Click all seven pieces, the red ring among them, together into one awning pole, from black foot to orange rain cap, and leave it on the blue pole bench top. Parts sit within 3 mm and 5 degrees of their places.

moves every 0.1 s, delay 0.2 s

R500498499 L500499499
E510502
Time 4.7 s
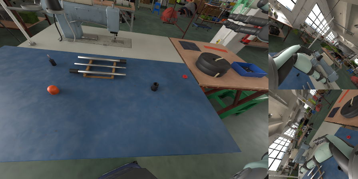C551 R563503314412488546539537584081t513490603i518589604m503590605e635557258 L425482298539512591592490462081t513510603i518411604m503411605e383508203 E479531

E534507
R500499498 E567514
E598521
E617525
L499498498 E619526
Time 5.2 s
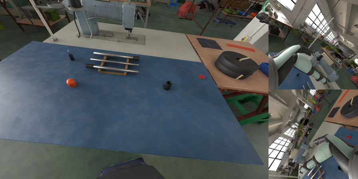C556 R585502294429488569561537570081t513490603i518589604m503590605e638556220 L448481318563512577578490438081t513510603i518411604m503411605e381507239 E497534

E603522
E572516
hold
hold
hold
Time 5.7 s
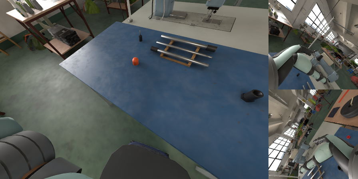C559 R605501257463488592584537539081t513490603i518589604m503590605e624555168 L489480334589512545546490412081t513510603i518411604m503411605e396506289 E522540

hold
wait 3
E492494
E468478
E438458
E416444
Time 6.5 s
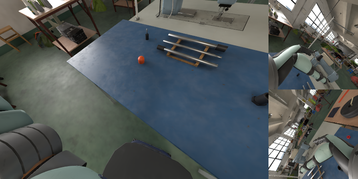C559 R605501258462488592584537540081t513490603i518589604m503590605e624555169 L488480333588512545547490412081t513510603i518411604m503411605e396506287 E522539

E413442
E433455
hold
hold
hold
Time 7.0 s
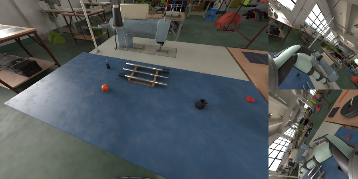C546 R587505289431488572564537568081t513490603i518589604m503590605e638559213 L451484317566512574575490435081t513510603i518411604m503411605e381510241 E499524

hold
hold
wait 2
R500496498 L500496498
R500490497501500500500e500492498 L500489496501500500500e501495502
R499482496e500484495 L500482495e500488501
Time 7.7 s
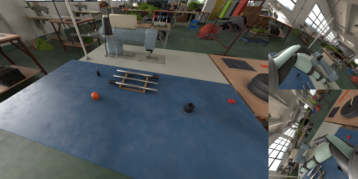C545 R585505291429488569562537569081t513490603i518589604m503590605e638559217 L449484315564512576577490437081t513510603i518411604m503411605e381510237 E497523

R499476495501500500500e500476491 L500476495501500500500e501480498
R500473495e501472492 L499473495e502478498
R500474498e501472495 L499473497e503480500
R500477500e501474495 L500477500e503480500
R500481500e500477493 L500482501e501481498
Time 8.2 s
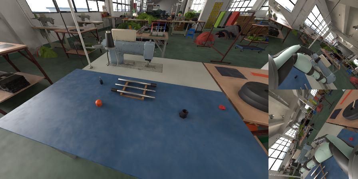C540 R585507298429486569561536570081t513490603i518589604m503590605e638561222 L448485322564511576577491437081t513510603i518411604m503411605e382515245 E497523

R499479499e500476492 L500480500e501479497
R499478498e500474492 L499479498e501478496
R500478499e500474493 L499478498e502478496
R500479500e500474494 L499479500e502479498
R500479501e500474494 L499480502e502480498
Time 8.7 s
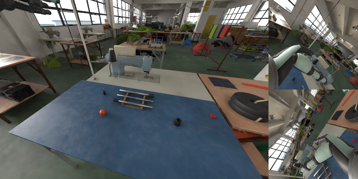C536 R584512308429486569561536570081t513490603i518589604m503590605e638564228 L448491331564511576577491437081t513510603i518411604m503411605e382520252 E497523

R499479501e501473494 L499479502e503480499
R499481500e500476495 L500482501e502483499
R500484500499500500500e500479495 L500485500e502484499
R500487500e500481494 L499488501499500500500e501485499
R499493501 L499494501
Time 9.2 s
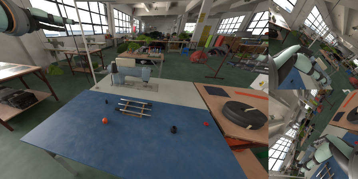C532 R584517317429487569561536570081t513490603i518589604m503590605e637566233 L447496341563511576577491437081t513510603i518411604m503411605e383524258 E497523

R499498501 L499498501
L499500501
hold
hold
hold
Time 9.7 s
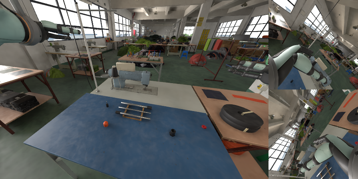C532 R584519320429487569561537570081t513490603i518589604m503590605e637566234 L447499343563512576577490437081t513510603i518411604m503411605e383525260 E497523

Rm500499500
Ri498500500m500487500
Ri497500500m500460488
Ri496500500m501454471
Ri497500500m502465461
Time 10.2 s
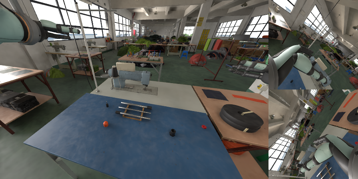C532 R584519320429487569561537570073t513490603i516589604m503561600e637566234 L447498343563512576577490437081t513510603i518411604m503411605e383525260 E497523

Rm502485469
hold
hold
hold
hold
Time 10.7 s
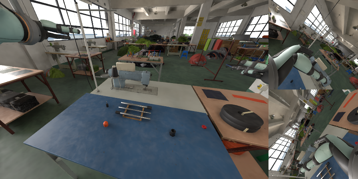C532 R584519320429487569561537570061t513490603i513589604m505537563e637566234 L447498343563512576577490437081t513510603i518411604m503411605e383525260 E497523

R498498499499499502500
R495497499499496505500
R491496499498492510500e500502501
R489496500497490514500e500500500
R488493499497487518500e499502503
R487490499497485523500e499505505
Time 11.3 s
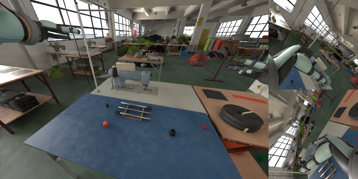C531 R581519320425481563550545574061t513490603i513589604m505537562e637567235 L447499344563512576577490437081t513510603i518411604m503411605e382526260 E497523

R487485499495483529500e499504506
R490481498494481534500e498504507
R496476498494481538500e498506507
R504471500493480543500e498506508
R514469503491480548500e497506509
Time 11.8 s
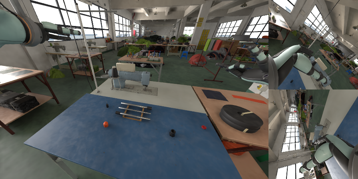C531 R575509319431440541488565575061t513489603i513589604m505537562e636569238 L447499344563512576577490437081t513510603i518411604m503411605e382526260 E497523

R525469508489481553500e497507510
R537472515487482556500e497507510
R548480522486484559500e496507511
R556491529484486561500
R560506535481488562500
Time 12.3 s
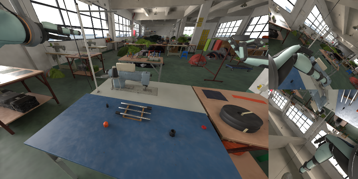C531 R590494325490410544418532548061t513489603i513589604m505537562e635572244 L447499344563512576577490437081t513510603i518411604m503411605e382526260 E497523

R561522540480490562500e496505512
R557538542478492561500e495506513
R549552542476494559500e496504512
R539564538475497556500e496503511
R533578533473501555500e494506513
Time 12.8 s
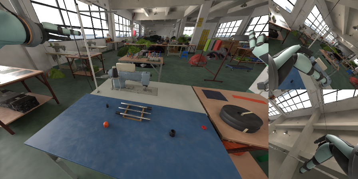C531 R627511351561479577431438538061t513489603i513589604m505537562e632575250 L447499344563512576577490437081t513510603i518411604m503411605e382526260 E497523

R530594525469506553500
R523604514467509549500
R511601503467511543500
R500591495468510536500
R492578489471508530500
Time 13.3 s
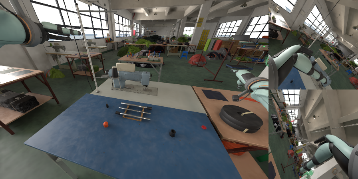C531 R641561362546567558499435576061t513489603i513589604m505537562e629581255 L447499344563512576577490437081t513510603i518411604m503411605e382526260 E497523

R487563485474507525500
R485549484478506520500e492508510
R486537485482504515500e493507509
R489526488486502510500e495504507
R493516491490501506500e496502506
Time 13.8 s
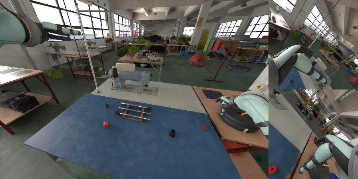C531 R634602354506599509533489594061t513489603i513589604m505537562e625586258 L447499343563512576577490437081t513510603i518411604m503411605e382526260 E497523

R496506495495501503500
hold
hold
hold
hold
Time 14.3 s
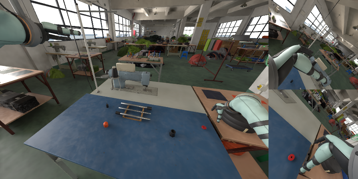C531 R632607351500600500535500594061t513489603i513589604m505537562e624587259 L447499344563512576577490437081t513510603i518411604m503411605e382526260 E497523

hold
R499497498
hold
R499497498
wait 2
R500508499t500503501i500497501
R500518499t500507502i500493502m500500499
R499527499500499501500t500501500i500499500m499500500
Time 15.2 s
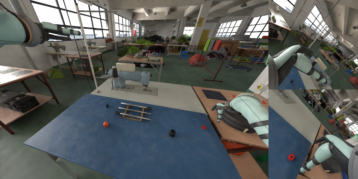C531 R631607351501600500535500594061t513490603i513589604m505537562e624587259 L447499344563512576577490437081t513510603i518411604m503411605e382526260 E497523

R499534499t500505500i500496500
R499536499t500505501i499495501
R499534499t500515502i500484502m501500498
R499526499t500502499i500495496m501500500
R499517499501500500500t500503494i500494488
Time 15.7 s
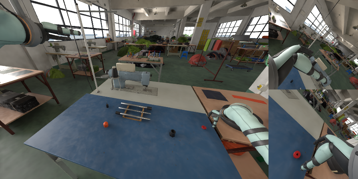C531 R631625351499600499534501594049t513497605i513581606m505537562e621595256 L447499344563512576577490437081t513510603i518411604m503411605e382526260 E497523

R499508499t500505487i500496486m500500501
Rt500508487i500493490
Rt500509490i500498495
R500498498t500504496i500498499
Rt500503499i500497500
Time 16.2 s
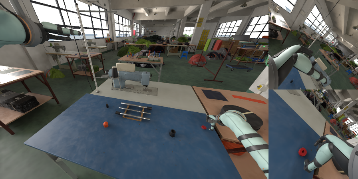C531 R631632351499600500534500594030t513509593i513567592m505537562e620597256 L447499344563512576577490437081t513510603i518411604m503411605e382526260 E497523

Rt500504499i500496499
Rt501511498i502490497m500500498
Rt500501500i500498500m499500500
Ri500502501m500500501
hold
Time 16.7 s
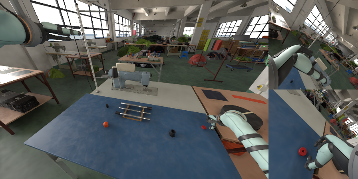C531 R631632351499600500534500594017t514519590i514560590m505537561e620597255 L447499344563512576577490437081t513510603i518411604m503411605e382526260 E497523

R499500500t500498500
R496508500
R493516501500501499500t500502500i500497500
R492519501t500505500i500495500
R493516501500500500500
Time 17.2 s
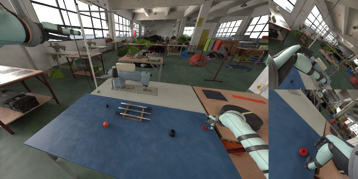C531 R630635351500600500534500594023t513515591i514564591m505537563e619599256 L447499344563512576577490437081t513510603i518411604m503411605e382526260 E497523

R496508500t501503500i501495500
R498502499t501502500i501495500
Rt501502500i501495500
Rt500499500i499500500
Rt500501499i500499499m500500499
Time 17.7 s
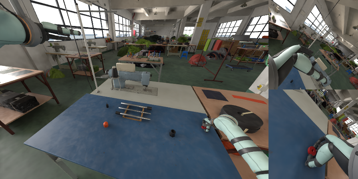C531 R628641352500600500535500594014t514520591i515556591m505537563e617601256 L447499344563512576577490437081t513510603i518411604m503411605e382526260 E497523

Rt499502499i500498499m500500497
Rt500503499
Rt500503499i501496499m500500497
R500497499t500503499m500500497
R500488499i501495499
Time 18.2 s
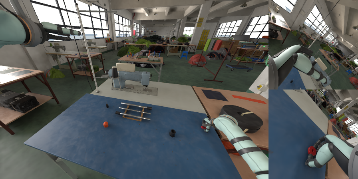C531 R628641352500600500535500594013t514521590i514556591m505537560e617601256 L447499344563512576577490437081t513510603i518411604m503411605e382526260 E497523

R500476499m500500497
R500465499
R499458499
R499454499m500501498
R500453499
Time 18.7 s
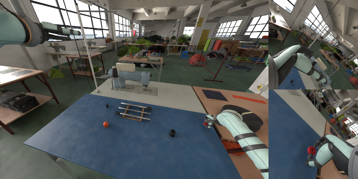C531 R628625352500600500535500594012t514521590i515556591m505537556e620596257 L447499344563512576577490437081t513510603i518411604m503411605e382526260 E497523

R500455499
R499458499
R499466499
R500476499
R500487499
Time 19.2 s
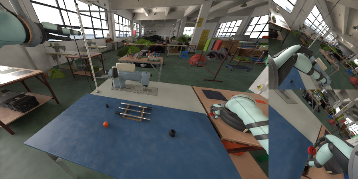C531 R628604352500600500535500594013t514521591i515556591m505538554e624587260 L447499344563512576577490437081t513510603i518411604m503411605e382526260 E497523

hold
hold
hold
B501502499
B503508496
B505517493
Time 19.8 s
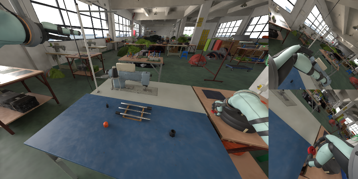C531 R628602352500600500535500594013t514521591i515556591m505538554e624585261 L447499344563512576577490437081t513510603i518411604m503411605e382526260 E497523

B508526489
B512535485
B515542482
B517549479
B518554477
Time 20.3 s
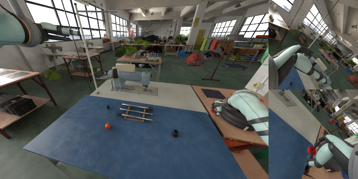C531 R627602352500600500535500594013t514521591i515556591m505538554e621585262 L446499344563512576577490437081t513510603i518411604m503411605e379526262 E497523

B520558475
B522561473
B522563472
B522564473
B522563473
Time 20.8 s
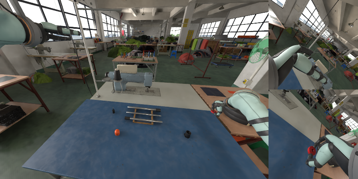C531 R628602352500600500535500594013t514521591i515556591m505538554e621585261 L447499344563512576577490437081t513510603i518411604m503411605e379526263 E497523

B521561473
B520558475
B519553478
B516547480
B514540482
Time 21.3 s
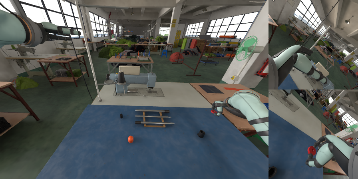C531 R628602352500600500535500594013t514521591i515556591m505538554e623585261 L447499344564512576577490437081t513510603i518411604m503411605e381526262 E497523

B511533486
B508524490
B505515493
B502507497
hold
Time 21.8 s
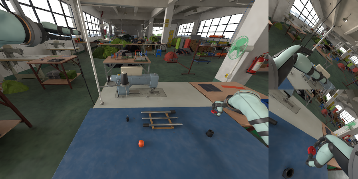C532 R629602351500600500535500594013t514521591i515556591m505538554e626585260 L447499343564512576577490437081t513510603i518411604m503411605e384526260 E497523

hold
hold
hold
hold
hold
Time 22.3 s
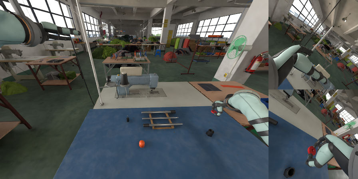C531 R628602352500600500535500594013t514521591i515556591m505538554e624585261 L447499344563512576577490437081t513510603i518411604m503411605e382526260 E497523

hold
hold
R488500501500497500500
R474502503500493500500
R462504505500490500500
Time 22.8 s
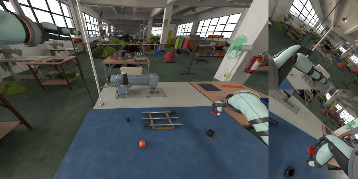C531 R626603352500600500533500594013t514521591i515556591m505538554e624586261 L447499344563512576577490437081t513510603i518411604m503411605e382526260 E497523

R454505507500487500500
R451505507500486500500
R450506507500486500500
R451506507501486501500
R451506507501486501500e481511516
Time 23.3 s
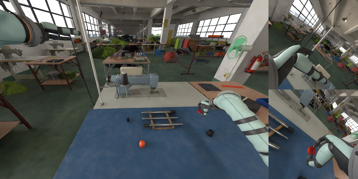C531 R605606356501600500513500599013t514521591i515556591m505538554e618590267 L447499344563512576577490437081t513510603i518411604m503411605e382526260 E497523

R450506507500486501500e479511518
R450505507500486500500e478508518
R451506507500486500500e478507518
R451506507500486501500e477506518
R451506507500486501500e475506518
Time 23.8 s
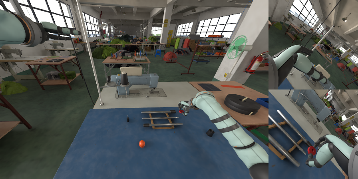C531 R574611361501600500483500599013t514522591i515556591m505538554e608594276 L447499343563512576577490437081t513510603i518411604m503411605e383526260 E497523

R451505507501486500500
R451506507501486500500
R451506507500487501500
R451506507500487501500
R451506507501486501500
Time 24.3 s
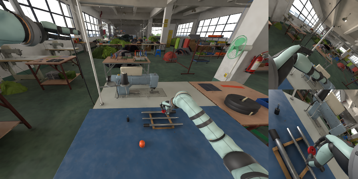C532 R547615365501600500458501591013t514522591i515556591m505538554e593596286 L447499343563512576577490437081t513510603i518411604m503411605e383526260 E497523

R451506506501486500500
R452505506500486500500
R452505507500486501500
R452506507501487501500
R453506507501487500500
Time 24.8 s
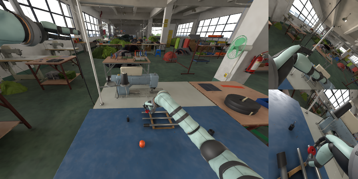C532 R522619369501600499437501578013t514521591i515556591m505538554e575593294 L447499343563512576577490437081t513510603i518411604m503411605e383526260 E497523

R456505507501488500500
R465504505501490501500
R477502502501493501500
R489500500
hold
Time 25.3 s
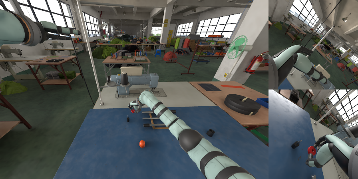C532 R499623372500600500421500561013t514521591i515556591m505538554e557586299 L447499343563512576577490437081t513510603i518411604m503411605e383526260 E497523

R502498499500500500500
hold
hold
hold
hold
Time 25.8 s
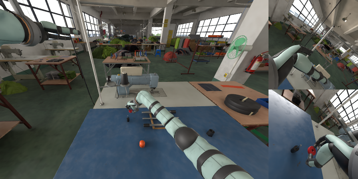C532 R497623373500600500420500560013t514521591i515556591m505538554e556586299 L447499343563512576577490437081t513510603i518411604m503411605e383526260 E497523

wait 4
R502499499
hold
Rt501501500
hold
hold
R495498489501500500500
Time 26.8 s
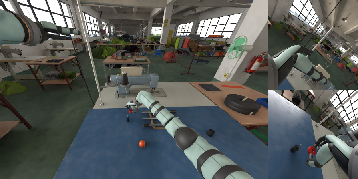C532 R497623373500600500420500560013t515521591i515556591m505538554e556586299 L447499343563512576577490437081t513510603i518411604m503411605e383526260 E497523

R490498480503500500500
R490498480
R492500485501500501500
R496504492501500501500
R499507497
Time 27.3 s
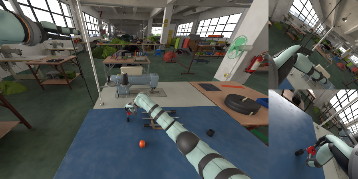C532 R493623366500600503420498560013t515521591i515555591m505538554e558592296 L447499343564512576577490437081t513510603i518411604m503411605e383526260 E497523

R501512498
R501515499t499502499i500496498
R501515499
R501513499
R501507498
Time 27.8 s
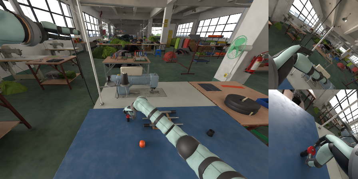C532 R492631365500600504420498560013t515521591i514555591m505538554e558594294 L447499343563512576577490437081t513510603i518411604m503411605e383526260 E497523

hold
R501498499
hold
hold
Ri501497499
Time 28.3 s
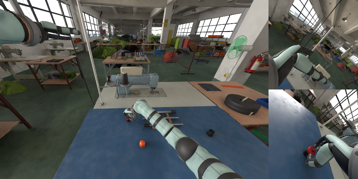C532 R492633365500600504420498560013t515521591i514555591m505538554e557595294 L447499343563512576577490437081t513510603i518411604m503411605e383526260 E497523

Rt500501500i500499500
Rt500499500i500501500
Rt500498500
Rt500498500i500502500
Rt500497500i500502500
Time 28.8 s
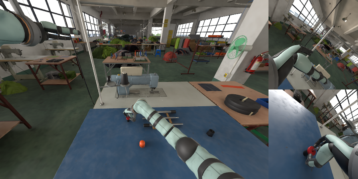C532 R492633365500600504420497560014t515520592i514557592m505538554e557595294 L447499343563512576577490437081t513510603i518411604m503411605e383526260 E497523

Rt499495500i499506500m500500501
Ri499506500m500499504
Rt499497499m500500505
Rm500500505
Rt500500499m500499504
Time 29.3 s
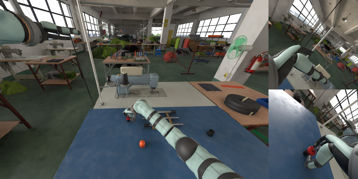C532 R492633365500600504420497560023t514514591i514563592m505537558e557595294 L447499343563512576577490437081t513510603i518411604m503411605e383526260 E497523

Rm500499503
hold
hold
R501496499
R503488501
R506480504
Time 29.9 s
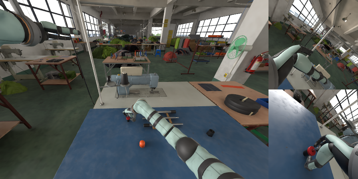C532 R492632365500600504420497560023t514514590i513564592m505536562e558595294 L447499343563512576577490437081t513510603i518411604m503411605e383526260 E497523

R506478504
R505480503
R504487502
hold
hold
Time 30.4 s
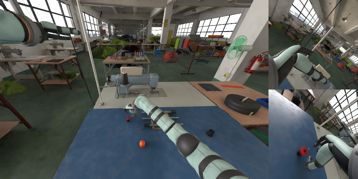C532 R494624368500600504420497560023t514514590i513564592m505536562e559591296 L447499343564512576577490437081t513510603i518411604m503411605e383526260 E497523

hold
Rt500500501i500501501m500500501
Rt500496507i500506508m499501510
Rt500488513i501516513m499508527
Rt500480511i503520510m498532539
Rt501480505i504515504m499550531
Rt500488501i502506501m499544515
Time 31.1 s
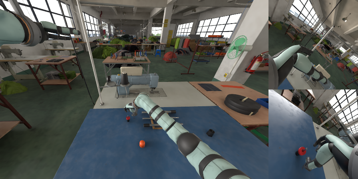C532 R494624368500600504420497560047t514503602i514580604m504545590e559591296 L447499343563512576577490437081t513510603i518411604m503411605e383526260 E497523

Rt499495500i502504500m500525502
Rt498497500m500509500
Rt499498500m500503500
hold
R504494495499501501500t500503501i500498501m500497500
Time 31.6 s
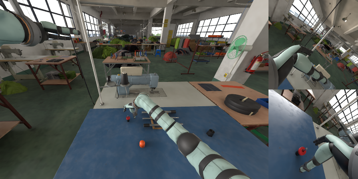C532 R494624368500600504420497560081t513489603i518589604m503589606e559591296 L447499343563512576577490437081t513510603i518411604m503411605e383526260 E497523

R510485487496503504500
R517478479493506507500t500505501i500495501m500496500
R523474473491509510500t500502501i500497501m500501500
R526476469490510512500t500505501i500496501m500498500
R527482468489510512500t500502500i500499500
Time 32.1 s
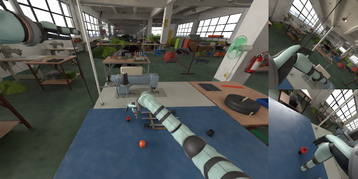C532 R500615359490599496427495568079t513494604i518584606m504586606e569595294 L447499343564512576577490437081t513510603i518411604m503411605e383526260 E497523

R527491468489509512500t500505500i500497500m500496500
R526500468489509512500m500496500e527520475
R526509468489510512500t500504500i500493500m500491500e525524469
R526518467489510512500t500504500i500497500m500496500e524525463
R526526468489509511500t500504500i500494500m500495500e521526458
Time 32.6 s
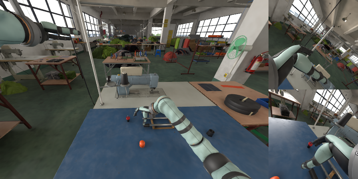C531 R514613342465592482442494581068t513500605i518579606m504580606e585606281 L447499343564512576577490437081t513510603i518411604m503411605e383526260 E497523

R525532470489509511500t500504500i500498500m500495500e516526454
R521532474491508509500t500504500i500493500
R515525481494505507500t500504500i500498500m500495500
R509515488496503504500t500504500m500495500
R504506495t500504500i500498500
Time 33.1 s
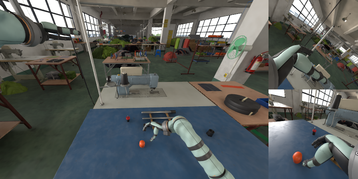C531 R525628328446580475456499590054t513505605i517572606m504573606e594619258 L447499343564512576577490437081t513510603i518411604m503411605e383526260 E497523

Ri500499500
R500499499
Ri500498500
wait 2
Rt500504500i500501500m500499500
Rt500501500i500501500m500500499
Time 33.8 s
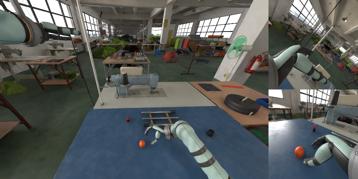C531 R526630326445579474457500590047t513510605i517570606m504569606e594619256 L447499344563512576577490437081t513510603i518411604m503411605e383526260 E497523

R499499500t500502500m500499500
Rt500499500i500499499m500501500
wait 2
Rt500499500
R499499498
R494503495500500501500
R488508493
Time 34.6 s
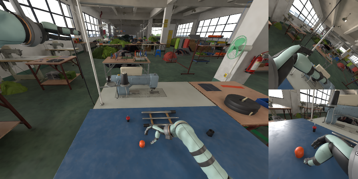C531 R525630327445579474457500590047t513510605i517569605m504569605e594619256 L447499344563512576577490437081t513510603i518411604m503411605e383526260 E497523

R485509492
R485508491500501500500t500503500i500497500m500497500
R486507492t500505500i500495500m500495500
R489506494i500495500m500495500
R494503496t500505500i500495500m500495500
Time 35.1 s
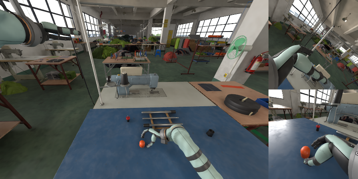C531 R518634323444579474458500591044t513511605i517568605m504568605e589623253 L447499344563512576577490437081t513510603i518411604m503411605e383526260 E497523

R498500498t500504500i500496500m500495500
Rt500504500i500496500m500495500
Rt500504500i500496500m500495500
Rt500505500i500496500m500495500
Rt500505500i500496500m500495500
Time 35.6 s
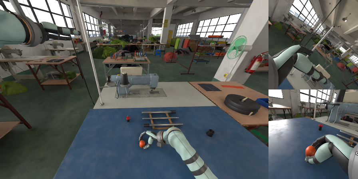C531 R516636322444579474458500591030t513518605i517561605m504560605e588623253 L447499344563512576577490437081t513510603i518411604m503411605e383526260 E497523

Rt500501500i501500500m500499500
Rt500508498i500497499m500498499
Rt501514496i500493498m500496498
Rt501518495i499490498m500495498
R501497499t501512497i500493498
R500487500t500510498m500496499e498498505
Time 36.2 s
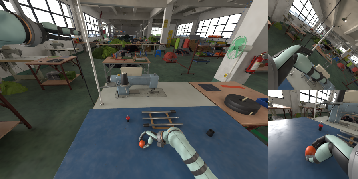C531 R516636322444579474458500591025t513521604i518559605m504558605e588623253 L447499344563512576577490437081t513510603i518411604m503411605e383526260 E497523

R499476504500501500500e499495512
R495471516500503500500e496492523
R492470528500506500500
R489472537500508500500
R487476542500510500500t501512497m500495498
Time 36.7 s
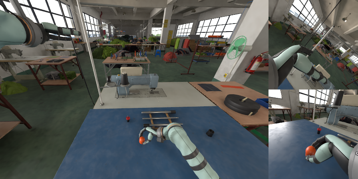C531 R514626327443579476461500592025t513520605i518558605m504558605e586620262 L447499344563512576577490437081t513510603i518411604m503411605e383526260 E497523

R486483544500511500500t502514496i499492498
R486489546501511500500t502515496i499491498m500494498
R486495545501511500500t502516496e471487524
R487500543501511500500e471488521
R489502534501509500500i500490498
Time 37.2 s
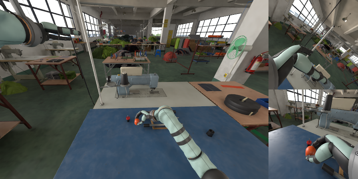C531 R506617354439578487480501598025t513521604i517558605m504558605e574611279 L447499343563512576577490437081t513510603i518411604m503411605e383526260 E497523

R493502523501506500500
R497500511
hold
R501499499501501500500t500513497i500492498m500495499
R501499499t500510498i500493499m500496499
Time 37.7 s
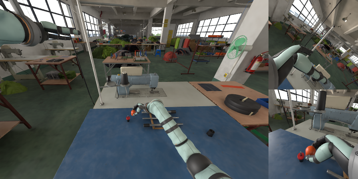C532 R502618366439578492489501599024t514521604i517558605m504558605e567607284 L447499343563512576577490437081t513510603i518411604m503411605e383526260 E497523

hold
hold
hold
hold
hold
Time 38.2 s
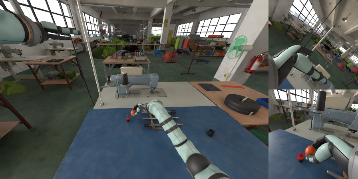C532 R502618366438579493490500599025t513520605i518558606m504558605e567607284 L447499343563512576577490437081t513510603i518411604m503411605e383526260 E497523

hold
hold
R501498499
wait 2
R491498498
R481498497499500500500
R479498496e491494506
R482498496499500501500e497492507
R490500498499500501500e498494504
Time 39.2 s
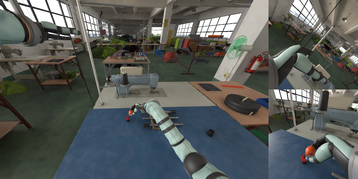C531 R495618365439579492490502599025t513520605i518558606m504558605e564606286 L447499343563512576577490437081t513510603i518411604m503411605e383526260 E497523

R497504499e498499501
R500508498
R501511499
R501511499
R501510499
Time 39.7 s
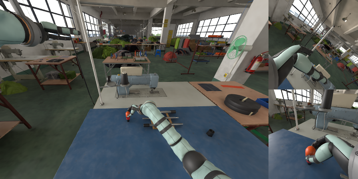C532 R493623365438578492490503599025t513520605i518558606m504558605e563606286 L447499343563512576577490437081t513510603i518411604m503411605e383526260 E497523

R501506499
hold
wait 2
R501499499t501512497i499492498
R501501499t501513497
R501502499
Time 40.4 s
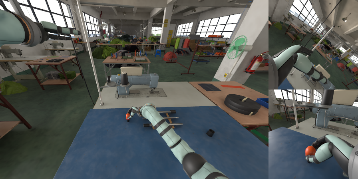C531 R493626365438578492490502599025t513520605i518558606m504558605e563607285 L447499343563512576577490437081t513510603i518411604m503411605e383526260 E497523

R501502499t501514496i500492497m500495498
R501503499t501516496i500490497
R501504499t501517495i500489497m500494498
R501505499t501518495
R501506499
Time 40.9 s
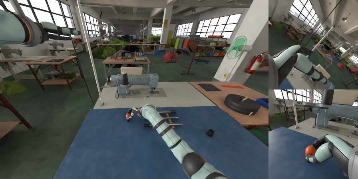C531 R493626365438578492490502599024t514521604i517558605m504557605e563607285 L447499343563512576577490437081t513510603i518411604m503411605e383526260 E497523

Rt500518495
hold
hold
R502492499t499517495
R506481498499502499500
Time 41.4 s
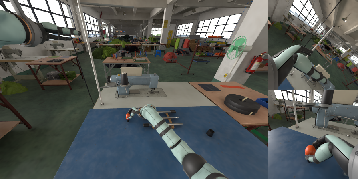C531 R493627365438578492490502599024t515521604i518558605m504557605e563608285 L447499344563512576577490437081t513510603i518411604m503411605e383526261 E497523

R519474497500506500500t499513497i499491498m500495499
R534473495500510500500t499510498i500493499m501496499
R544476493500512500500t500512497i500492498m501495498
R548478493500513500500t501514496i500491497
R549480494500514500500t501516496i499490497m500494498
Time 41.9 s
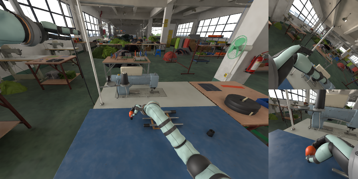C532 R503617364438578499501502600025t513520605i517558605m504558605e572609282 L447499343564512576577490437081t513510603i518411604m503411605e383526260 E497523

R549481494500514500500
R548481494500514500500
R548480494500514500500i500491498
R549481494500514500500
R549482494500514500500
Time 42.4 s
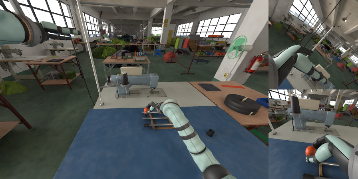C532 R530606361439578516527502596025t512521604i517558605m504558605e584611276 L447499343564512576577490437081t513510603i518411604m503411605e383526260 E497523

R550484494499514500500
R550486494499515500500
R550489494500515500500
R550491494500515499500
R551495493500515499500
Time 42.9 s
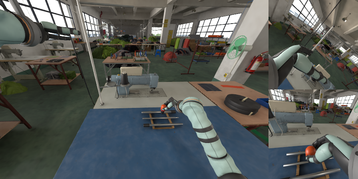C531 R557598359445578531553503585025t512521604i517558605m504558605e595610271 L447499343564512576577490437081t513510603i518411604m503411605e383526260 E497523

R551497493500515500500
R551499494500515500500
R551503494500516500500
R551506494500516499500
R550507494500515499500
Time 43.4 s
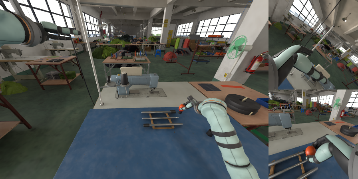C531 R588598357458578547576503565025t512521604i517558605m504558605e603610264 L447499343564512576577490437081t513510603i518411604m503411605e382526260 E497523

R549510494500515500500
R548513494500515500500t502515496
R547515494500515499500
R547516495500515499500
R547517495500514500500
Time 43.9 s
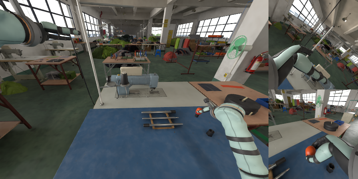C531 R613603354471578556590503543025t513521604i517558605m504558605e607611257 L447499343564512576577490437081t513510603i518411604m503411605e382526260 E497523

R547518494500514500500e507497493
R547518494500515499500e507496496
R547518495500515499500e505496499
R546517495500514499500e504495502
R544517495500514500500e504494504
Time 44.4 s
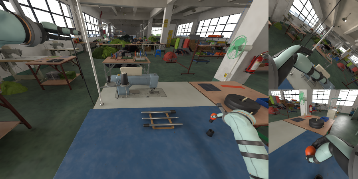C531 R640614352487578561598503518025t513521604i517558605m504558605e611609254 L447499344563512576577490437081t513510603i518411604m503411605e382526260 E497523

R534518495500511500500
R522518497500507499500
R511514498500504499500
R503509499
R499504499t501513497i500492498
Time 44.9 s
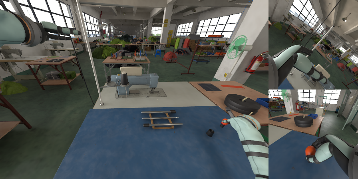C531 R659624351498578563600503499025t513521604i517558605m504558605e612607254 L447499343563512576577490437081t513510603i518411604m503411605e382526260 E497523

Rt501510498i500493499m500496499
hold
Ri500493498
hold
hold
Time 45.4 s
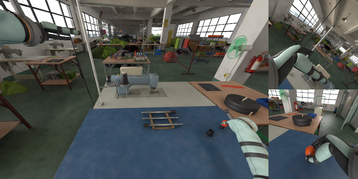C531 R659626351499578563600503498025t513520605i518558605m504558605e611608254 L447499343563512576577490437081t513510603i518411604m503411605e382526260 E497523

hold
R499498499
hold
R499498499
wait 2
Rt501506499i500497499m500498499
Rt501500500i500499500m500499500
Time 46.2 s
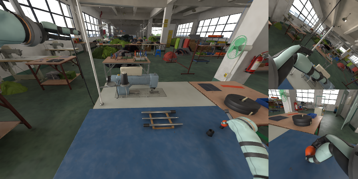C531 R659626351499578563600503498025t513520605i518558605m504558605e611608254 L447499343563512576577490437081t513510603i518411604m503411605e382526260 E497523

Rt500499500i500501500m500501500
Rt500498500i500502500m500502500
Ri500502500m500503500
Rt500498500i500503500m500503500
Rt499492500i500508500m500508500
Rt499492500i500508500m500508500
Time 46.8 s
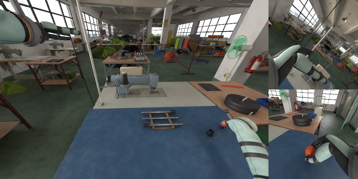C531 R659626351499578563600503498031t513517605i518561605m504561605e611608254 L447499343563512576577490437081t513510603i518411604m503411605e382526260 E497523

hold
hold
hold
hold
hold
R499497499
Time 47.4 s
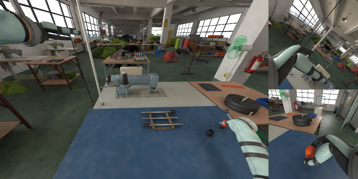C531 R659626351499578563600503498047t512510605i518569605m504569605e611608254 L447499343563512576577490437081t513510603i518411604m503411605e382526260 E497523

hold
hold
R500495493
R500489482
R493484476
R482481476
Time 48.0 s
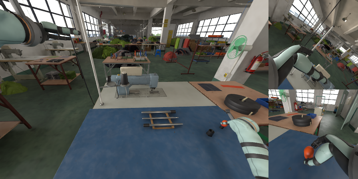C532 R659624347499578562600503498047t512510605i518569605m504569605e612609251 L447499343563512576577490437081t513510603i518411604m503411605e382526260 E497523

R468482483e490512490
R456485494e484513501
R449487501e478514509
R447487503e474514514
R447486503e471512516
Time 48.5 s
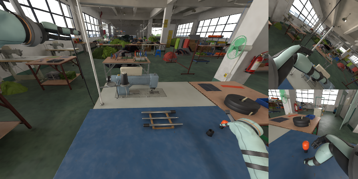C531 R637615341500578563600502498047t512510605i518569605m504569605e605616248 L447499344563512576577490437081t513510603i518411604m503411605e382526260 E497523

R447487502e468511517
R447487502e466510518
R447487502e464508519
R447487502e463506519
R446487503e462504519
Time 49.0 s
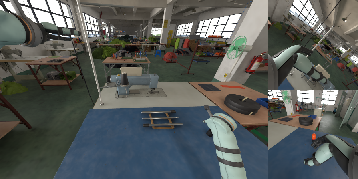C531 R609609342500578563600502498047t512510605i518569605m504569605e588622256 L447499344563512576577490437081t513510603i518411604m503411605e383526260 E497523

R447487503e461501518
R449487502e461499516
R456488501e466498513
R467491501e474497509
R480494500e485497505
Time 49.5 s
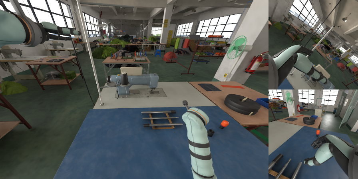C531 R584603343499578563600503498047t512510605i518569605m504569605e567623264 L447499344563512576577490437081t513510603i518411604m503411605e383526260 E497523

Re494499502
hold
hold
hold
R500498499
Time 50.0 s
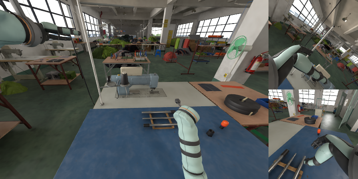C531 R579602343499578563600503498047t512510605i518569605m504569605e563622266 L447499344563512576577490437081t513510603i518411604m503411605e383526260 E497523

hold
B500494500
B499483500
B498471500
B498460499
B497451499
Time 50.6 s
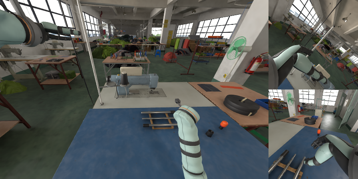C531 R580602343500578563600502498047t512510605i518569605m504569605e568622266 L447500344564512576577489437081t513510603i518411604m503411605e388525260 E497523

B496444499
B496440499
R499498499 B497438499
B497438499
B496440499
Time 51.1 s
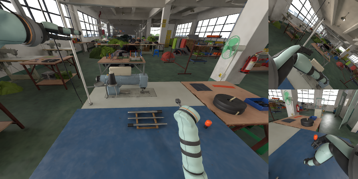C531 R579602343499578563600503498047t512510605i518569605m504569605e567622266 L447499343564512576577490437081t513510603i518411604m503411605e386526260 E497523

B496445499
B497453500
B498462500
B499473499
B499485500
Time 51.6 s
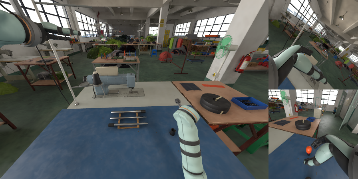C531 R578603343499578563600503498047t512510605i518569605m504569605e563622266 L447499343563512576577490437081t513510603i518411604m503411605e383526260 E497523

hold
hold
hold
hold
hold
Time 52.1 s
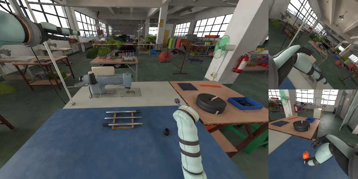C531 R579602343499578563600503498047t512510605i518569605m504569605e563622266 L447499344563512576577490437081t513510603i518411604m503411605e383526260 E497523

R501499504500496500500
R498499509500491500500
R497499512501486500500
R496499514501483500500e529496501
R496500513501482500500e532495501
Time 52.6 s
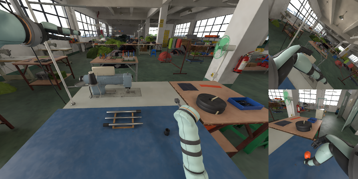C531 R578602346494578562600503507047t512510605i518569605m504569605e567622266 L447499344563512576577490437081t513510603i518411604m503411605e383526260 E497523

R497502511501482500500e530496498
R497504508500482500500e528497495
R497506505500482500500
R497508502501481500500
R496509499501481501500
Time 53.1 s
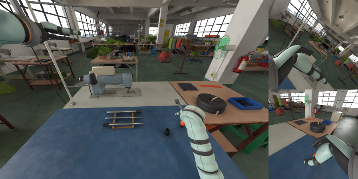C531 R575604353474578557592502540047t512510605i518569605m504569605e583620264 L447499343564512576577490437081t513510603i518411604m503411605e383526260 E497523

R496511496501482501500
R497513493501482500500
R497515490500481500500
R496516487500481500500
R497518483501482500500
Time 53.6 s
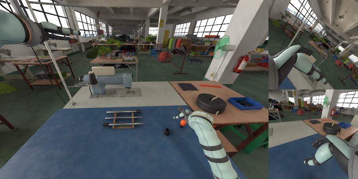C531 R572611351456578545573501569047t512510605i518569605m504569605e596619255 L447499343564512576577490437081t513510603i518411604m503411605e383526260 E497523

R497519480501482500500
R497521478500482501500
R497521478500483501500
R498517481500486500500
R499512486500490500500
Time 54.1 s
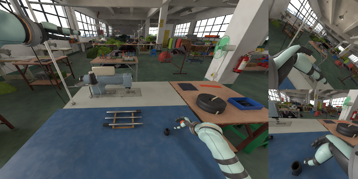C531 R570623341444578529546500589047t512510605i518569605m504569605e605618241 L447499344564512576577490437081t513510603i518411604m503411605e383526260 E497523

R499505492
R499500497
hold
R500499499
hold
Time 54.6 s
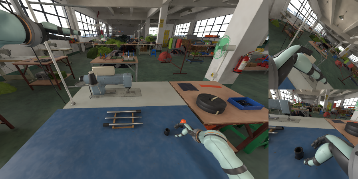C531 R569627336441578522535500594047t512510605i518569605m504569605e607617237 L447499344563512576577490437081t513510603i518411604m503411605e383526260 E497523

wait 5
R501499499
hold
hold
hold
R492502502500499500500
R484506504
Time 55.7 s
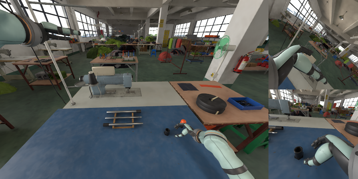C531 R569628336441578522535500594047t512510605i518569605m504569605e608617237 L447499344563512576577490437081t513510603i518411604m503411605e383526260 E497523

R481508505
R482508505t500505500i500497501m500497500
R485507505501500499500t500507500i500495501m500495500
R488505504i500495500m500495500
R493502501t500505500i500494500m500495500
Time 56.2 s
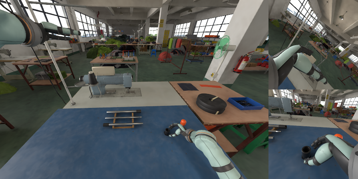C531 R560632339441578521534500594041t513513605i518566606m504567606e601621240 L447499344563512576577490437081t513510603i518411604m503411605e383526260 E497523

R498500499t500504500i500493500m500495500
Rt500505500i500494500m500495500
Rt500505500i500493500m500494500
Rt500505500m500495500
Rt500500499i500498500m500494500
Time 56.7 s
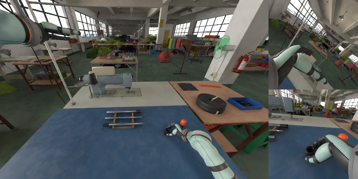C531 R559633340441578522534499594027t513519605i518558606m504559606e600621241 L447499344563512576577490437081t513510603i518411604m503411605e383526260 E497523

Rt500503499i500496499m500499500
Rt501510498i499492498m500498499
Rt501518496i499489497m500497498
Rt502520495i499487496m500495498
R500497499
R499487499
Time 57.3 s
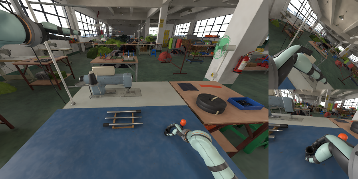C531 R559633340441578522534499594024t512520605i518556606m504556605e600621241 L447499344563512576577490437081t513510603i518411604m503411605e383526260 E497523

R494477500500499500500
R479476502500494501500
R463483504500490501500
R454495506500488500500
R453506506500488500500
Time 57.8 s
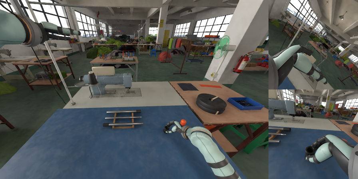C531 R552625341439578518528500596023t512520605i517556606m504556605e599620248 L447499344563512576577490437081t513510603i518411604m503411605e382526260 E497523

R462513504500490500500
R475516502501493500500
R488514500
R497510499
R500505499
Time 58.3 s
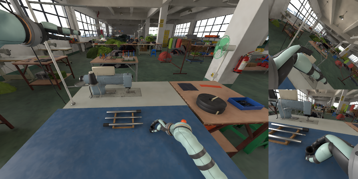C531 R532631343438578508511499599023t512520605i517556606m504556605e592621254 L447499343563512576577490437081t513510603i518411604m503411605e383526260 E497523

hold
hold
Rt501514497i500490498m500497499
Rt500505499i500497499m500499499
Rt500499500i500501500m500501500
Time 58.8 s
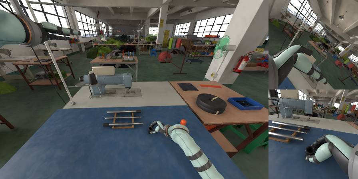C531 R532633343437578508511499599023t512520605i518556606m503556605e591622254 L447499344563512576577490437081t513510603i518411604m503411605e383526260 E497523

Rt500499500m500501500
Rt500498500i500502500m500502500
Rt500498500i500502500m500503500
Rt500495500i500507500m500506500
Rt500491499i500511499m500510500
Rt500493499i500508499
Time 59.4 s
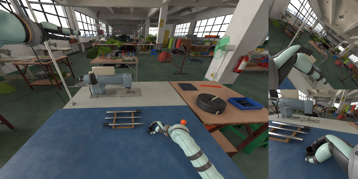C531 R532633343437578508511499599034t512515605i518563606m503562605e591622254 L447499344563512576577490437081t513510603i518411604m503411605e383526260 E497523

Rt500496500
hold
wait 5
R501498499
R507495498
R513492497
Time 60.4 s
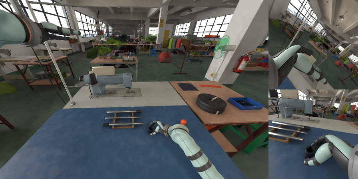C531 R532633343437578508511499599046t512510605i518569605m503568605e591622254 L447499344563512576577490437081t513510603i518411604m503411605e383526260 E497523

R518489497
R521487497
R517488497500499500500
R512492498
R507495499
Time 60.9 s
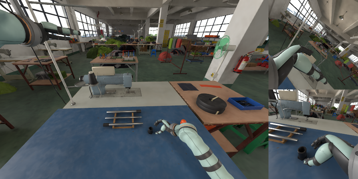C531 R541628342437578507511499599046t512510605i518569605m503569605e598619253 L447499344563512576577490437081t513510603i518411604m503411605e383526260 E497523

hold
hold
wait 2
L503501498499501499500
L506504498497504497500
L510508498495506494500
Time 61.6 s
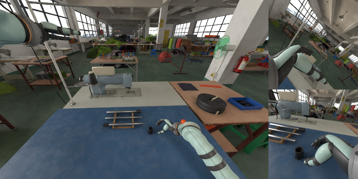C531 R542627342437578507510499599046t512510605i518569605m503569605e600618252 L447500343564512576577489437081t513510603i518411604m503411605e383526260 E497523

L513512496493509491500e500503501
L517515494491511488500e498504499
L521516491488513485500e498508502
L524517489486515482500e498509502
L526516486484516479500e497508500
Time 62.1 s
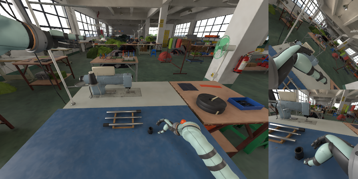C531 R542627342437578507510499599046t512510605i518569605m503569605e600618252 L456507341578509561560465428081t513510603i518411604m503410605e382529261 E497523

L526514482481516475500e497510501
L526510479479516471500e496513501
L524505478477516467500e496513500
L521499477474516464500e495513498
L516492479472514461500e496515500
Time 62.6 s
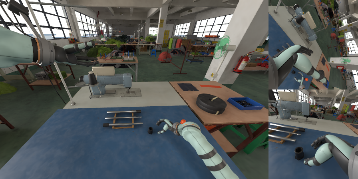C531 R542628342437578507510499599046t512510605i518569605m503569605e600618252 L470514332591485539515425436081t513510603i518411604m503410605e380534261 E497523

Re499500501 L509487483469512458500e496516499
L502483488467510456500e495515498
L494482495464507455500e496515498
L486483503462505455500e496516498
L479487511460503455500e496518498
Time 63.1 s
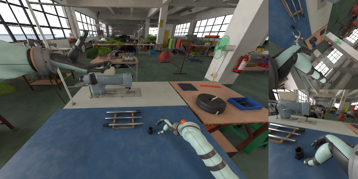C531 R542628342437578507510499599046t512510605i518569605m503569605e600618252 L473506324564439548433426496081t513510603i518411604m503410605e377541259 E497523

L473496518459500456500e496518497
L469505523458498457500
L467516525456496459500
L468525524456495461500e496515494
L470535522457494464500e497515495
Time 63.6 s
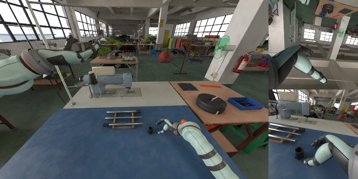C531 R542627342437578507510499599046t512510605i518569605m503569605e600618252 L458506335520458588403502523081t513510603i518411604m503410605e375548255 E497523

L474543518457493467500e497515495
L478548511458493471500e497513494
L482550504460493474500e497510493
L487548498462493477500e497507493
L491545493465494481500e497506493
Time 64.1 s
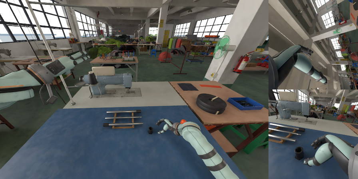C531 R542627342437578507510499599046t512510605i518569605m503569605e600618252 L442534345504538592430567476081t513510603i518411604m503410605e373555251 E497523

L494542488468495484500e498506494
L497537486472496486500e498507495
L499531486475497489500e498505496
L500524486479497491500e500503499
L501517487484498494500e499502498
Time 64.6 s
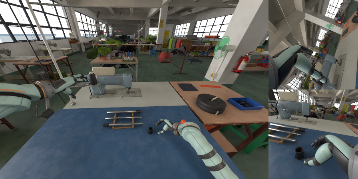C531 R542628342437578507510499599046t512510605i518569605m503569605e600618252 L439559339516580558454558433081t513510603i518411604m503410605e372559248 E497523

L501513489488499496500e500502499
L500506493493499497500e500500499
L500502496e501501501
L501500498499500500500
hold
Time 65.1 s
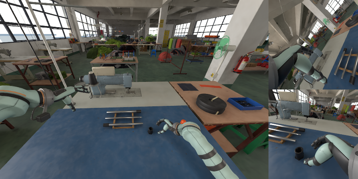C531 R542628342437578507510499599046t512510605i518569605m503569605e600618253 L440566334521588542460548422081t513510603i518411604m503410605e371560247 E497523

hold
L500498499
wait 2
L501497498
hold
L500497498
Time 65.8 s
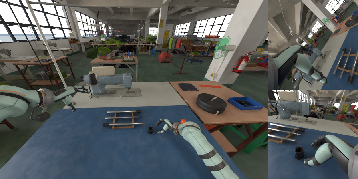C531 R542627342437578507510499599046t512510605i518569605m503569605e600618252 L440565334521588542460547421081t513510603i518411604m503410605e371559247 E497523

hold
hold
R493491504502500499500t500503500i500498500m500498500 L501499499
R485482509504500498500t501504500m500499500
R477474514506499496500t501509499i500495500m500497500
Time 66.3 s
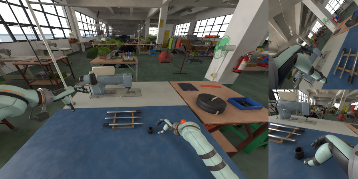C531 R542627342438578508510499599046t512510605i518569605m503568605e599618254 L440565333521588542460547421081t513510603i518411604m503410605e371559247 E497523

R471469518508499495500t500505500m500495500
R468470520509499495500t500504500i500495500m500495500
R466473522509498495500t500499500i500498500m500498500
R463480524510498495500t500505500i500497500m500499500
R461486524511499494500t500501500m500498500
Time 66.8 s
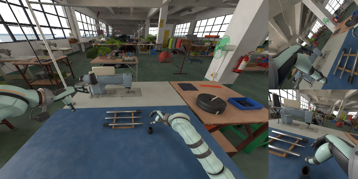C531 R525612354445581518507483598033t513517604i518562605m503563605e588615270 L440565333521588542460547421081t513510603i518411604m503410605e371559246 E497523

R460495525511499494500t500504500i500497500
R460503525511498494500t500499500i500499500
R462512524511498494500
R464518522511499494500i500501500
R466523520510499495500
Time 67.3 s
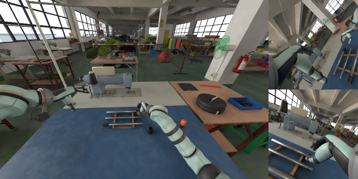C531 R506611367453583531501465594028t513519605i518560605m503561605e571611281 L440565333521588542460547421081t513510603i518411604m503410605e372559246 E497523

R470525518509499496500e479489512
R478521514507499496500e485488511
R487514509505499498500e486493506
R494507504503500499500
hold
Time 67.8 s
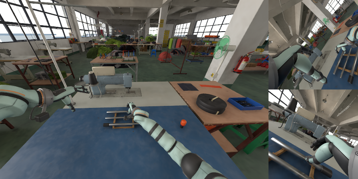C531 R489623378459581543495451587030t513518605i518561605m503561605e560607285 L440565333521588542460547421081t513510603i518411604m503410605e372559246 E497523

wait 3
R501499499
hold
R502498499
hold
hold
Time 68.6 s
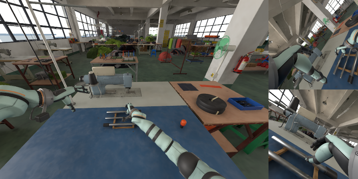C531 R488624379460580544495450587030t513518605i518561605m503561605e559607285 L440565333521588542460547421081t513510603i518411604m503410605e372559246 E497523

hold
R498506502
R495513505500500501500
R493514506
R493513507t500503500i500498500m500497500
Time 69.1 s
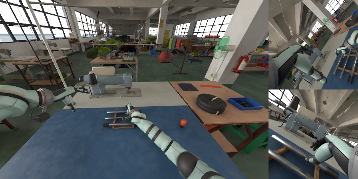C531 R487628380459580544496450587030t513518605i518561605m503561605e556606286 L440565333521588542460547421081t513510603i518411604m503410605e372559246 E497523

R494512506t500505500i500496500m500495500
R495509505t500505500i500496500m500495500
R498504502t500505500i500496500m500495500
Rt500504500i500496500m500495500
R501498499t500504500i500496500m500495500
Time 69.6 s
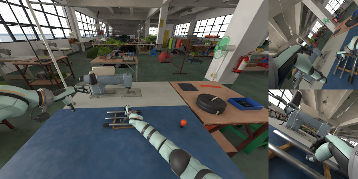C531 R484634383459580544496450587020t513523605i518556605m503555605e550604287 L440565333521588542460547421081t513510603i518411604m503410605e372559246 E497523

Rt500504500i500495500m500499500
Rt500499500i500495500
Rt500503499i500499500m500498499
R501499499t500508498i500497499m500496499
Rt501512496i500495497m500495498
R501496499t501512496i500494497m500495498
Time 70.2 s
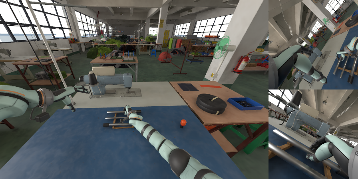C531 R484634384459580544496450587015t513526605i518553606m503553606e550604287 L440565333521588542460547421081t513510603i518411604m503410605e372559246 E497523

R501486498i499493498
R502473497501499499500t501511497
R506466493502498496500
R509464487503498492500e520498505
R512469481504497487500
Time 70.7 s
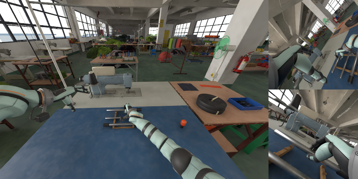C531 R485625382461581545493449586014t513526604i517552605m503552605e554604287 L440565333521588542460547421081t513510603i518411604m503410605e372559246 E497523

R513475477505496484500
R514478475505495483500
R515478475505495483500
R515478476505495484500
R515478476505496483500
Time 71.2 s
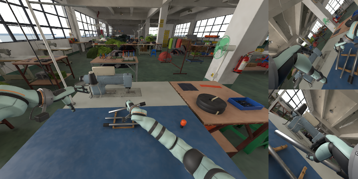C531 R493610369484584551469446579014t513526604i517552605m503552605e566604287 L440565333521588542460547421081t513510603i518411604m503410605e372559246 E497523

R515478476505496483500
R515478477505496483500
R515479477505496483500e515492504
R515479477505495483500
R516481478505495483500
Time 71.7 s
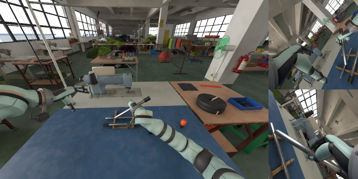C531 R501600358504581558449451571014t513526604i517552605m503552605e575602288 L440565333521588542460547421081t513510603i518411604m503410605e372559246 E497523

R517483480506496483500
R518486482506496483500
R519488485505496483500
R519491487505496483500
R520494489505496483500
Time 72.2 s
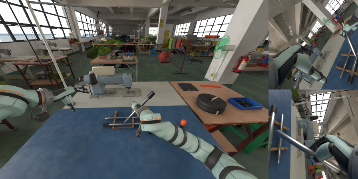C531 R512591348524568569427466560014t513526604i517552605m503552605e583598289 L440565333521588542460547421081t513510603i518411604m503410605e372559246 E497523

R521496491505496483500t499511497e521487500
R522498493505496483500e523486499
R522499493505496484500e522487496
R522499493505496484500e522487495
R522499493505496484500
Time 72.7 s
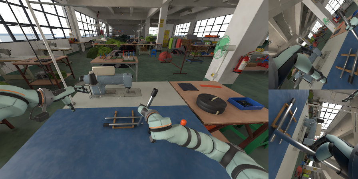C531 R522590344536552577416483551014t512526604i517552605m503552605e595592287 L440565333521588542460547421081t513510603i518411604m503410605e371559246 E497523

R520500494505497485500
R513506496503498490500
R507510497501499495500
R503507498
hold
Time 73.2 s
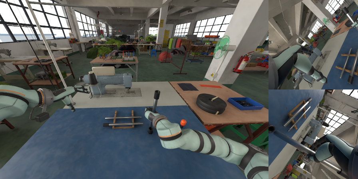C531 R531592342542538582411499546014t512526604i517552605m503552605e604588284 L440565333521588542460547421081t513510603i518411604m503410605e371559246 E497523

hold
hold
hold
hold
hold
R499498499498500500500
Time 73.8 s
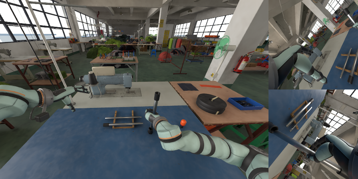C531 R531593342542538582411500546014t512526604i517552605m503552605e604589284 L440565333521588542460547421081t513510603i518411604m503410605e371559246 E497523

R498498499497500501500
R499502499498500501500
R500506499
R500504499
R501501499
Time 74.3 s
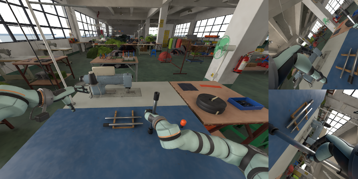C531 R530595342542541581411501546014t512526604i517552605m503552605e603589284 L440565333521588542460547421081t513510603i518411604m503410605e372559246 E497523

hold
hold
hold
R500504499
R500510499
R501513498499500500500
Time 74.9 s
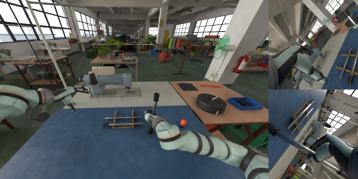C531 R530596342542541581411500546014t512526604i517552605m503552605e603590283 L440565333521588542460547421081t513510603i518411604m503410605e371559246 E497523

R501513498
R501507499
R501501499
hold
hold
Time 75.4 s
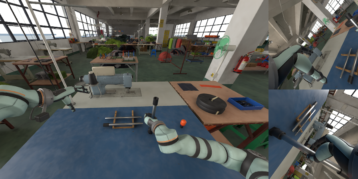C531 R530602342542542581411501546014t512526604i517552605m503552605e603592282 L440565333521588542460547421081t513510603i518411604m503410605e372559247 E497523

hold
Lt515493502i501494498m500497500
Rt502511497m500496500 Lt540467497i502485492m500487497
Lt549442483i504474483m500476492
Lt531426466i504475480m500469485
Lt500432462m500475484
Lt485456474i501493493m500487490
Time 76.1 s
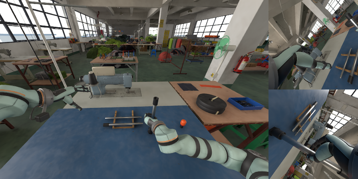C531 R530602342542542581411501546014t512526604i517552605m503552606e603592282 L440565333521588542460547421066t560471596i520392594m503392600e371559247 E497523

Lt484479488i500496496m500494494
Lt490493498i500499499
L502498499500501500500t493496499i500499499
L512499501500504500500i500499499
L524501502500507500500
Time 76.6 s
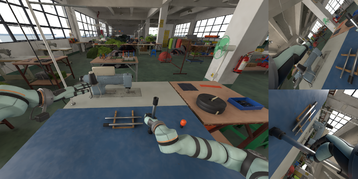C531 R530602342542542581411501546014t512526604i517552605m503552606e604592282 L440565333522588542459547422025t549414563i522382584m503371586e372559247 E497523

L535503504500510500500t501500500
L544503505500513500500t501500500i500499499
L548502505500513500500t499500500
L549502504500511499500
L549502503501510499500t499500500i500499499
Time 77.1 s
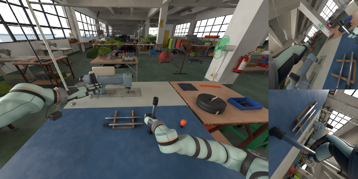C531 R530602342542542581411501546014t512526604i517552605m503552606e603592282 L460567336529589536445546431024t547413562i522380583m503371586e379565263 E497523

Rm501496498 L549501503501508500500
L550500503500507500500e534511534
L550500503500506499500
L549500503501505499500
L549500502501505500500
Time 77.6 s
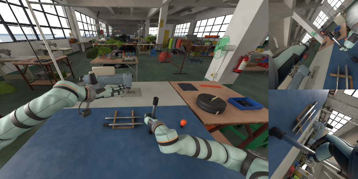C531 R530602342542542581411501546014t512526604i517552605m504552606e603592282 L487568338534589531435547440025t546413562i522379582m503371586e396571281 E497523

L549500502500505500500
L549500502500505499500
L549500502501505499500
L548500503501505499500
L547500503500504499500
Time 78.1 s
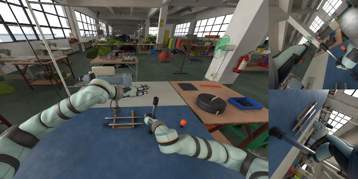C531 R530602342542542581411501546014t512526604i517552605m504552606e603592282 L514569340537589528429546447025t546413562i522379582m503371586e418571294 E497523

L543500503500504499500
L534500502501503499500
L523501501501502499500
L512509499
L503518499
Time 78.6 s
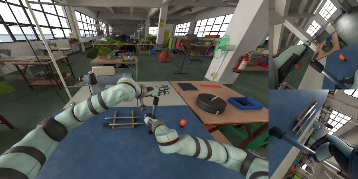C532 R530602341542542581411501546014t512526604i517552605m504552606e603592282 L534570342539588525426547452025t546413562i522379582m503371586e435569298 E497523

L498521500
L498520499
L499516499
L500510499
L500506499
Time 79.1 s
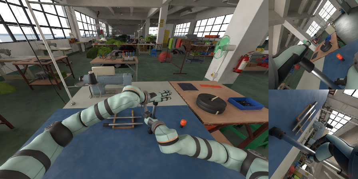C532 R530602341542542581411501546014t512526604i517552605m504552606e603592282 L536581342540588525426547452025t546413562i522379582m503371586e436577296 E497523

L500505499
R499500499 L500506500
L500507501
L501509501
L501510502
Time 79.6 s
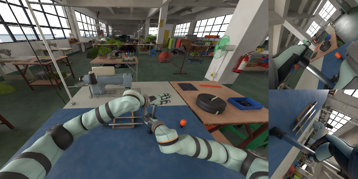C531 R530602342542541581411501546014t513526604i517552605m504552606e603592282 L537583342540588526426547452025t546413562i522379582m503371586e436578296 E497523

L501511502
hold
hold
L500510502500500500500
hold
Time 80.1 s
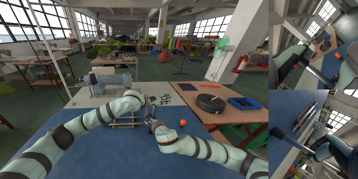C531 R530602342542541581411501546014t513526605i517552605m504552606e603592283 L537584343539588526426547453025t546413562i522379582m503371586e437578297 E497523

hold
L499505501
L498499500
L498488500
L495478499500499499500
L481477497500496498500
R500499498 L464484496499493497500
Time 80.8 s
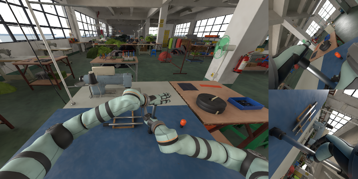C532 R530602341542542581411501546014t512526604i517552605m504552606e603592281 L535579342539588525426547452025t546413562i522379582m503371586e435575296 E497523

L453491496499492496500
L448496497499491496500
L448499497498490496500e461512482
L452499497498490497500e465510481
Rt502511497m500495498 L462499497498492498500
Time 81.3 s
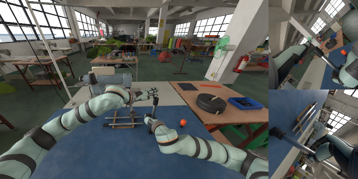C531 R530602342542542581411501546014t512526604i517552605m504552606e603592282 L514575341541586530437550441025t546413562i522379582m503371586e416579290 E497523

L473499497499495498500
L486499498
L496499499
hold
hold
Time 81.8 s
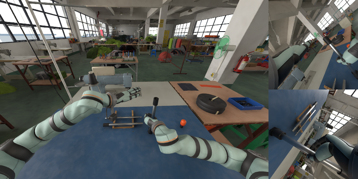C531 R530602342542542581411501546014t512526604i517552605m503552606e603592282 L499575340541585532445552434025t546413562i522379582m503371586e406580285 E497523

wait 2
Lt503501501i500501501
Lt516516510i499508508m500505505
Lt518540525i497516514m500517513
Lt500564537i496523517m500529516
Lt464576533i497522514m500530513
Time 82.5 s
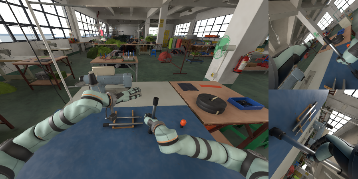C531 R530602342542542581411501546014t512526604i517552605m503552606e603592282 L499575340541585532445551434032t560427572i521387589m503378592e406580285 E497523

Lt454561518m500520507
Lt463533505i499509504m500511503
Lt483518498
Lt494509498m500503500
Lt494505499
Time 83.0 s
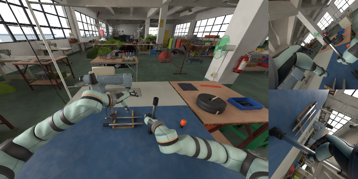C531 R530602342542542581411501546014t512526604i517552605m503552606e603592282 L499575340541585532445551434081t518505605i518410604m503409605e406580285 E497523

L499501500500499500500t495499500i500503501m500504500
L495510501499495499500t497495501i500505502m500501500
L490522502498492497500t499488503i500511503m500503501
L486533503498489495500t500497501i500504501m500504500
L483540505498486494500t500494501i500505501
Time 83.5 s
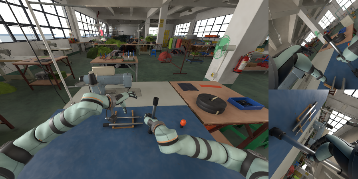C531 R530602342542542581411501546014t512526604i517552605m503552606e603592282 L497580341541585534451551430078t513505605i518416606m503412606e405585282 E497523

L482544505498484495500t500483502i500511501m500507500
L482545505498483495500t500500499i500501499m500503500
L482545505498483494500t500504498i500498498m500504500
L482544505498484494500t500505498i500496499m500504500
L482543506498485495500t500501499i500502500m500504500
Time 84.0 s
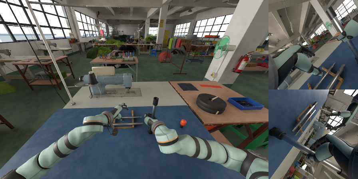C531 R530602342542542581411501546014t512526604i517552605m503552606e603592282 L487604345539582542479552417064t513498606i518423606m503419606e408606267 E497523

L484540505498486495500t500496500i500507500m500507500
L487531503499488496500t500490500i500510500m500511500
L491521502499491498500t500490500i500509500m500512500
L496511501t500491500i500510500m500512500
Lt500491500i500510500m500506500
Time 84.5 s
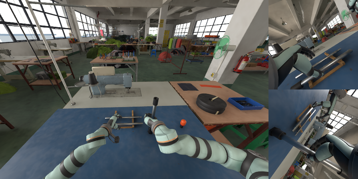C531 R530602342542542581411501546014t512526604i517552605m503552606e603592282 L479624348536580548503550413047t513491605i518431606m504432606e415619254 E497523

Lt500491500i500506500m500506500
Lt500494499i500506499m500504499
Lt501483495i500513496m500508497
Lt500497499i500503499m500501499
Lt500503501i500496501m500498501
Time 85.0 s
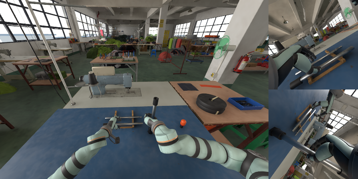C531 R530602342542542581411501546014t512526604i517552605m503552606e603592282 L479625348535581548504550413016t513475603i518447604m504444604e415619253 E497523

Li500493502
L500500500t500504501
L503506504
L507512508501500499500
L508514509e508500505
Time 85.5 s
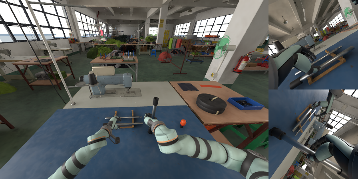C531 R530602342542542581411501546014t512526604i517552605m503552606e603592282 L479626349535581548504550413027t513480605i518441605m504441605e416620254 E497523

Rt503511497i501494498m500495497 L507513508t500496500i500504500m500504500
L506511507t500494500i500505500m500505500
L505509505i500506500m500505500
L503505503t500495500i500506500m500505500
Lt500496500i500506500m500505500
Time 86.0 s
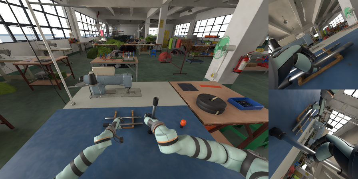C531 R530602342542542581411501546013t513526605i518552605m503552605e603592282 L483634354536580548505550414018t513476605i518446606m504445605e420620256 E497523

Lt500496500i500506500m500506500
Lt500501500i500501500m500506500
Lt500496499i500504499m500501499
Lt500491497i500506497m500501498
Lt501487496i500508497m500502498
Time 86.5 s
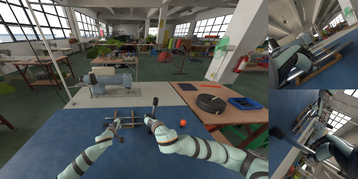C531 R530602342542542581411501546013t513526605i518552605m503552605e603592282 L483634354536580548505550414012t513475605i518450606m503450606e421620256 E497523

Lm500503498
L500496499
L500484499
L500471500501501501500
L501461501502503504500
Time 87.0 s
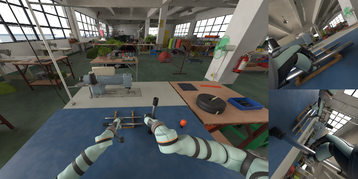C531 R530602342542542581411501546013t513526605i518552605m503552605e603592282 L483632354536580548505550414011t513473604i518450605m503450605e420620256 E497523

L503457503504504508500e490483522
L505460505506506511500
L505465506508508513500
L505467506508509514500
L506467506508509514500
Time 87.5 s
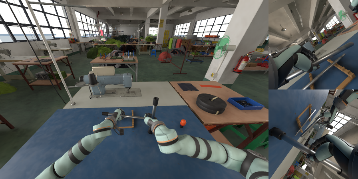C531 R530602342542542581411501546013t513526605i518552605m503552605e603592282 L485611356527580553488557419011t513473604i518450605m503450605e416611267 E497523

L506467505508509514500
L505467505508509514500
L505468506508509514500
L505467506508509513500e493467520
L506467504508509513500e493466518
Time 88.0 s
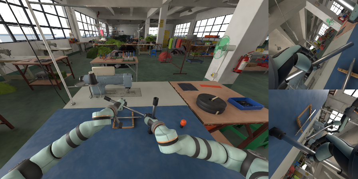C531 R530602342542542581411501546013t513526605i518552605m503552605e603592282 L488592361514577562455561435011t513473604i518450605m503450605e411596279 E497523

L506467503508508514500e495466516
L506467501508508514500
L506467499508509514500
L506466497508509514500
L506466496508509514500
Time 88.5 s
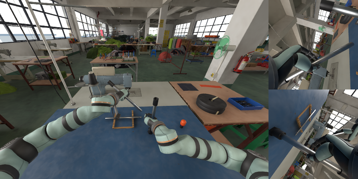C531 R530602342542542581411501546013t513526605i518552605m503552605e603592282 L490576362506570571432555451011t513473604i518450605m503450605e408578287 E497523

L506466494508509514500
L507466492508509513500
L507466490508509513500
L506465488508508514500
L507465486508508514500t502489497i499509497
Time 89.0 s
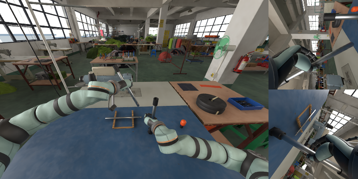C531 R530602342542542581411501546013t513526605i518552605m503552605e603592282 L494558359502559581413541472011t513473604i518450605m503450605e407559291 E497523

L507465486508509514500
L507465485508509514500
L509465485508509514500
L515466484507508514500
L524469482507508513500
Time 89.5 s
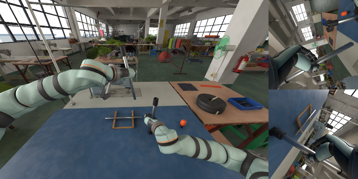C531 R530602342542542581411501546013t513526605i518552605m503552605e603592282 L498539352501545589402517492011t513473605i518450605m503450605e408541290 E497523

L536477482506507510500
L545486483504504507500
L549495486502502504500
L547501488501501501500
L537502490
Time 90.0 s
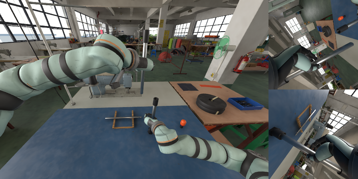C531 R530602342542542581411501546013t513526605i518552605m503552605e603592282 L521529344503538593400500503011t513473605i518450605m503450605e424529295 E497523

Rt504511497i499493498m500496499 L525501493
L511500496
L502499498
hold
hold
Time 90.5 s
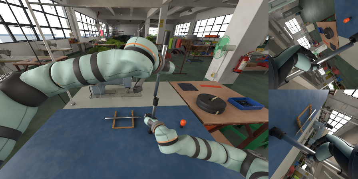C531 R530602342542542581411501546014t513526605i518552605m503552606e603592282 L530530342503537593400500503011t513473605i518450605m503450605e435528297 E497523

hold
hold
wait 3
L498499499
hold
hold
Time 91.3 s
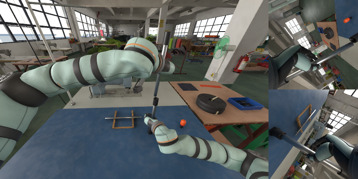C531 R530602342542542581411501546014t513526605i518552605m503552606e603592282 L530530342503537593400500504011t513473605i518450605m503450605e435528297 E497523

hold
L501498500496500499500
L503499501493500499500
L502504500496500499500
L500509498
L499507498
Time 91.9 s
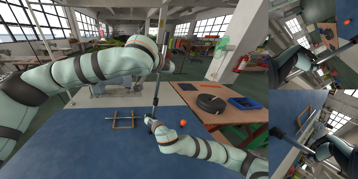C531 R530602342542542581411501546014t513526605i518552605m503552606e603592282 L531531342504543590400502503011t513473605i518450605m503450605e436528297 E497523

L499502499t503488496m500502500
L500501500499500500500
L500501500
hold
Rt502511497
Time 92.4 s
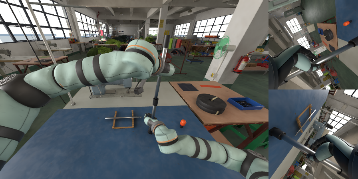C531 R530603342542542581411501546014t513526605i518552605m503552606e603592282 L531533342504543590400502503010t512473604i518450605m503449605e436529297 E497523

hold
hold
L499497500
L499494500
L500494500
hold
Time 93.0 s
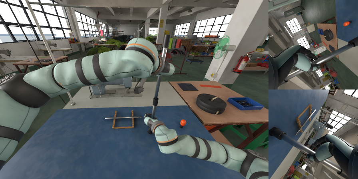C531 R530602342542542581411501546014t513526604i518552605m503552606e603592282 L531532342504543590400502503010t513473604i518450606m503450606e436529297 E497523

hold
hold
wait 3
L499497498
L499496498
L499497498499500500500
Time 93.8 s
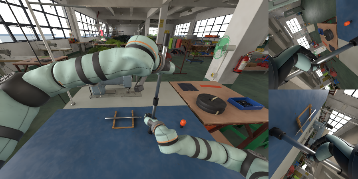C531 R530603342542542581411501546014t513526604i518552605m503552606e603592282 L531531342504543590400502503010t513473604i518450606m503450605e436528297 E497523

L499499498498500500500
L499503499
L499506499
L499504499
hold
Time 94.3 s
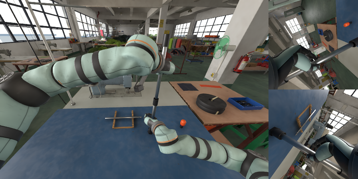C531 R530603342542542581411501546014t513526604i518552605m503552606e603592282 L531533342504545589400502503010t513473604i518450606m503450606e436529297 E497523

hold
L499498498t502489497m501503499
hold
hold
hold
L499503499
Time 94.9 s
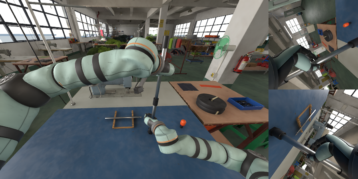C531 R530603342542542581411501546014t513526604i518552605m503552606e603592282 L531533342504545589400502503010t514473604i518450606m504450606e436529297 E497523

L499508499
Rt503511497m501495497 L500512499499500500500
L500514499
L499513499499500500500
L499512499
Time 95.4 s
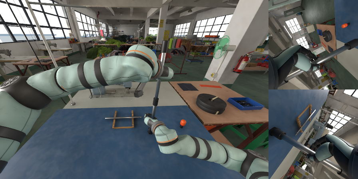C531 R530603342542542581411501546013t513526605i518552605m503552605e603592282 L531539342504546589400502503011t514473604i518450606m504450606e435532298 E497523

L500507499
hold
hold
L499499499
Lt502491498i499507498m500502499
Lt501497499i500502499m500501499
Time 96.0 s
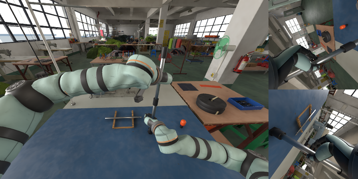C531 R530603342542542581411501546013t513526605i518552605m503552605e603592282 L531542342504546588400502503013t513475605i518449606m504449605e435534298 E497523

Lt500501500i500499500m500499500
Lt500501500i500499500m500499500
Lt500502500i500498500m500498500
Lt500502500i500497500m500497500
Lt500505500i500493500m500493500
Lt500507500i500492500m500492500
Lt500505500
hold
Lm499499500
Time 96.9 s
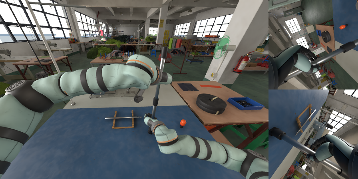C531 R530602342542542581411501546013t513526605i518552605m503552605e603592282 L531542342504546588400502503028t513481605i518440606m504441605e435534298 E497523

Rm500496498
Li499500500
hold
hold
L499498499
L499497497
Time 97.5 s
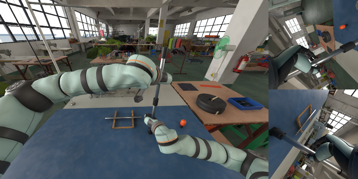C531 R530603342542542581411501546014t513526605i518552605m503552605e603592282 L531542342504546588400502503030t513482605i517439606m503440605e435534298 E497523

L499493488e499492498
L498489478
L495492473499498497500
L491498474497496494500
L487512483496493492500
L484524492495491489500t500497500i500503500m500503500
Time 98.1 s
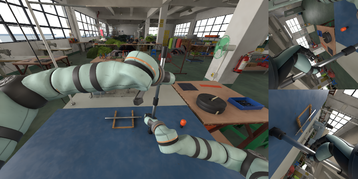C531 R530602342542542581411501546014t513526605i518552605m503552605e603592282 L529540331504548588400507500030t513482605i517439606m503440605e432530297 E497523

L483529495494490487500t500496499i500504499m500502499
L482529495493490487500t500498500i500502500m500502500
L483529495493490487500t500499500
L483529495494489488500
L483529496494489488500
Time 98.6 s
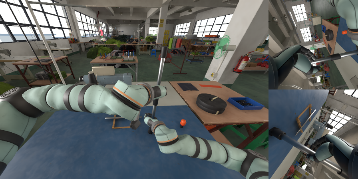C531 R530602342542542581411501546014t513526605i518552605m503552605e603592282 L521554328501556583405527483024t513479604i517442605m503442605e426545298 E497523

L483529498494490487500
L482529501494490487500
L482529503494489488500e487532493
L482529505494489488500
L482529508494490488500
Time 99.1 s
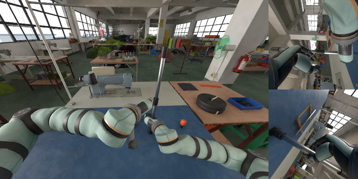C531 R530602342542542581411501546014t513526605i518552605m503552605e603592282 L510573328500567575422547458024t513479604i517442606m503442605e419564296 E497523

L482529510494490488500
L482529512494490487500
L481529515495489487500e487524485
L481529518495489488500
L482529520494490487500
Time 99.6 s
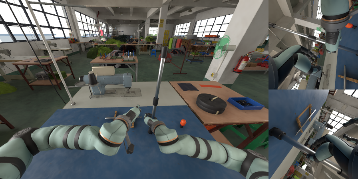C531 R530602342542542581411501546014t513526605i518552605m503552605e603592282 L502588333503574567443557441024t513479604i517442606m503442605e412580288 E497523

L482529522494490487500
Rm501496499 L481529524494490487500
L481529526494490487500e496513490
L481529526495490488500e498511492
L481528526495490488500e501512493
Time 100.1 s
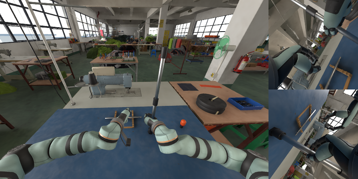C531 R530602342542542581411501546014t513526605i518552605m504552605e603592282 L491606346510580559471559425024t513479604i517442606m503442605e408590281 E497523

L482528525494490487500e503513494
L482526523495490488500e505511495
L486520519496492491500
L491513513497495494500
L495506506499497497500
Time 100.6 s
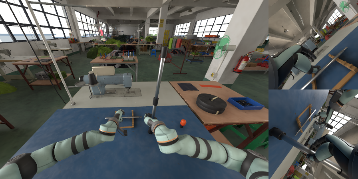C531 R530602342542542581411501546014t513526605i518552605m504552606e603592282 L481622360518583553499554416024t513479604i517442606m503442605e409596278 E497523

L499500501500499499500
hold
L500498499
hold
hold
hold
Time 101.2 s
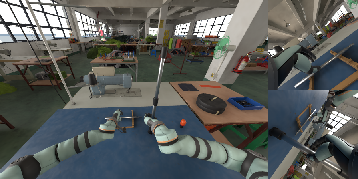C531 R530602342542542581411501546014t513526605i518552605m504552606e603592282 L480625362520583552504553415024t513479604i517442606m503442605e410597277 E497523

hold
hold
L501499499
hold
L501498500
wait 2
L501506503
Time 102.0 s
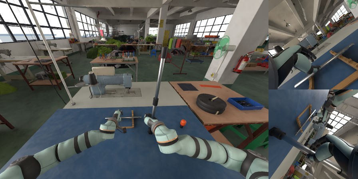C531 R530602342542542581411501546014t513526605i518552605m504552606e603592282 L480625362520583552504553415024t513479604i517442606m503442605e410597278 E497523

L502513508
L503515510
L503514510t500498500i500504500m500503500
L503512508t500495500i500506500m500506500
L503510506i500506500
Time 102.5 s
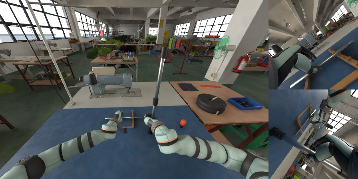C531 R530602342542542581411501546014t513526605i518552605m504552606e603592282 L481632367520583552504553415023t513479604i517443606m503443605e415599278 E497523

L502505503501500500500t500496500i500507500m500506500
Lt500496500i500507500m500506500
Lt500496500i500507500m500506500
L499499499t500499500i500502499
Lt500496499i500505498m500502499
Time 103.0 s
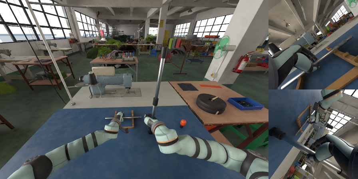C531 R530602342542542581411501546014t513526605i518552605m504552606e603592282 L482635369520582553504553416010t513474605i517451606m503451606e417600279 E497523

Lt500492497i500507497m501502498
L500499499t501489496i500509496m501504497
hold
Rt504511497 L500496499i499509497e499496504
L500486499
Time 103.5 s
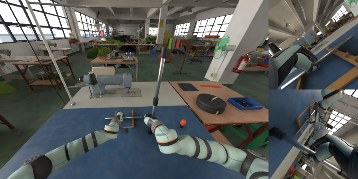C531 R530602342542542581411501546014t513526605i518552605m504552606e603592282 L482635369520582553504553416008t513472604i518452605m504452605e417600279 E497523

L500473499500500499500
L500460498499501497500
L501452497499502494500e488479508
L502449495498503490500e486477507
L503448494497504488500e487478506
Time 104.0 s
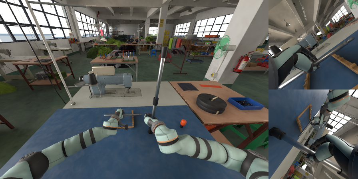C531 R530602342542542581411501546014t513526605i518552605m504552606e603592282 L482621368523582552505552415008t513473604i518453606m504452605e412593281 E497523

L503448494496504486500e488479505
L503448494496504485500e489478505
L504448494497504486500e490478505
L504449494497505486500e491478505
L504449494497505485500e492478504
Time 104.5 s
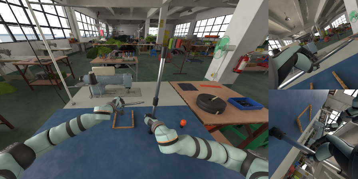C531 R530602342542542581411501546014t513526605i518552605m504552606e603592282 L485590365548576544512544411008t513473604i518453606m504452605e405581284 E497523

L503449494497504485500
L503449493497504486500
L504449493497504486500
L504449494497504486500
L504449494496504486500
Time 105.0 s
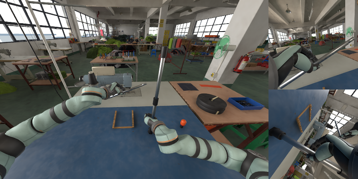C531 R530602342542542581411501546014t513526605i518552605m504552606e603592282 L488562361571561535516535408008t513473604i518453606m504452605e402570286 E497523

L504449493496504485500
L505450493497505485500e502481504
L505450493497505485500
L505450493497504485500
L505450493497504485500
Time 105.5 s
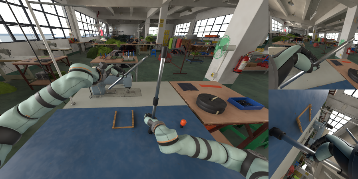C531 R530602342542542581411501546014t513526605i518552605m504552606e603592282 L491534358588541525516523404008t513473604i518453606m504452605e403559288 E497523

L505450492497504486500
L506451492497504486500
L506451492497504485500
L506451492497504484500
L507451492497504485500t503489497m500502499
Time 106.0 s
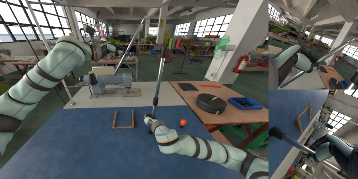C531 R530602342542542581411501546014t513526605i518552605m504552606e603592282 L494509354597519516514514402008t513473604i518453606m504452605e408550291 E497523

L508451491497504485500
L509452491497504485500
L516454490497503486500
L525460489497503487500
L536470487498503489500
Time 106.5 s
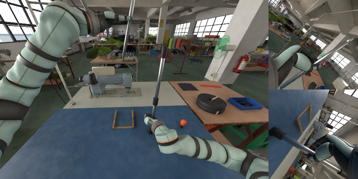C531 R530602342542542581411501546014t513526605i518552605m504552606e603592282 L500479349599489507508503400008t514473604i518453606m504452605e418540295 E497523

L544482487499502493500
L547493488499500496500
L545500489
L535502491
L524502493
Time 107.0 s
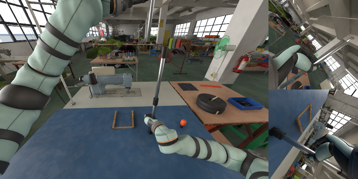C531 R530602342542542581411501546014t513526605i518552605m504552606e603592282 L523471344597477505505500400008t514473604i518453606m504452605e435535298 E497523

L511500496
L502499498
hold
hold
hold
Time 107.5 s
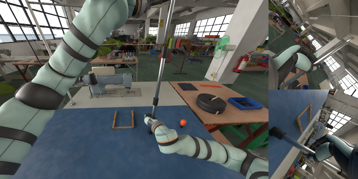C531 R530602342542542581411501546014t513526605i518552605m504552606e603592282 L530472342597477505505500400008t514473604i518453606m504452605e441535299 E497523

hold
hold
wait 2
L498499498
hold
hold
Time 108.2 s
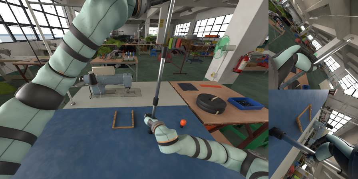C531 R530602342542542581411501546014t513526605i518552605m504552606e603592282 L530472342597477505505500400008t514473604i518453606m504452605e440535299 E497523

hold
L500498500500500498500
L500500501500500496500
L500505500499500497500
L500508499
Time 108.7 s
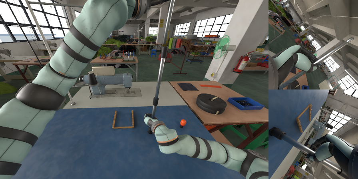C531 R530602342542542581411501546014t513526605i518552605m504552606e603592282 L530472343597475505505500400008t514473604i518453606m504452605e441536299 E497523

L499505498500500499500
L499501498
hold
hold
hold
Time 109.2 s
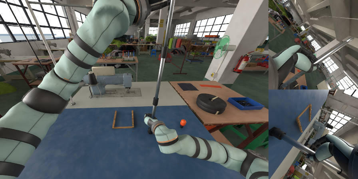C531 R530602342542542581411501546014t513526605i518552605m504552606e603592282 L530475342596473505505499400008t514473604i518453606m504452605e441539300 E497523

L499503499
L499508499
L499512500
L499514500500501501500
L499514500
L499512500e494508500
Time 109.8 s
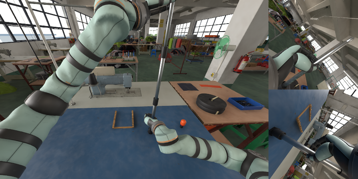C531 R530602342542542581411501546014t513526605i518552605m504552606e603592282 L530479343596473505505499400008t514473604i518453606m504452605e440544300 E497523

L499506499e496503500
hold
hold
hold
hold
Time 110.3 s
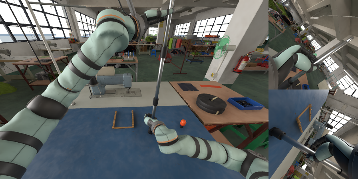C531 R530602342542542581411501546014t513526605i518552605m504552606e603592282 L529484343596474505504499400008t514473604i518453606m504452605e438546300 E497523

Lt501489497
R499498499
hold
hold
R500499499
R499498499
R499498499
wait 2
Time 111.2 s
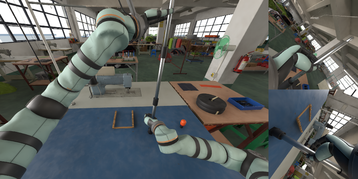C531 R530602342542542581411501546014t514525605i518552605m504552606e603592282 L529484343596474505504499400008t514473604i518453606m504452605e438546300 E497523

Rt501508498i500495498m499498499
R500499499t500502500i500499500m500499500
R500500499t500499500i500501500m500501500
Rt501499500i500501500m501501500
Rt501498500i500502500m500502500
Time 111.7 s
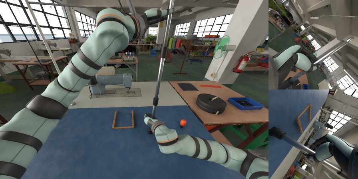C531 R530602342542542581411501546016t513524605i518553605m504553606e603592281 L529484343596474505504499400008t514473604i518453606m504452605e438546300 E497523

Rt501498500i500502500m500503500
Rt500494500i500506500m500507500
Rt499493500i500507500m500508500
hold
hold
Rm499501499
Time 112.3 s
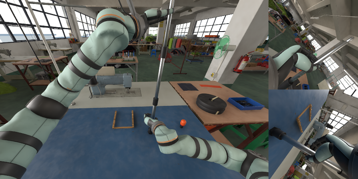C531 R530603342542542581411501546030t514518605i518560605m504561606e603592281 L529484343596474505504499400008t514473604i518453606m504452605e438546300 E497523

hold
Rt499500500
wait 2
R500498499
R498497497
R494493488
R491489479
R494488477500502503500
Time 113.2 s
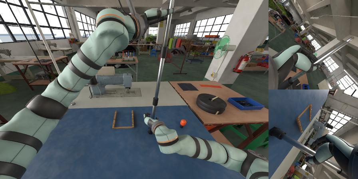C531 R530602341542542581411501546033t513516605i518561605m503562605e602593281 L529484343596474505504499400008t514473604i518453606m504452605e438546300 E497523

R501491481500504507500 Lm499502500
R513497490499505511500
R524502499498507514500t500498499i499503500m500503500 L500499499
R529503502498508516500i499504500e526496479
R529504503499508516500t500498500i500503500e526494478
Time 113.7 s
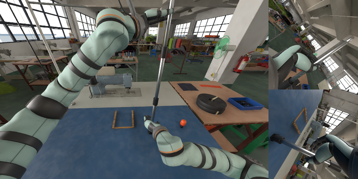C531 R532599332541548577415490551033t513516605i518562605m503562605e605598275 L529484343596474504504499400008t513473604i518452606m503452606e438546300 E497523

R528504503499508515500t500495500i500505500m500504500
R528504503499508515500t500496500i500503500m500503500
R529503503499508516500t500496500i500503500m500503500
R529503502499508516500i500502500
R528504502499508515500
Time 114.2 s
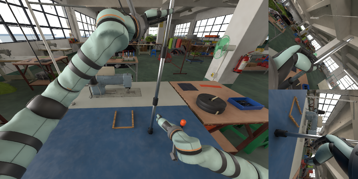C531 R548602334535563570430468564044t512511604i518568605m503568605e618595262 L530484343596474504504499400008t514473604i518452606m503452606e438546300 E497523

R528504503498508515500e515492478
R527504503498507516500e514492478
R525504502499507516500e510496479
R524504502499508515500e507499481
R524504503499508515500e505500482 Lt500489497m501502499
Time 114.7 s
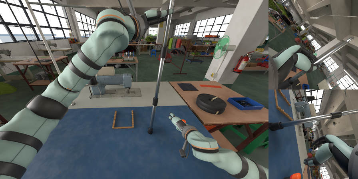C531 R565606336521575563455450575047t512510604i518569605m503569605e626591249 L529484343596474504504499400008t514473604i518452606m503452606e438546300 E497523

R522504503499508515500
R521504502499508515500
R520504502498508516500
R518504502498508516500
R517505502499508515500
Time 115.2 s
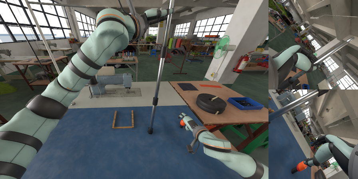C531 R576609338508581558480444581047t512510604i518569605m503569605e628592239 L529484343596474504504499400008t513473604i518452606m504452606e438546300 E497523

R516505501499508515500
R514505501499508516500
R513505502499508516500e496508494
R512504502498508515500e496507495
R511504501498508515500e494509495
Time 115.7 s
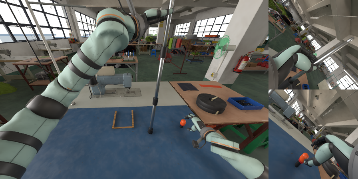C531 R585613339489582555513446583047t512510604i518569605m503569605e627596233 L529484343596474504504499400008t513473604i518452606m504452606e438546300 E497523

R509505501499508515500
R508505501499508515500
R507504501498508516500
R506505501498508516500
R505505501499508515500
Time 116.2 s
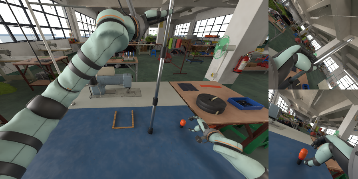C531 R590616341473579555541458581047t512510604i518569605m503569605e623602230 L529484343596474505504499400008t513473604i518452606m504451606e438546300 E497523

R505505501499507515500
R505505501499507516500
R505505501498508516500
R505506501498508515500
R505505501499508515500e492508500
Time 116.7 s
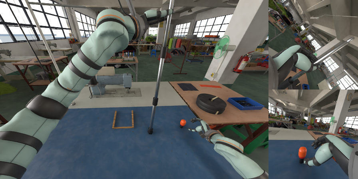C531 R593620342459571558561474575047t512510604i518569605m503569605e618608229 L529484343596474505504499400008t513473604i518452606m504451606e438546300 E497523

R505505501499508515500
R504504500499507514500
R503503500499505511500
R502502500499504507500
R500500500499502503500
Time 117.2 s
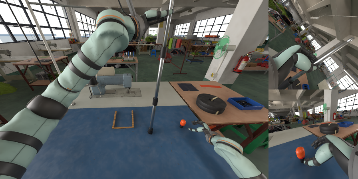C531 R596623343448559562575497566047t512510604i518569605m503569605e614612228 L529484344596474505504499400008t513473604i518452606m504451606e438546300 E497523

hold
R499498499500500500500
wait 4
R498498499
R498497499
hold
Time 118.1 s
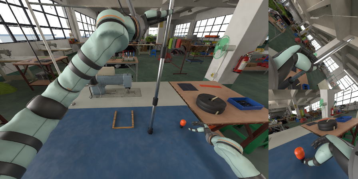C531 R596624343448558563577500564047t512510604i518569605m503569605e613613228 L529484344596474505504499400008t513473604i518452606m504451606e438546300 E497523

hold
hold
R493500506
R488503512
R487504514
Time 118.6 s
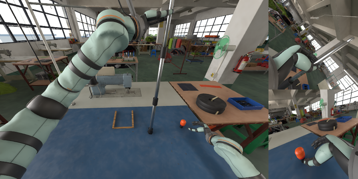C531 R594624345447557563577500564047t512510604i518569605m503569605e612614230 L529484344596474505504499400008t513473604i518452606m504451606e438546301 E497523

R487502514501501500500t500504500i500497500m500498500
R488501512t500506500i500495500m500495500
R490501509500500500500i500495500
R495500505t500505500i500495500m500495500
R498499501t500504500i500495500m500495500
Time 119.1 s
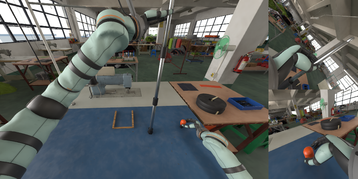C531 R588626352448557563577500564038t512514604i518565605m503565605e606617237 L529484343596474505504499400008t513473604i518452606m504451606e438546300 E497523

Rt500504500i500495500m500495500
Rt500504500i500495500m500495500
Rt500504500i500495500m500495500
Rt500499500i500495500m500498500
Rt500504499i500498499
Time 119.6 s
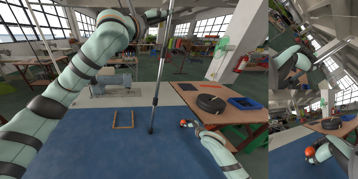C531 R588626352448557563577500564027t512518605i518558606m503558605e606618238 L529484343596474504504499400008t513473604i518452606m504451606e438546300 E497523

Rt501511497i500495498m500498499
Rt502518495i500492497m501496498
Ri500491498
Rt501516496i499490497m500494498
hold
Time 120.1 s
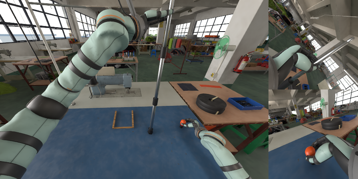C531 R588626352448557563577500564025t513520604i518557605m504558605e606618238 L529484343596474505504499400008t513473604i518452606m504451606e438546300 E497523

R499496499i499489497
R499493499e494500501 L499500499e500500499
R499490499e490499501 Le499499498
R499488499501500500500e490495501 Le499498497
R499486499e490492501 Lt501489496i499507497m500503498e498498496
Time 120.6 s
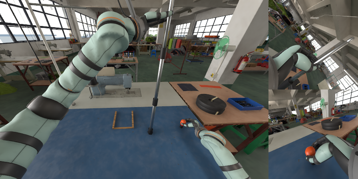C531 R588626353448557563577500564025t512520604i517557605m503558605e604619238 L529486344596474505504499400008t513473604i518452606m504451606e438547301 E497523

R500484499e490489501 Le498497495
R500483499e490487501 Le498496494
R499481499e491485501 Le497496494
R499480499e491483501 Le498495493
R499479499e491482501 Le498495493
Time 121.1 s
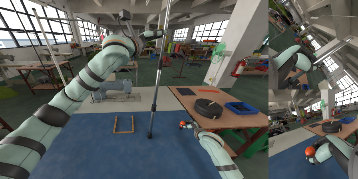C529 R588627359447556564577499564025t512520604i517557605m503558605e599624244 L529497350596474505505499400008t514472604i517452606m503451605e436556303 E497523

R499478499e491481502 Le498495493
R499478499e492481502 Le498495493
R499478499e492481502 Le498494493
R499479499e492481502 Le498494493
R499479499e493481502 Le498494493
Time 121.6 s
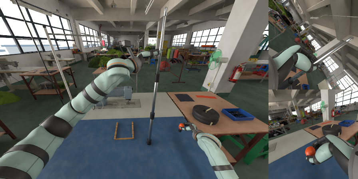C526 R587628364447557564577499564025t512520604i517557605m503558605e594626250 L529510355596474505504499400008t514472604i517452606m503451605e435566305 E497523

R499481499e493481502 Le499494493
R499482499e493482501 Le499494493
R499484499e493484502 Le499494494
R499486500e494487502 L498499499e499495495
R500488500e494490503 Le499496496
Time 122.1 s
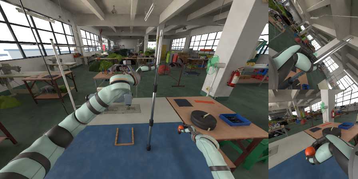C525 R587630368447556564577499564025t512520604i517557605m503558605e590627253 L529520359596474504504499400008t514472604i517452606m503451605e434573305 E497523

R499491499e494494502 L499498499
R499493499e495497502
Re495499502
hold
Lt499490497
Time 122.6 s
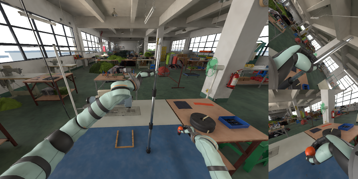C524 R587631369447557564577499564025t512520604i517557605m503558605e587628255 L529524360596474505504499400008t514472604i517452606m503451605e434576304 E497523

hold
R499498499
hold
R497489499499499500500
R495476498499498500500
R493464498500496500500
R491454499500494500500
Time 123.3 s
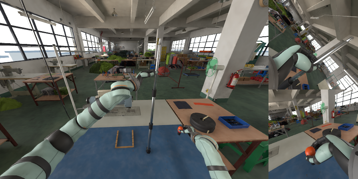C524 R586627369447557562576500565025t512520604i517557605m503558605e588627256 L529524360596474505504499400008t514472604i517452606m503451605e434576304 E497523

R490448498500494500500
R490447498500494500500
R489447498500494500500
R489447498500493500500
R489447498500493500500
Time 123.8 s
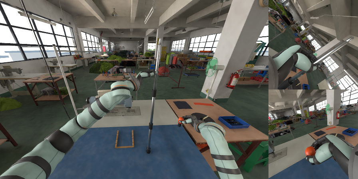C524 R581600368440557556569500573025t512520604i517557605m503558605e594620267 L529524360596474505504499400008t514472604i517452606m503451605e434576304 E497523

R490447498500494500500
R490447498500494500500
R489447498500494500500
R489448498500494500500
R489448498501493500500 L498498498
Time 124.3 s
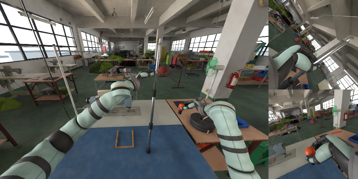C524 R575572367434557549560500580025t512520604i517557605m503558605e601605281 L529524360596474505504499400008t514472604i517452606m503451605e434576304 E497523

R489447498501493500500
R489447498500494500500e503460524
R490447498500494500500e500459522
R489448498500494500500e499458519
R489448497500494500500e497457517
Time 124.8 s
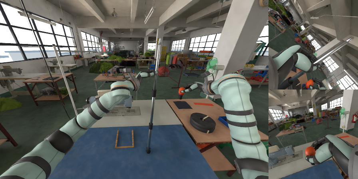C524 R570544366429557540549500587025t512520604i517557605m503558605e604583294 L529524360596474505504499400008t514472604i517452606m503451605e434576304 E497523

R489448497501494500500e495457515
R489447498501494500500e491457514 Lt498490497
R489447498500494500500e488456512
R489448497500494500500e487455509
R489448497501495500500e485454507
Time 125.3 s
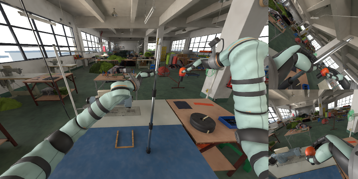C524 R565518366425558532539500592025t512520604i517557605m503558605e600558302 L529524360596474505504499400008t513472604i517452606m503451605e434576304 E497523

R489448498501495501500e479454506
R488447497501494501500
R485448497501494500500
R482452497501495500500
R473457495501496500500t500515497i500490498
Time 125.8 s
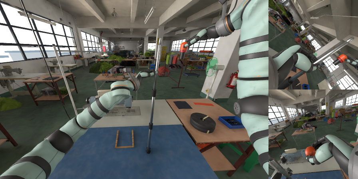C524 R559490365421558523528501596025t512520604i517557605m503558605e590530303 L529524360596474505504499400008t513472604i517452606m503451605e434576304 E497523

R464464493501497500500
R456476492501498500500
R453489492
R460496494
R470499495
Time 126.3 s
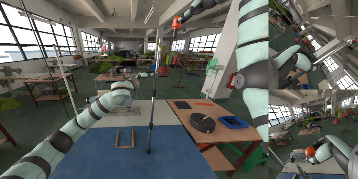C524 R541472362420558517521501598025t511520604i517557605m503558605e575514301 L529524360596474505504499400008t513472604i517452606m503451605e434576304 E497523

R483500495
Rt502516496
R500499498500499500500
hold
hold
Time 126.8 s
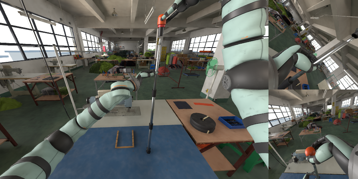C524 R530472360420558517521500598025t511520604i517557605m503558605e572515302 L529524360596474505504499400008t513472604i517452606m503451605e434576304 E497523

hold
hold
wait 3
R500499498
R500499498
hold
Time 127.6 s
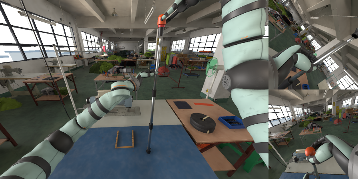C524 R530472360420558517521500598025t511520604i517557605m503558605e572515302 L529524360596474505504499400008t513472604i517452606m503451605e434576304 E497523

Rt503516496
hold
R500499498499500501500
R502499497498500503500
R502503497499500503500
R501508498
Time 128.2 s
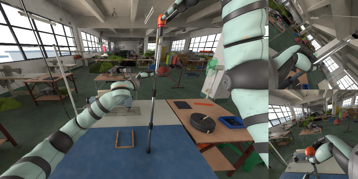C524 R531472360419557516521502598025t513520605i517557605m503557605e573515302 L529524360596474505504499400008t513472604i517452606m503451605e434576304 E497523

R499506499
R499502499
hold
hold
hold
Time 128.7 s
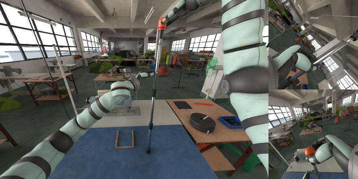C524 R531475359418555516521502598025t513520605i517557605m503557605e575519303 L529524360596474505504499400008t513472604i517452606m503451605e434576304 E497523

hold
R499504498501500499500
R498509498
R499507499
hold
hold
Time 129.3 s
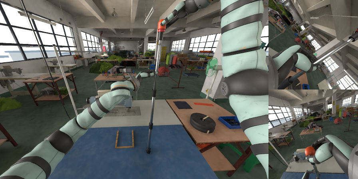C524 R531477359419556517521501598025t513520605i518557605m503557605e576522305 L529524360596474505504499400008t513472604i517452605m503451605e434576304 E497523

hold
R499499499
hold
hold
Lt500489497i500507498
hold
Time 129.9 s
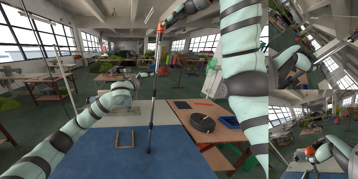C524 R531477359419556516521501598025t513520605i518557605m503557605e576522305 L529524360596474505504499400008t513472604i518452606m503451605e434576304 E497523

hold
Rt500516495
hold
Rt500511497i500493498m500497499
Rt500503500i500498500m500499500
Rt500499500i500501500m500501500
Rt500499500i500501500m500501500
R499500499t500498500i500502500m500502500
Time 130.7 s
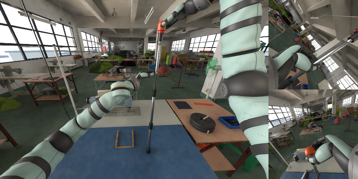C524 R531477359419556516521501598027t513519605i518558606m503558605e576522305 L529524360596474505504499400008t513472604i518452606m503451605e434576304 E497523

Rt500498500i500502500m500503500
Rt500494500i500507500m500506500
Rt500492500i500510500m500509500
Ri500508500
hold
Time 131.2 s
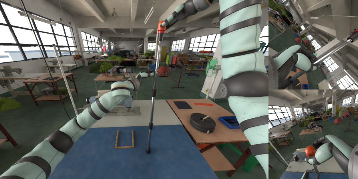C524 R531478359419556516521501598042t513512605i518567606m503567605e576522305 L529524360596474505504499400008t513472604i518452606m503451605e434576304 E497523

hold
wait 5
R501498498
R507496497
R514495495
R520495494
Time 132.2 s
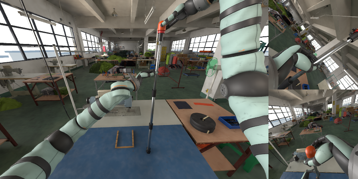C524 R532477359419556516521501598047t513509605i518569606m503569605e577522304 L529524360596474505504499400008t513472604i518452606m503451605e434576304 E497523

R522494494
R518495494
R512496495
R505497497
hold
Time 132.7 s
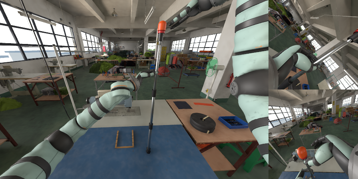C524 R542475357419556516521501598047t513509605i518569606m503569605e582520302 L529524360596474505504499400008t513472604i518452606m503451605e434576304 E497523

hold
hold
hold
hold
Rt505503501i500504500m500501500
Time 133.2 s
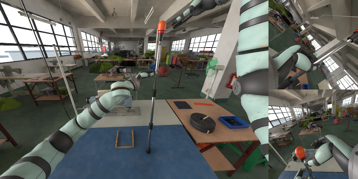C524 R543475357419556516521501598047t513509605i518569606m503569605e582520302 L529524360596474505504499400008t513472604i518452606m503451605e434576304 E497523

Rt527517498i501519497m500510501
Rt543537487i503535489m500528500
Rt539553472i504541480m501545491
Rt513559462i503531481m501546481
Rt492546468i502516487m501530481
Rt486526481i501507493
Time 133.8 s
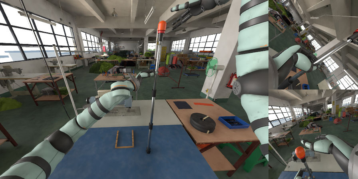C524 R543475357419556516521501598036t562570574i522616586m504620594e582520302 L529524360596474505504499400008t513472604i518452606m503451605e434576304 E497523

Rt489509495i500504495m500505495
Rt494503500i500503497
R498499499502500497500t497501500i500502497
R496498500504499493500i500502498
R493498500506497490500i500500499
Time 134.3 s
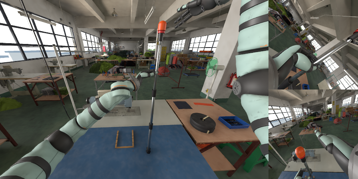C524 R543475357420557517521500598025t547587563i522620582m504629586e582520302 L529524360596474505504499400008t513472604i518452606m503451605e434576304 E497523

R490498500507496487500
R490498501508497485500i500499501
R490498500509497484500
R490498500509496484500
R490498500509496484500
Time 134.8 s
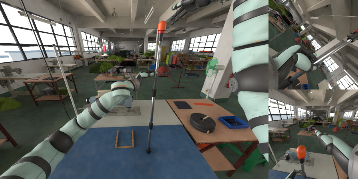C524 R538475358437574522511480597025t547587562i522620581m504629586e577517302 L529524360596474505504499400008t513472604i518452606m503451605e434576304 E497523

R490499501509496485500
R489501501508496485500
R488503501508497484500
R487506502509497484500 Lt501489496
R487508503509496485500
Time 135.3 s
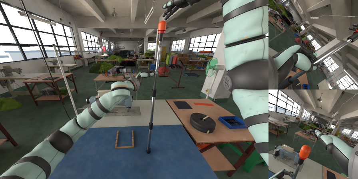C524 R533477360460586532495463593025t547587562i522620582m504629586e572515302 L529524360596474505504499400008t513472604i518452606m503451605e434576304 E497523

R487510503508496485500
R486511503508496484500
R486511503508496485500
R489512502506497489500
R493513500504498493500
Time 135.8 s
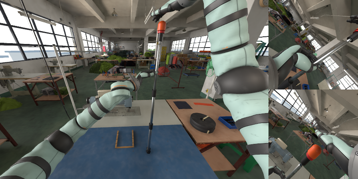C524 R527484363482588544476453585025t547587562i522620582m504628586e569520305 L529524360596474505504499400008t514472604i518452606m503451605e434576304 E497523

R497511499e499512506
R500506499500500499500
R500504499
R500504498
R500504498
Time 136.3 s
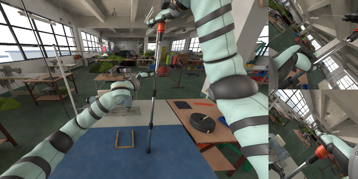C524 R526488363486588546473452584025t547587562i522620582m504629586e570525307 L529524360596474505504499400008t514472604i518452606m503451605e434576304 E497523

R500505500
R500507501
R499508502 L500499499
R499508503
R499509503 L500499500
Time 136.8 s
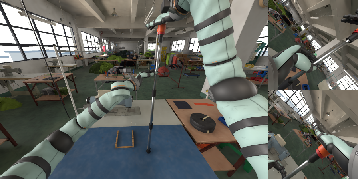C524 R526490363486588546473452584025t547587562i522620582m504629586e570526308 L529524360596474505505499400008t513472604i518452606m503451605e434576305 E497523

R500509502 L500499500
R500509502
R500508502 L500499498
hold
R500508505
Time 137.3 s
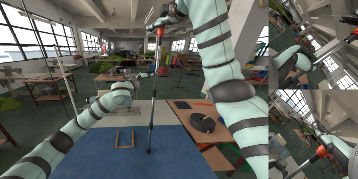C524 R526492364487588546473453584025t547587562i522620582m504629586e571528309 L529525360596474505504499400008t513472604i518451606m503451605e435577305 E497523

R500508505
hold
hold
hold
R501496503
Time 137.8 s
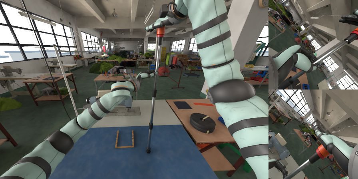C524 R526492364487588545473453584025t547587562i522620582m504629586e571528309 L529525360596474505504499400008t513472604i518451606m503451605e435577305 E497523

R501484501
R503472495 Lt500491497i500509497
R507467486 L499498498
R515477472 L499496496
R523490461 L499495496
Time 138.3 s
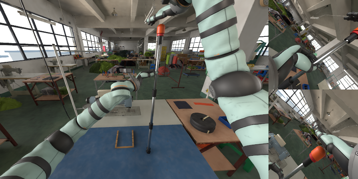C524 R527482361486588545473453584025t547587562i522620582m504628586e569519304 L529525360596474505504499400008t514472604i519452606m503451605e434576303 E497523

R529497458 L501492497
R530499459 L502490499
R529500460 L501489499
R526499462 L499489499
R519499469 L498489498
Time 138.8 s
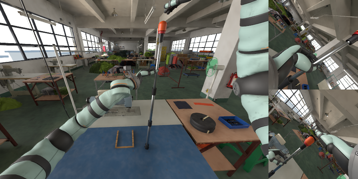C524 R543480339486587547474451583025t547587562i522620582m504628586e585519300 L529521360596474505504499400008t512472604i519452606m503451605e434574304 E497523

R512499477 L498491498
R505498488 L498495498500499500500
R500498496 Lt502489497m500503499
hold
hold
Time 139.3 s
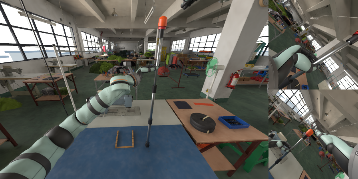C524 R549480332486588546473452584025t547587562i522620582m504628586e595517294 L529518360596474505505499400008t513472604i519452606m503451605e435572305 E497523

hold
R499499497
hold
L499498497
hold
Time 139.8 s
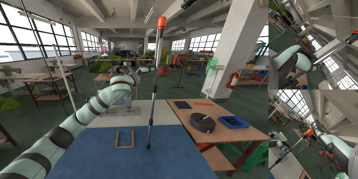C524 R549480332486588545473452584025t547587562i522620582m504628586e595517294 L529519360596474505505499400008t513472604i519452606m503451605e435572305 E497523

hold
hold
hold
Lt503489497
hold
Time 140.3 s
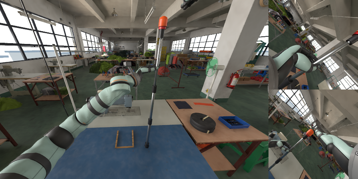C524 R549480332486588545473453584025t547587562i522620582m504628586e595517294 L529519360596474505505499400008t513472604i519452606m503451605e435572305 E497523

hold
hold
hold
hold
hold
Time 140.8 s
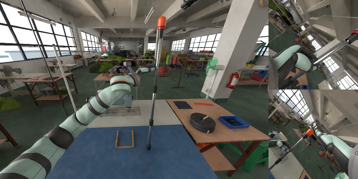C524 R549480332486588545473452584025t547587562i522620582m504628586e595517294 L529519360596474505505499400008t513472604i519452606m503451605e435572305 E497523

hold
hold
hold
hold
hold
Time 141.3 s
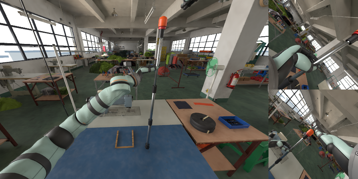C524 R549480332486588545473453584025t547587562i522620582m504628586e595517294 L529519360596474505505499400008t513472604i519452606m503451605e435572305 E497523

hold
hold
hold
hold
hold
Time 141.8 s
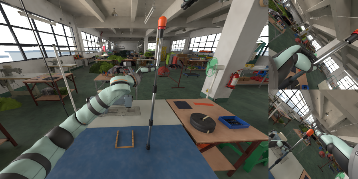C524 R549480332486588545473453584025t547587562i522620582m504628586e595517294 L529519360596474505505499400008t513472604i519452606m503451605e435572305 E497523

hold
hold
hold
hold
hold
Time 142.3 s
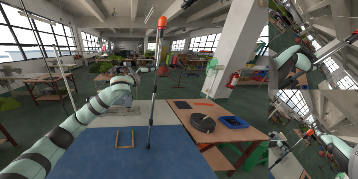C524 R549480332486588545473453584025t547587562i522620582m504628586e595517294 L529519360596474505505499400008t513472604i519452606m503451605e435572305 E497523

hold
hold
hold
hold
hold
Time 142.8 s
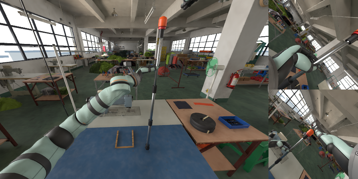C524 R549480332486588545473453584025t547587562i522620582m504628586e595517294 L529519360596474505505499400008t513472604i519452606m503451605e435572305 E497523

hold
hold
hold
hold
hold
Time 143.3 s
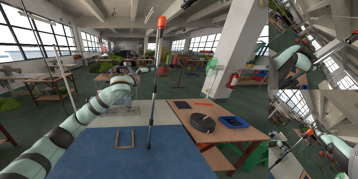C524 R549480332486588545473453584025t547587562i522620582m504628586e595517294 L529519360596474505505499400008t513472604i519452606m503451605e435572305 E497523

hold
hold
hold
Lt503489497i498509497
hold
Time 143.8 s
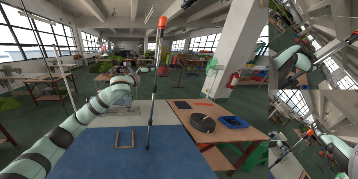C524 R549480332486588545473453584025t547587562i522620582m504628586e595517294 L529519360596474505505499400008t513472604i519452606m503451605e435572305 E497523

hold
hold
hold
L497497496
L490497491
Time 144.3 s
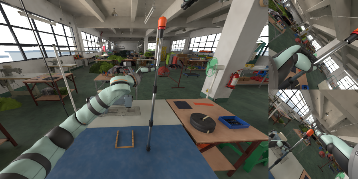C524 R549480332486588545473453584025t547587562i522620582m504628586e595517294 L529519360596474505505499400008t513472604i517452606m503451605e435572305 E497523

L481497484500498500500
L471496477500497500500
L464496472500497500500e471510491
L458496473501496500500e464509488
L454496477501496500500e461506486
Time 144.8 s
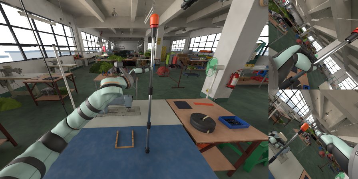C524 R549481332486588545473452584025t547587562i522620582m504628586e595517294 L515518349596475510510499401008t513473604i517452606m503451606e425577302 E497523

L451498484500497500500e458503483
L450498490500497500500e456500479
L449498494500497500500e457497476
L448499496500497500500e457496472
L448499496501497500500e458495469
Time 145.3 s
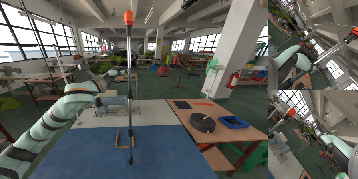C524 R549481332486588545473452584025t547587562i522620582m504628586e595518294 L491518344595475517517498401008t514473604i517452606m503452605e403578292 E497523

L449498496501497500500e460492466
L449499497500497500500e463489463
L449498497500497500500e465486460
L449498496500497500500e467482457
L449499497500497499500e470476454
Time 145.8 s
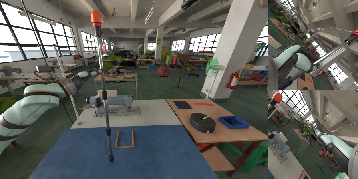C524 R549481332486588545473452584025t547587562i522620582m504628586e596518294 L462519343594475522523499403008t513473604i517452606m503451605e382574272 E497523

L453499497501497500500e475467454
L456499497501497500500e481458455
L454498498500496500500e490490470
L451497498500496500500e498530487
L450499497500497500500
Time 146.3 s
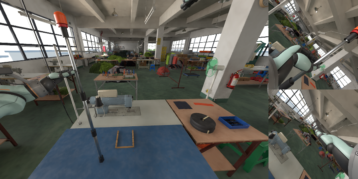C524 R549480332486588545473452584025t547587562i522620582m504628586e596517295 L435519342592475528529499404008t513473604i517452606m503452605e370560249 E497523

L449499497500497500500
L449499496501497499500
L450499496501497499500
L451499496500497500500
L452499496500497500500
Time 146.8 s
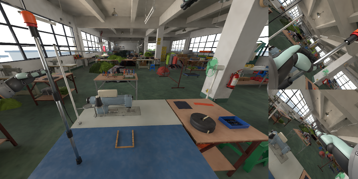C524 R549480332486588545473453584025t547587562i522620582m504628586e596517294 L407520341591474534534499406008t513473604i517452606m503452605e371577246 E497523

L451500497500497500500
L451500497500497500500
L455501497500497500500
L461504497
L470506497500499500500
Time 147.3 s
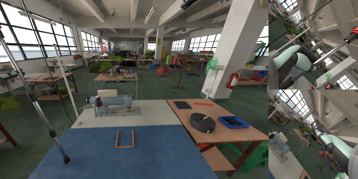C524 R549480332486588545473453584025t547587562i522620582m504628586e596517295 L377521340589474539540499408008t513473604i517452606m503452605e372578247 E497523

L480507498
L490505499
L498500499
Lt502489496i500508497m500502499
hold
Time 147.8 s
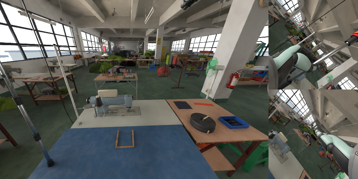C524 R549480332486588545473453584025t547587562i522620582m504628586e596517294 L369524339588474539540499408008t513472604i517452606m503452605e373578250 E497523

L502498498
hold
hold
L503498500
hold
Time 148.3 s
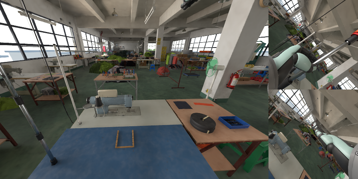C524 R549480332486588545473453584025t547587562i522620582m504628586e596517295 L369524339588474539540499409008t513472604i518452606m503451605e373578250 E497523

hold
hold
L513498499500500502500
L526498499500500504500
L537499500500500506500
L545500501500500508500
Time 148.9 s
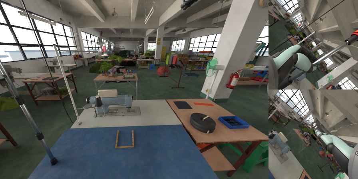C524 R549480332486588545473453584025t547587562i522620582m504628586e596517295 L374525340589477539540500409008t513472604i518452606m503451605e373579248 E497523

L551501501499500510500
L553502501499500510500
L554504501500500510500
L554506500500500510500
L553508500500501510500
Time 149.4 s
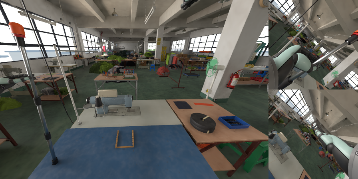C524 R549480332486588545473453584025t547587562i522620582m504628586e596517295 L398527342591491540541505409008t513472604i518452606m503451605e371578244 E497523

L553511501499501510500
L552513501499500511500
L551514501500500511500e499477508
L550517501500500510500e504493519
L549519501499500510500e507508526
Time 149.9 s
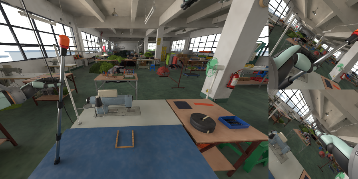C524 R549480332486588545473453584025t547587562i522620582m504628586e596517295 L427535343591510540539512409008t513472604i518452606m503451605e369566245 E497523

L548521501499500510500
L548521501500500510500
L547523501500500510500
L545525501499500510500
L544527501499500510500
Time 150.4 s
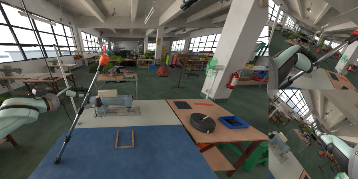C524 R549480332486588545473453584025t547587562i522620582m504628586e596517295 L454548344588527539535518408008t513472604i518452606m503451605e376575262 E497523

L544528500500500511500
L542530500500500510500
L540532500499500510500
L539534500499500510500
L537535501500500510500
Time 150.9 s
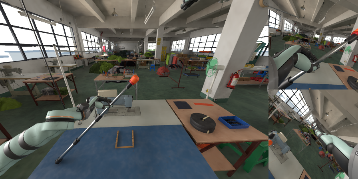C524 R549480332486588545473453584025t547587562i522620582m504628586e595517294 L477565346581543539532524408008t513472604i518452606m503451605e391587278 E497523

L536536501500500510500
L535538500499500510500e529516512
L533539499499500510500
L530540499499500510500
L528542500499500510500
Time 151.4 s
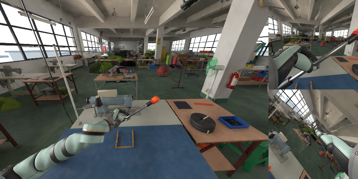C524 R549480332486588545473453584025t547587562i522620582m504628586e595517294 L497587347571559539527529408008t513472604i518452606m503451605e409597286 E497523

L527543500499500510500e525512503
L525544500500500510500e524510502
L523544500500500509500e524511500
L521545500499500509500e524511499
L519547500499500510500e524510499
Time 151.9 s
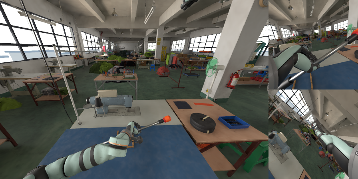C524 R549481332486588545473453584025t547587562i522620582m504628586e595518294 L514615348557572538520533408008t513472604i518452606m503451605e423605287 E497523

L517548499499500510500e524508498
L516548499499500510500e525507498
L513548500499500510500e525507497
L511550500499500509500e526507496
L509550500499500509500e528505495
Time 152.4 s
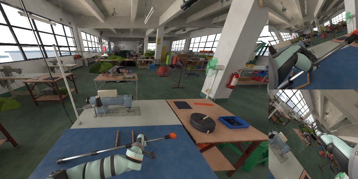C524 R549481332486588545473453584025t547587562i522620582m504628586e595518294 L523640348544582537514535407008t513472604i518452606m503451605e438610285 E497523

L507549499499500510500e530504494
L505546499499500509500e530503494
L503541499499499507500e530502494
L501530499499499506500e525498497
L500520499499500504500e519495500
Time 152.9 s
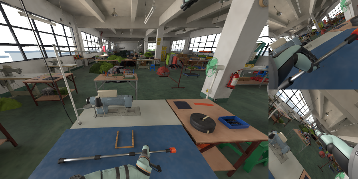C524 R549481332486588545473453584025t547587562i522620582m504628586e595518294 L528668348529589536507536407008t513472604i518452606m503451605e454612282 E497523

L499509500500500502500e511496501
hold
Lt501490497i499509496
hold
Lt500492498i500507497
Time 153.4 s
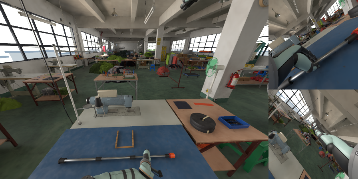C524 R549480332486588545473452584025t547587562i522620582m504628586e595517295 L528676348524590536506536407008t514472604i518452606m503451605e459611282 E497523

L499499499t500497500i500502500m500501500
Lt501500500i500499501m500499500
Lt500501500i500499500m500498500
Lt500502500i500498500m500498500
Lt500503500m500497500
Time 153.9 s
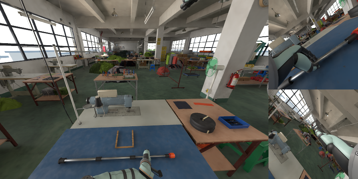C524 R549480332486588545473452584025t547587562i522620582m504628586e595517295 L528676348524590536506536407011t514474604i518450606m503450606e459611282 E497523

Lt500505500i500494500m500494500
Li500494499
Lt500501500
Lt499500500
Lt499500500
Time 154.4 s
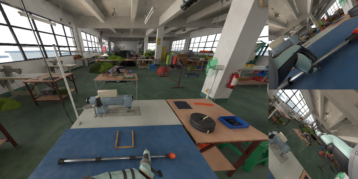C524 R549480332486588545473452584025t547587562i522620582m504628586e595517295 L528676348524590536506536407021t513478604i518444605m503444606e459611282 E497523

hold
L499497499
L497490496e491498505
L494482492e482498508
L492476490
L490473489t500502500i500497500m500497500
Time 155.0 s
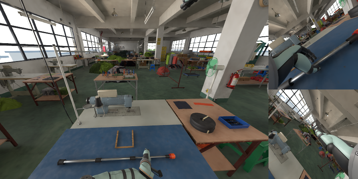C524 R549480332486588545473452584025t547587562i522620582m504628586e595517294 L527672347524590536506536407022t512478604i518443605m503444606e455611284 E497523

L487470487t500503500m500496500
L484467485t500502500m500497500e472499502
L483467485t500506500i500495500m500495500e473498502
L484469486t500502500i500498500m500498500e476499500
L487476489t500506500i500495500m500495500e482500499
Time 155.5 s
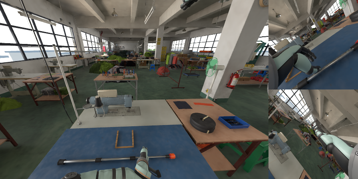C524 R549481332486588545473452584025t547587562i522620582m504628586e595518295 L520656340524590536506536407029t512481604i518440605m503439606e439611285 E497523

L490483492e488499499
L494490495
hold
hold
hold
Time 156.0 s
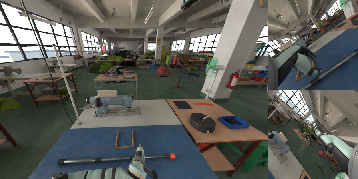C524 R549481332486588545473452584025t547587562i522620582m504628586e595518295 L516649336524590536506536407040t512487604i518435605m503435606e433611284 E497523

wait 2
L498499500
hold
L498498499
L499498499
hold
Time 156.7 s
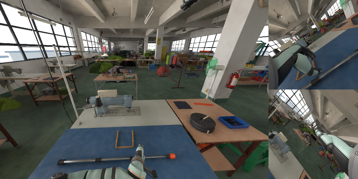C524 R549481332486588545473452584025t547587562i522620582m504628586e595518295 L516649337524590536506536407040t512487604i518435605m503434606e433611284 E497523

hold
hold
hold
hold
hold
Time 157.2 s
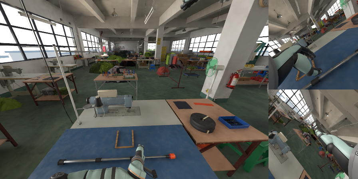C524 R549481332486588545473452584025t547587562i522620582m504628586e595518295 L516649337524590536506536407040t512487604i518435605m503434606e433611284 E497523

hold
hold
hold
hold
hold
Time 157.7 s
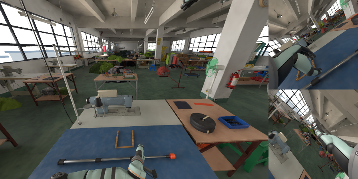C524 R549481332486588545473452584025t547587562i522620582m504628586e595518295 L516649337524590536506536407040t512487604i518435605m503434606e433611284 E497523

done
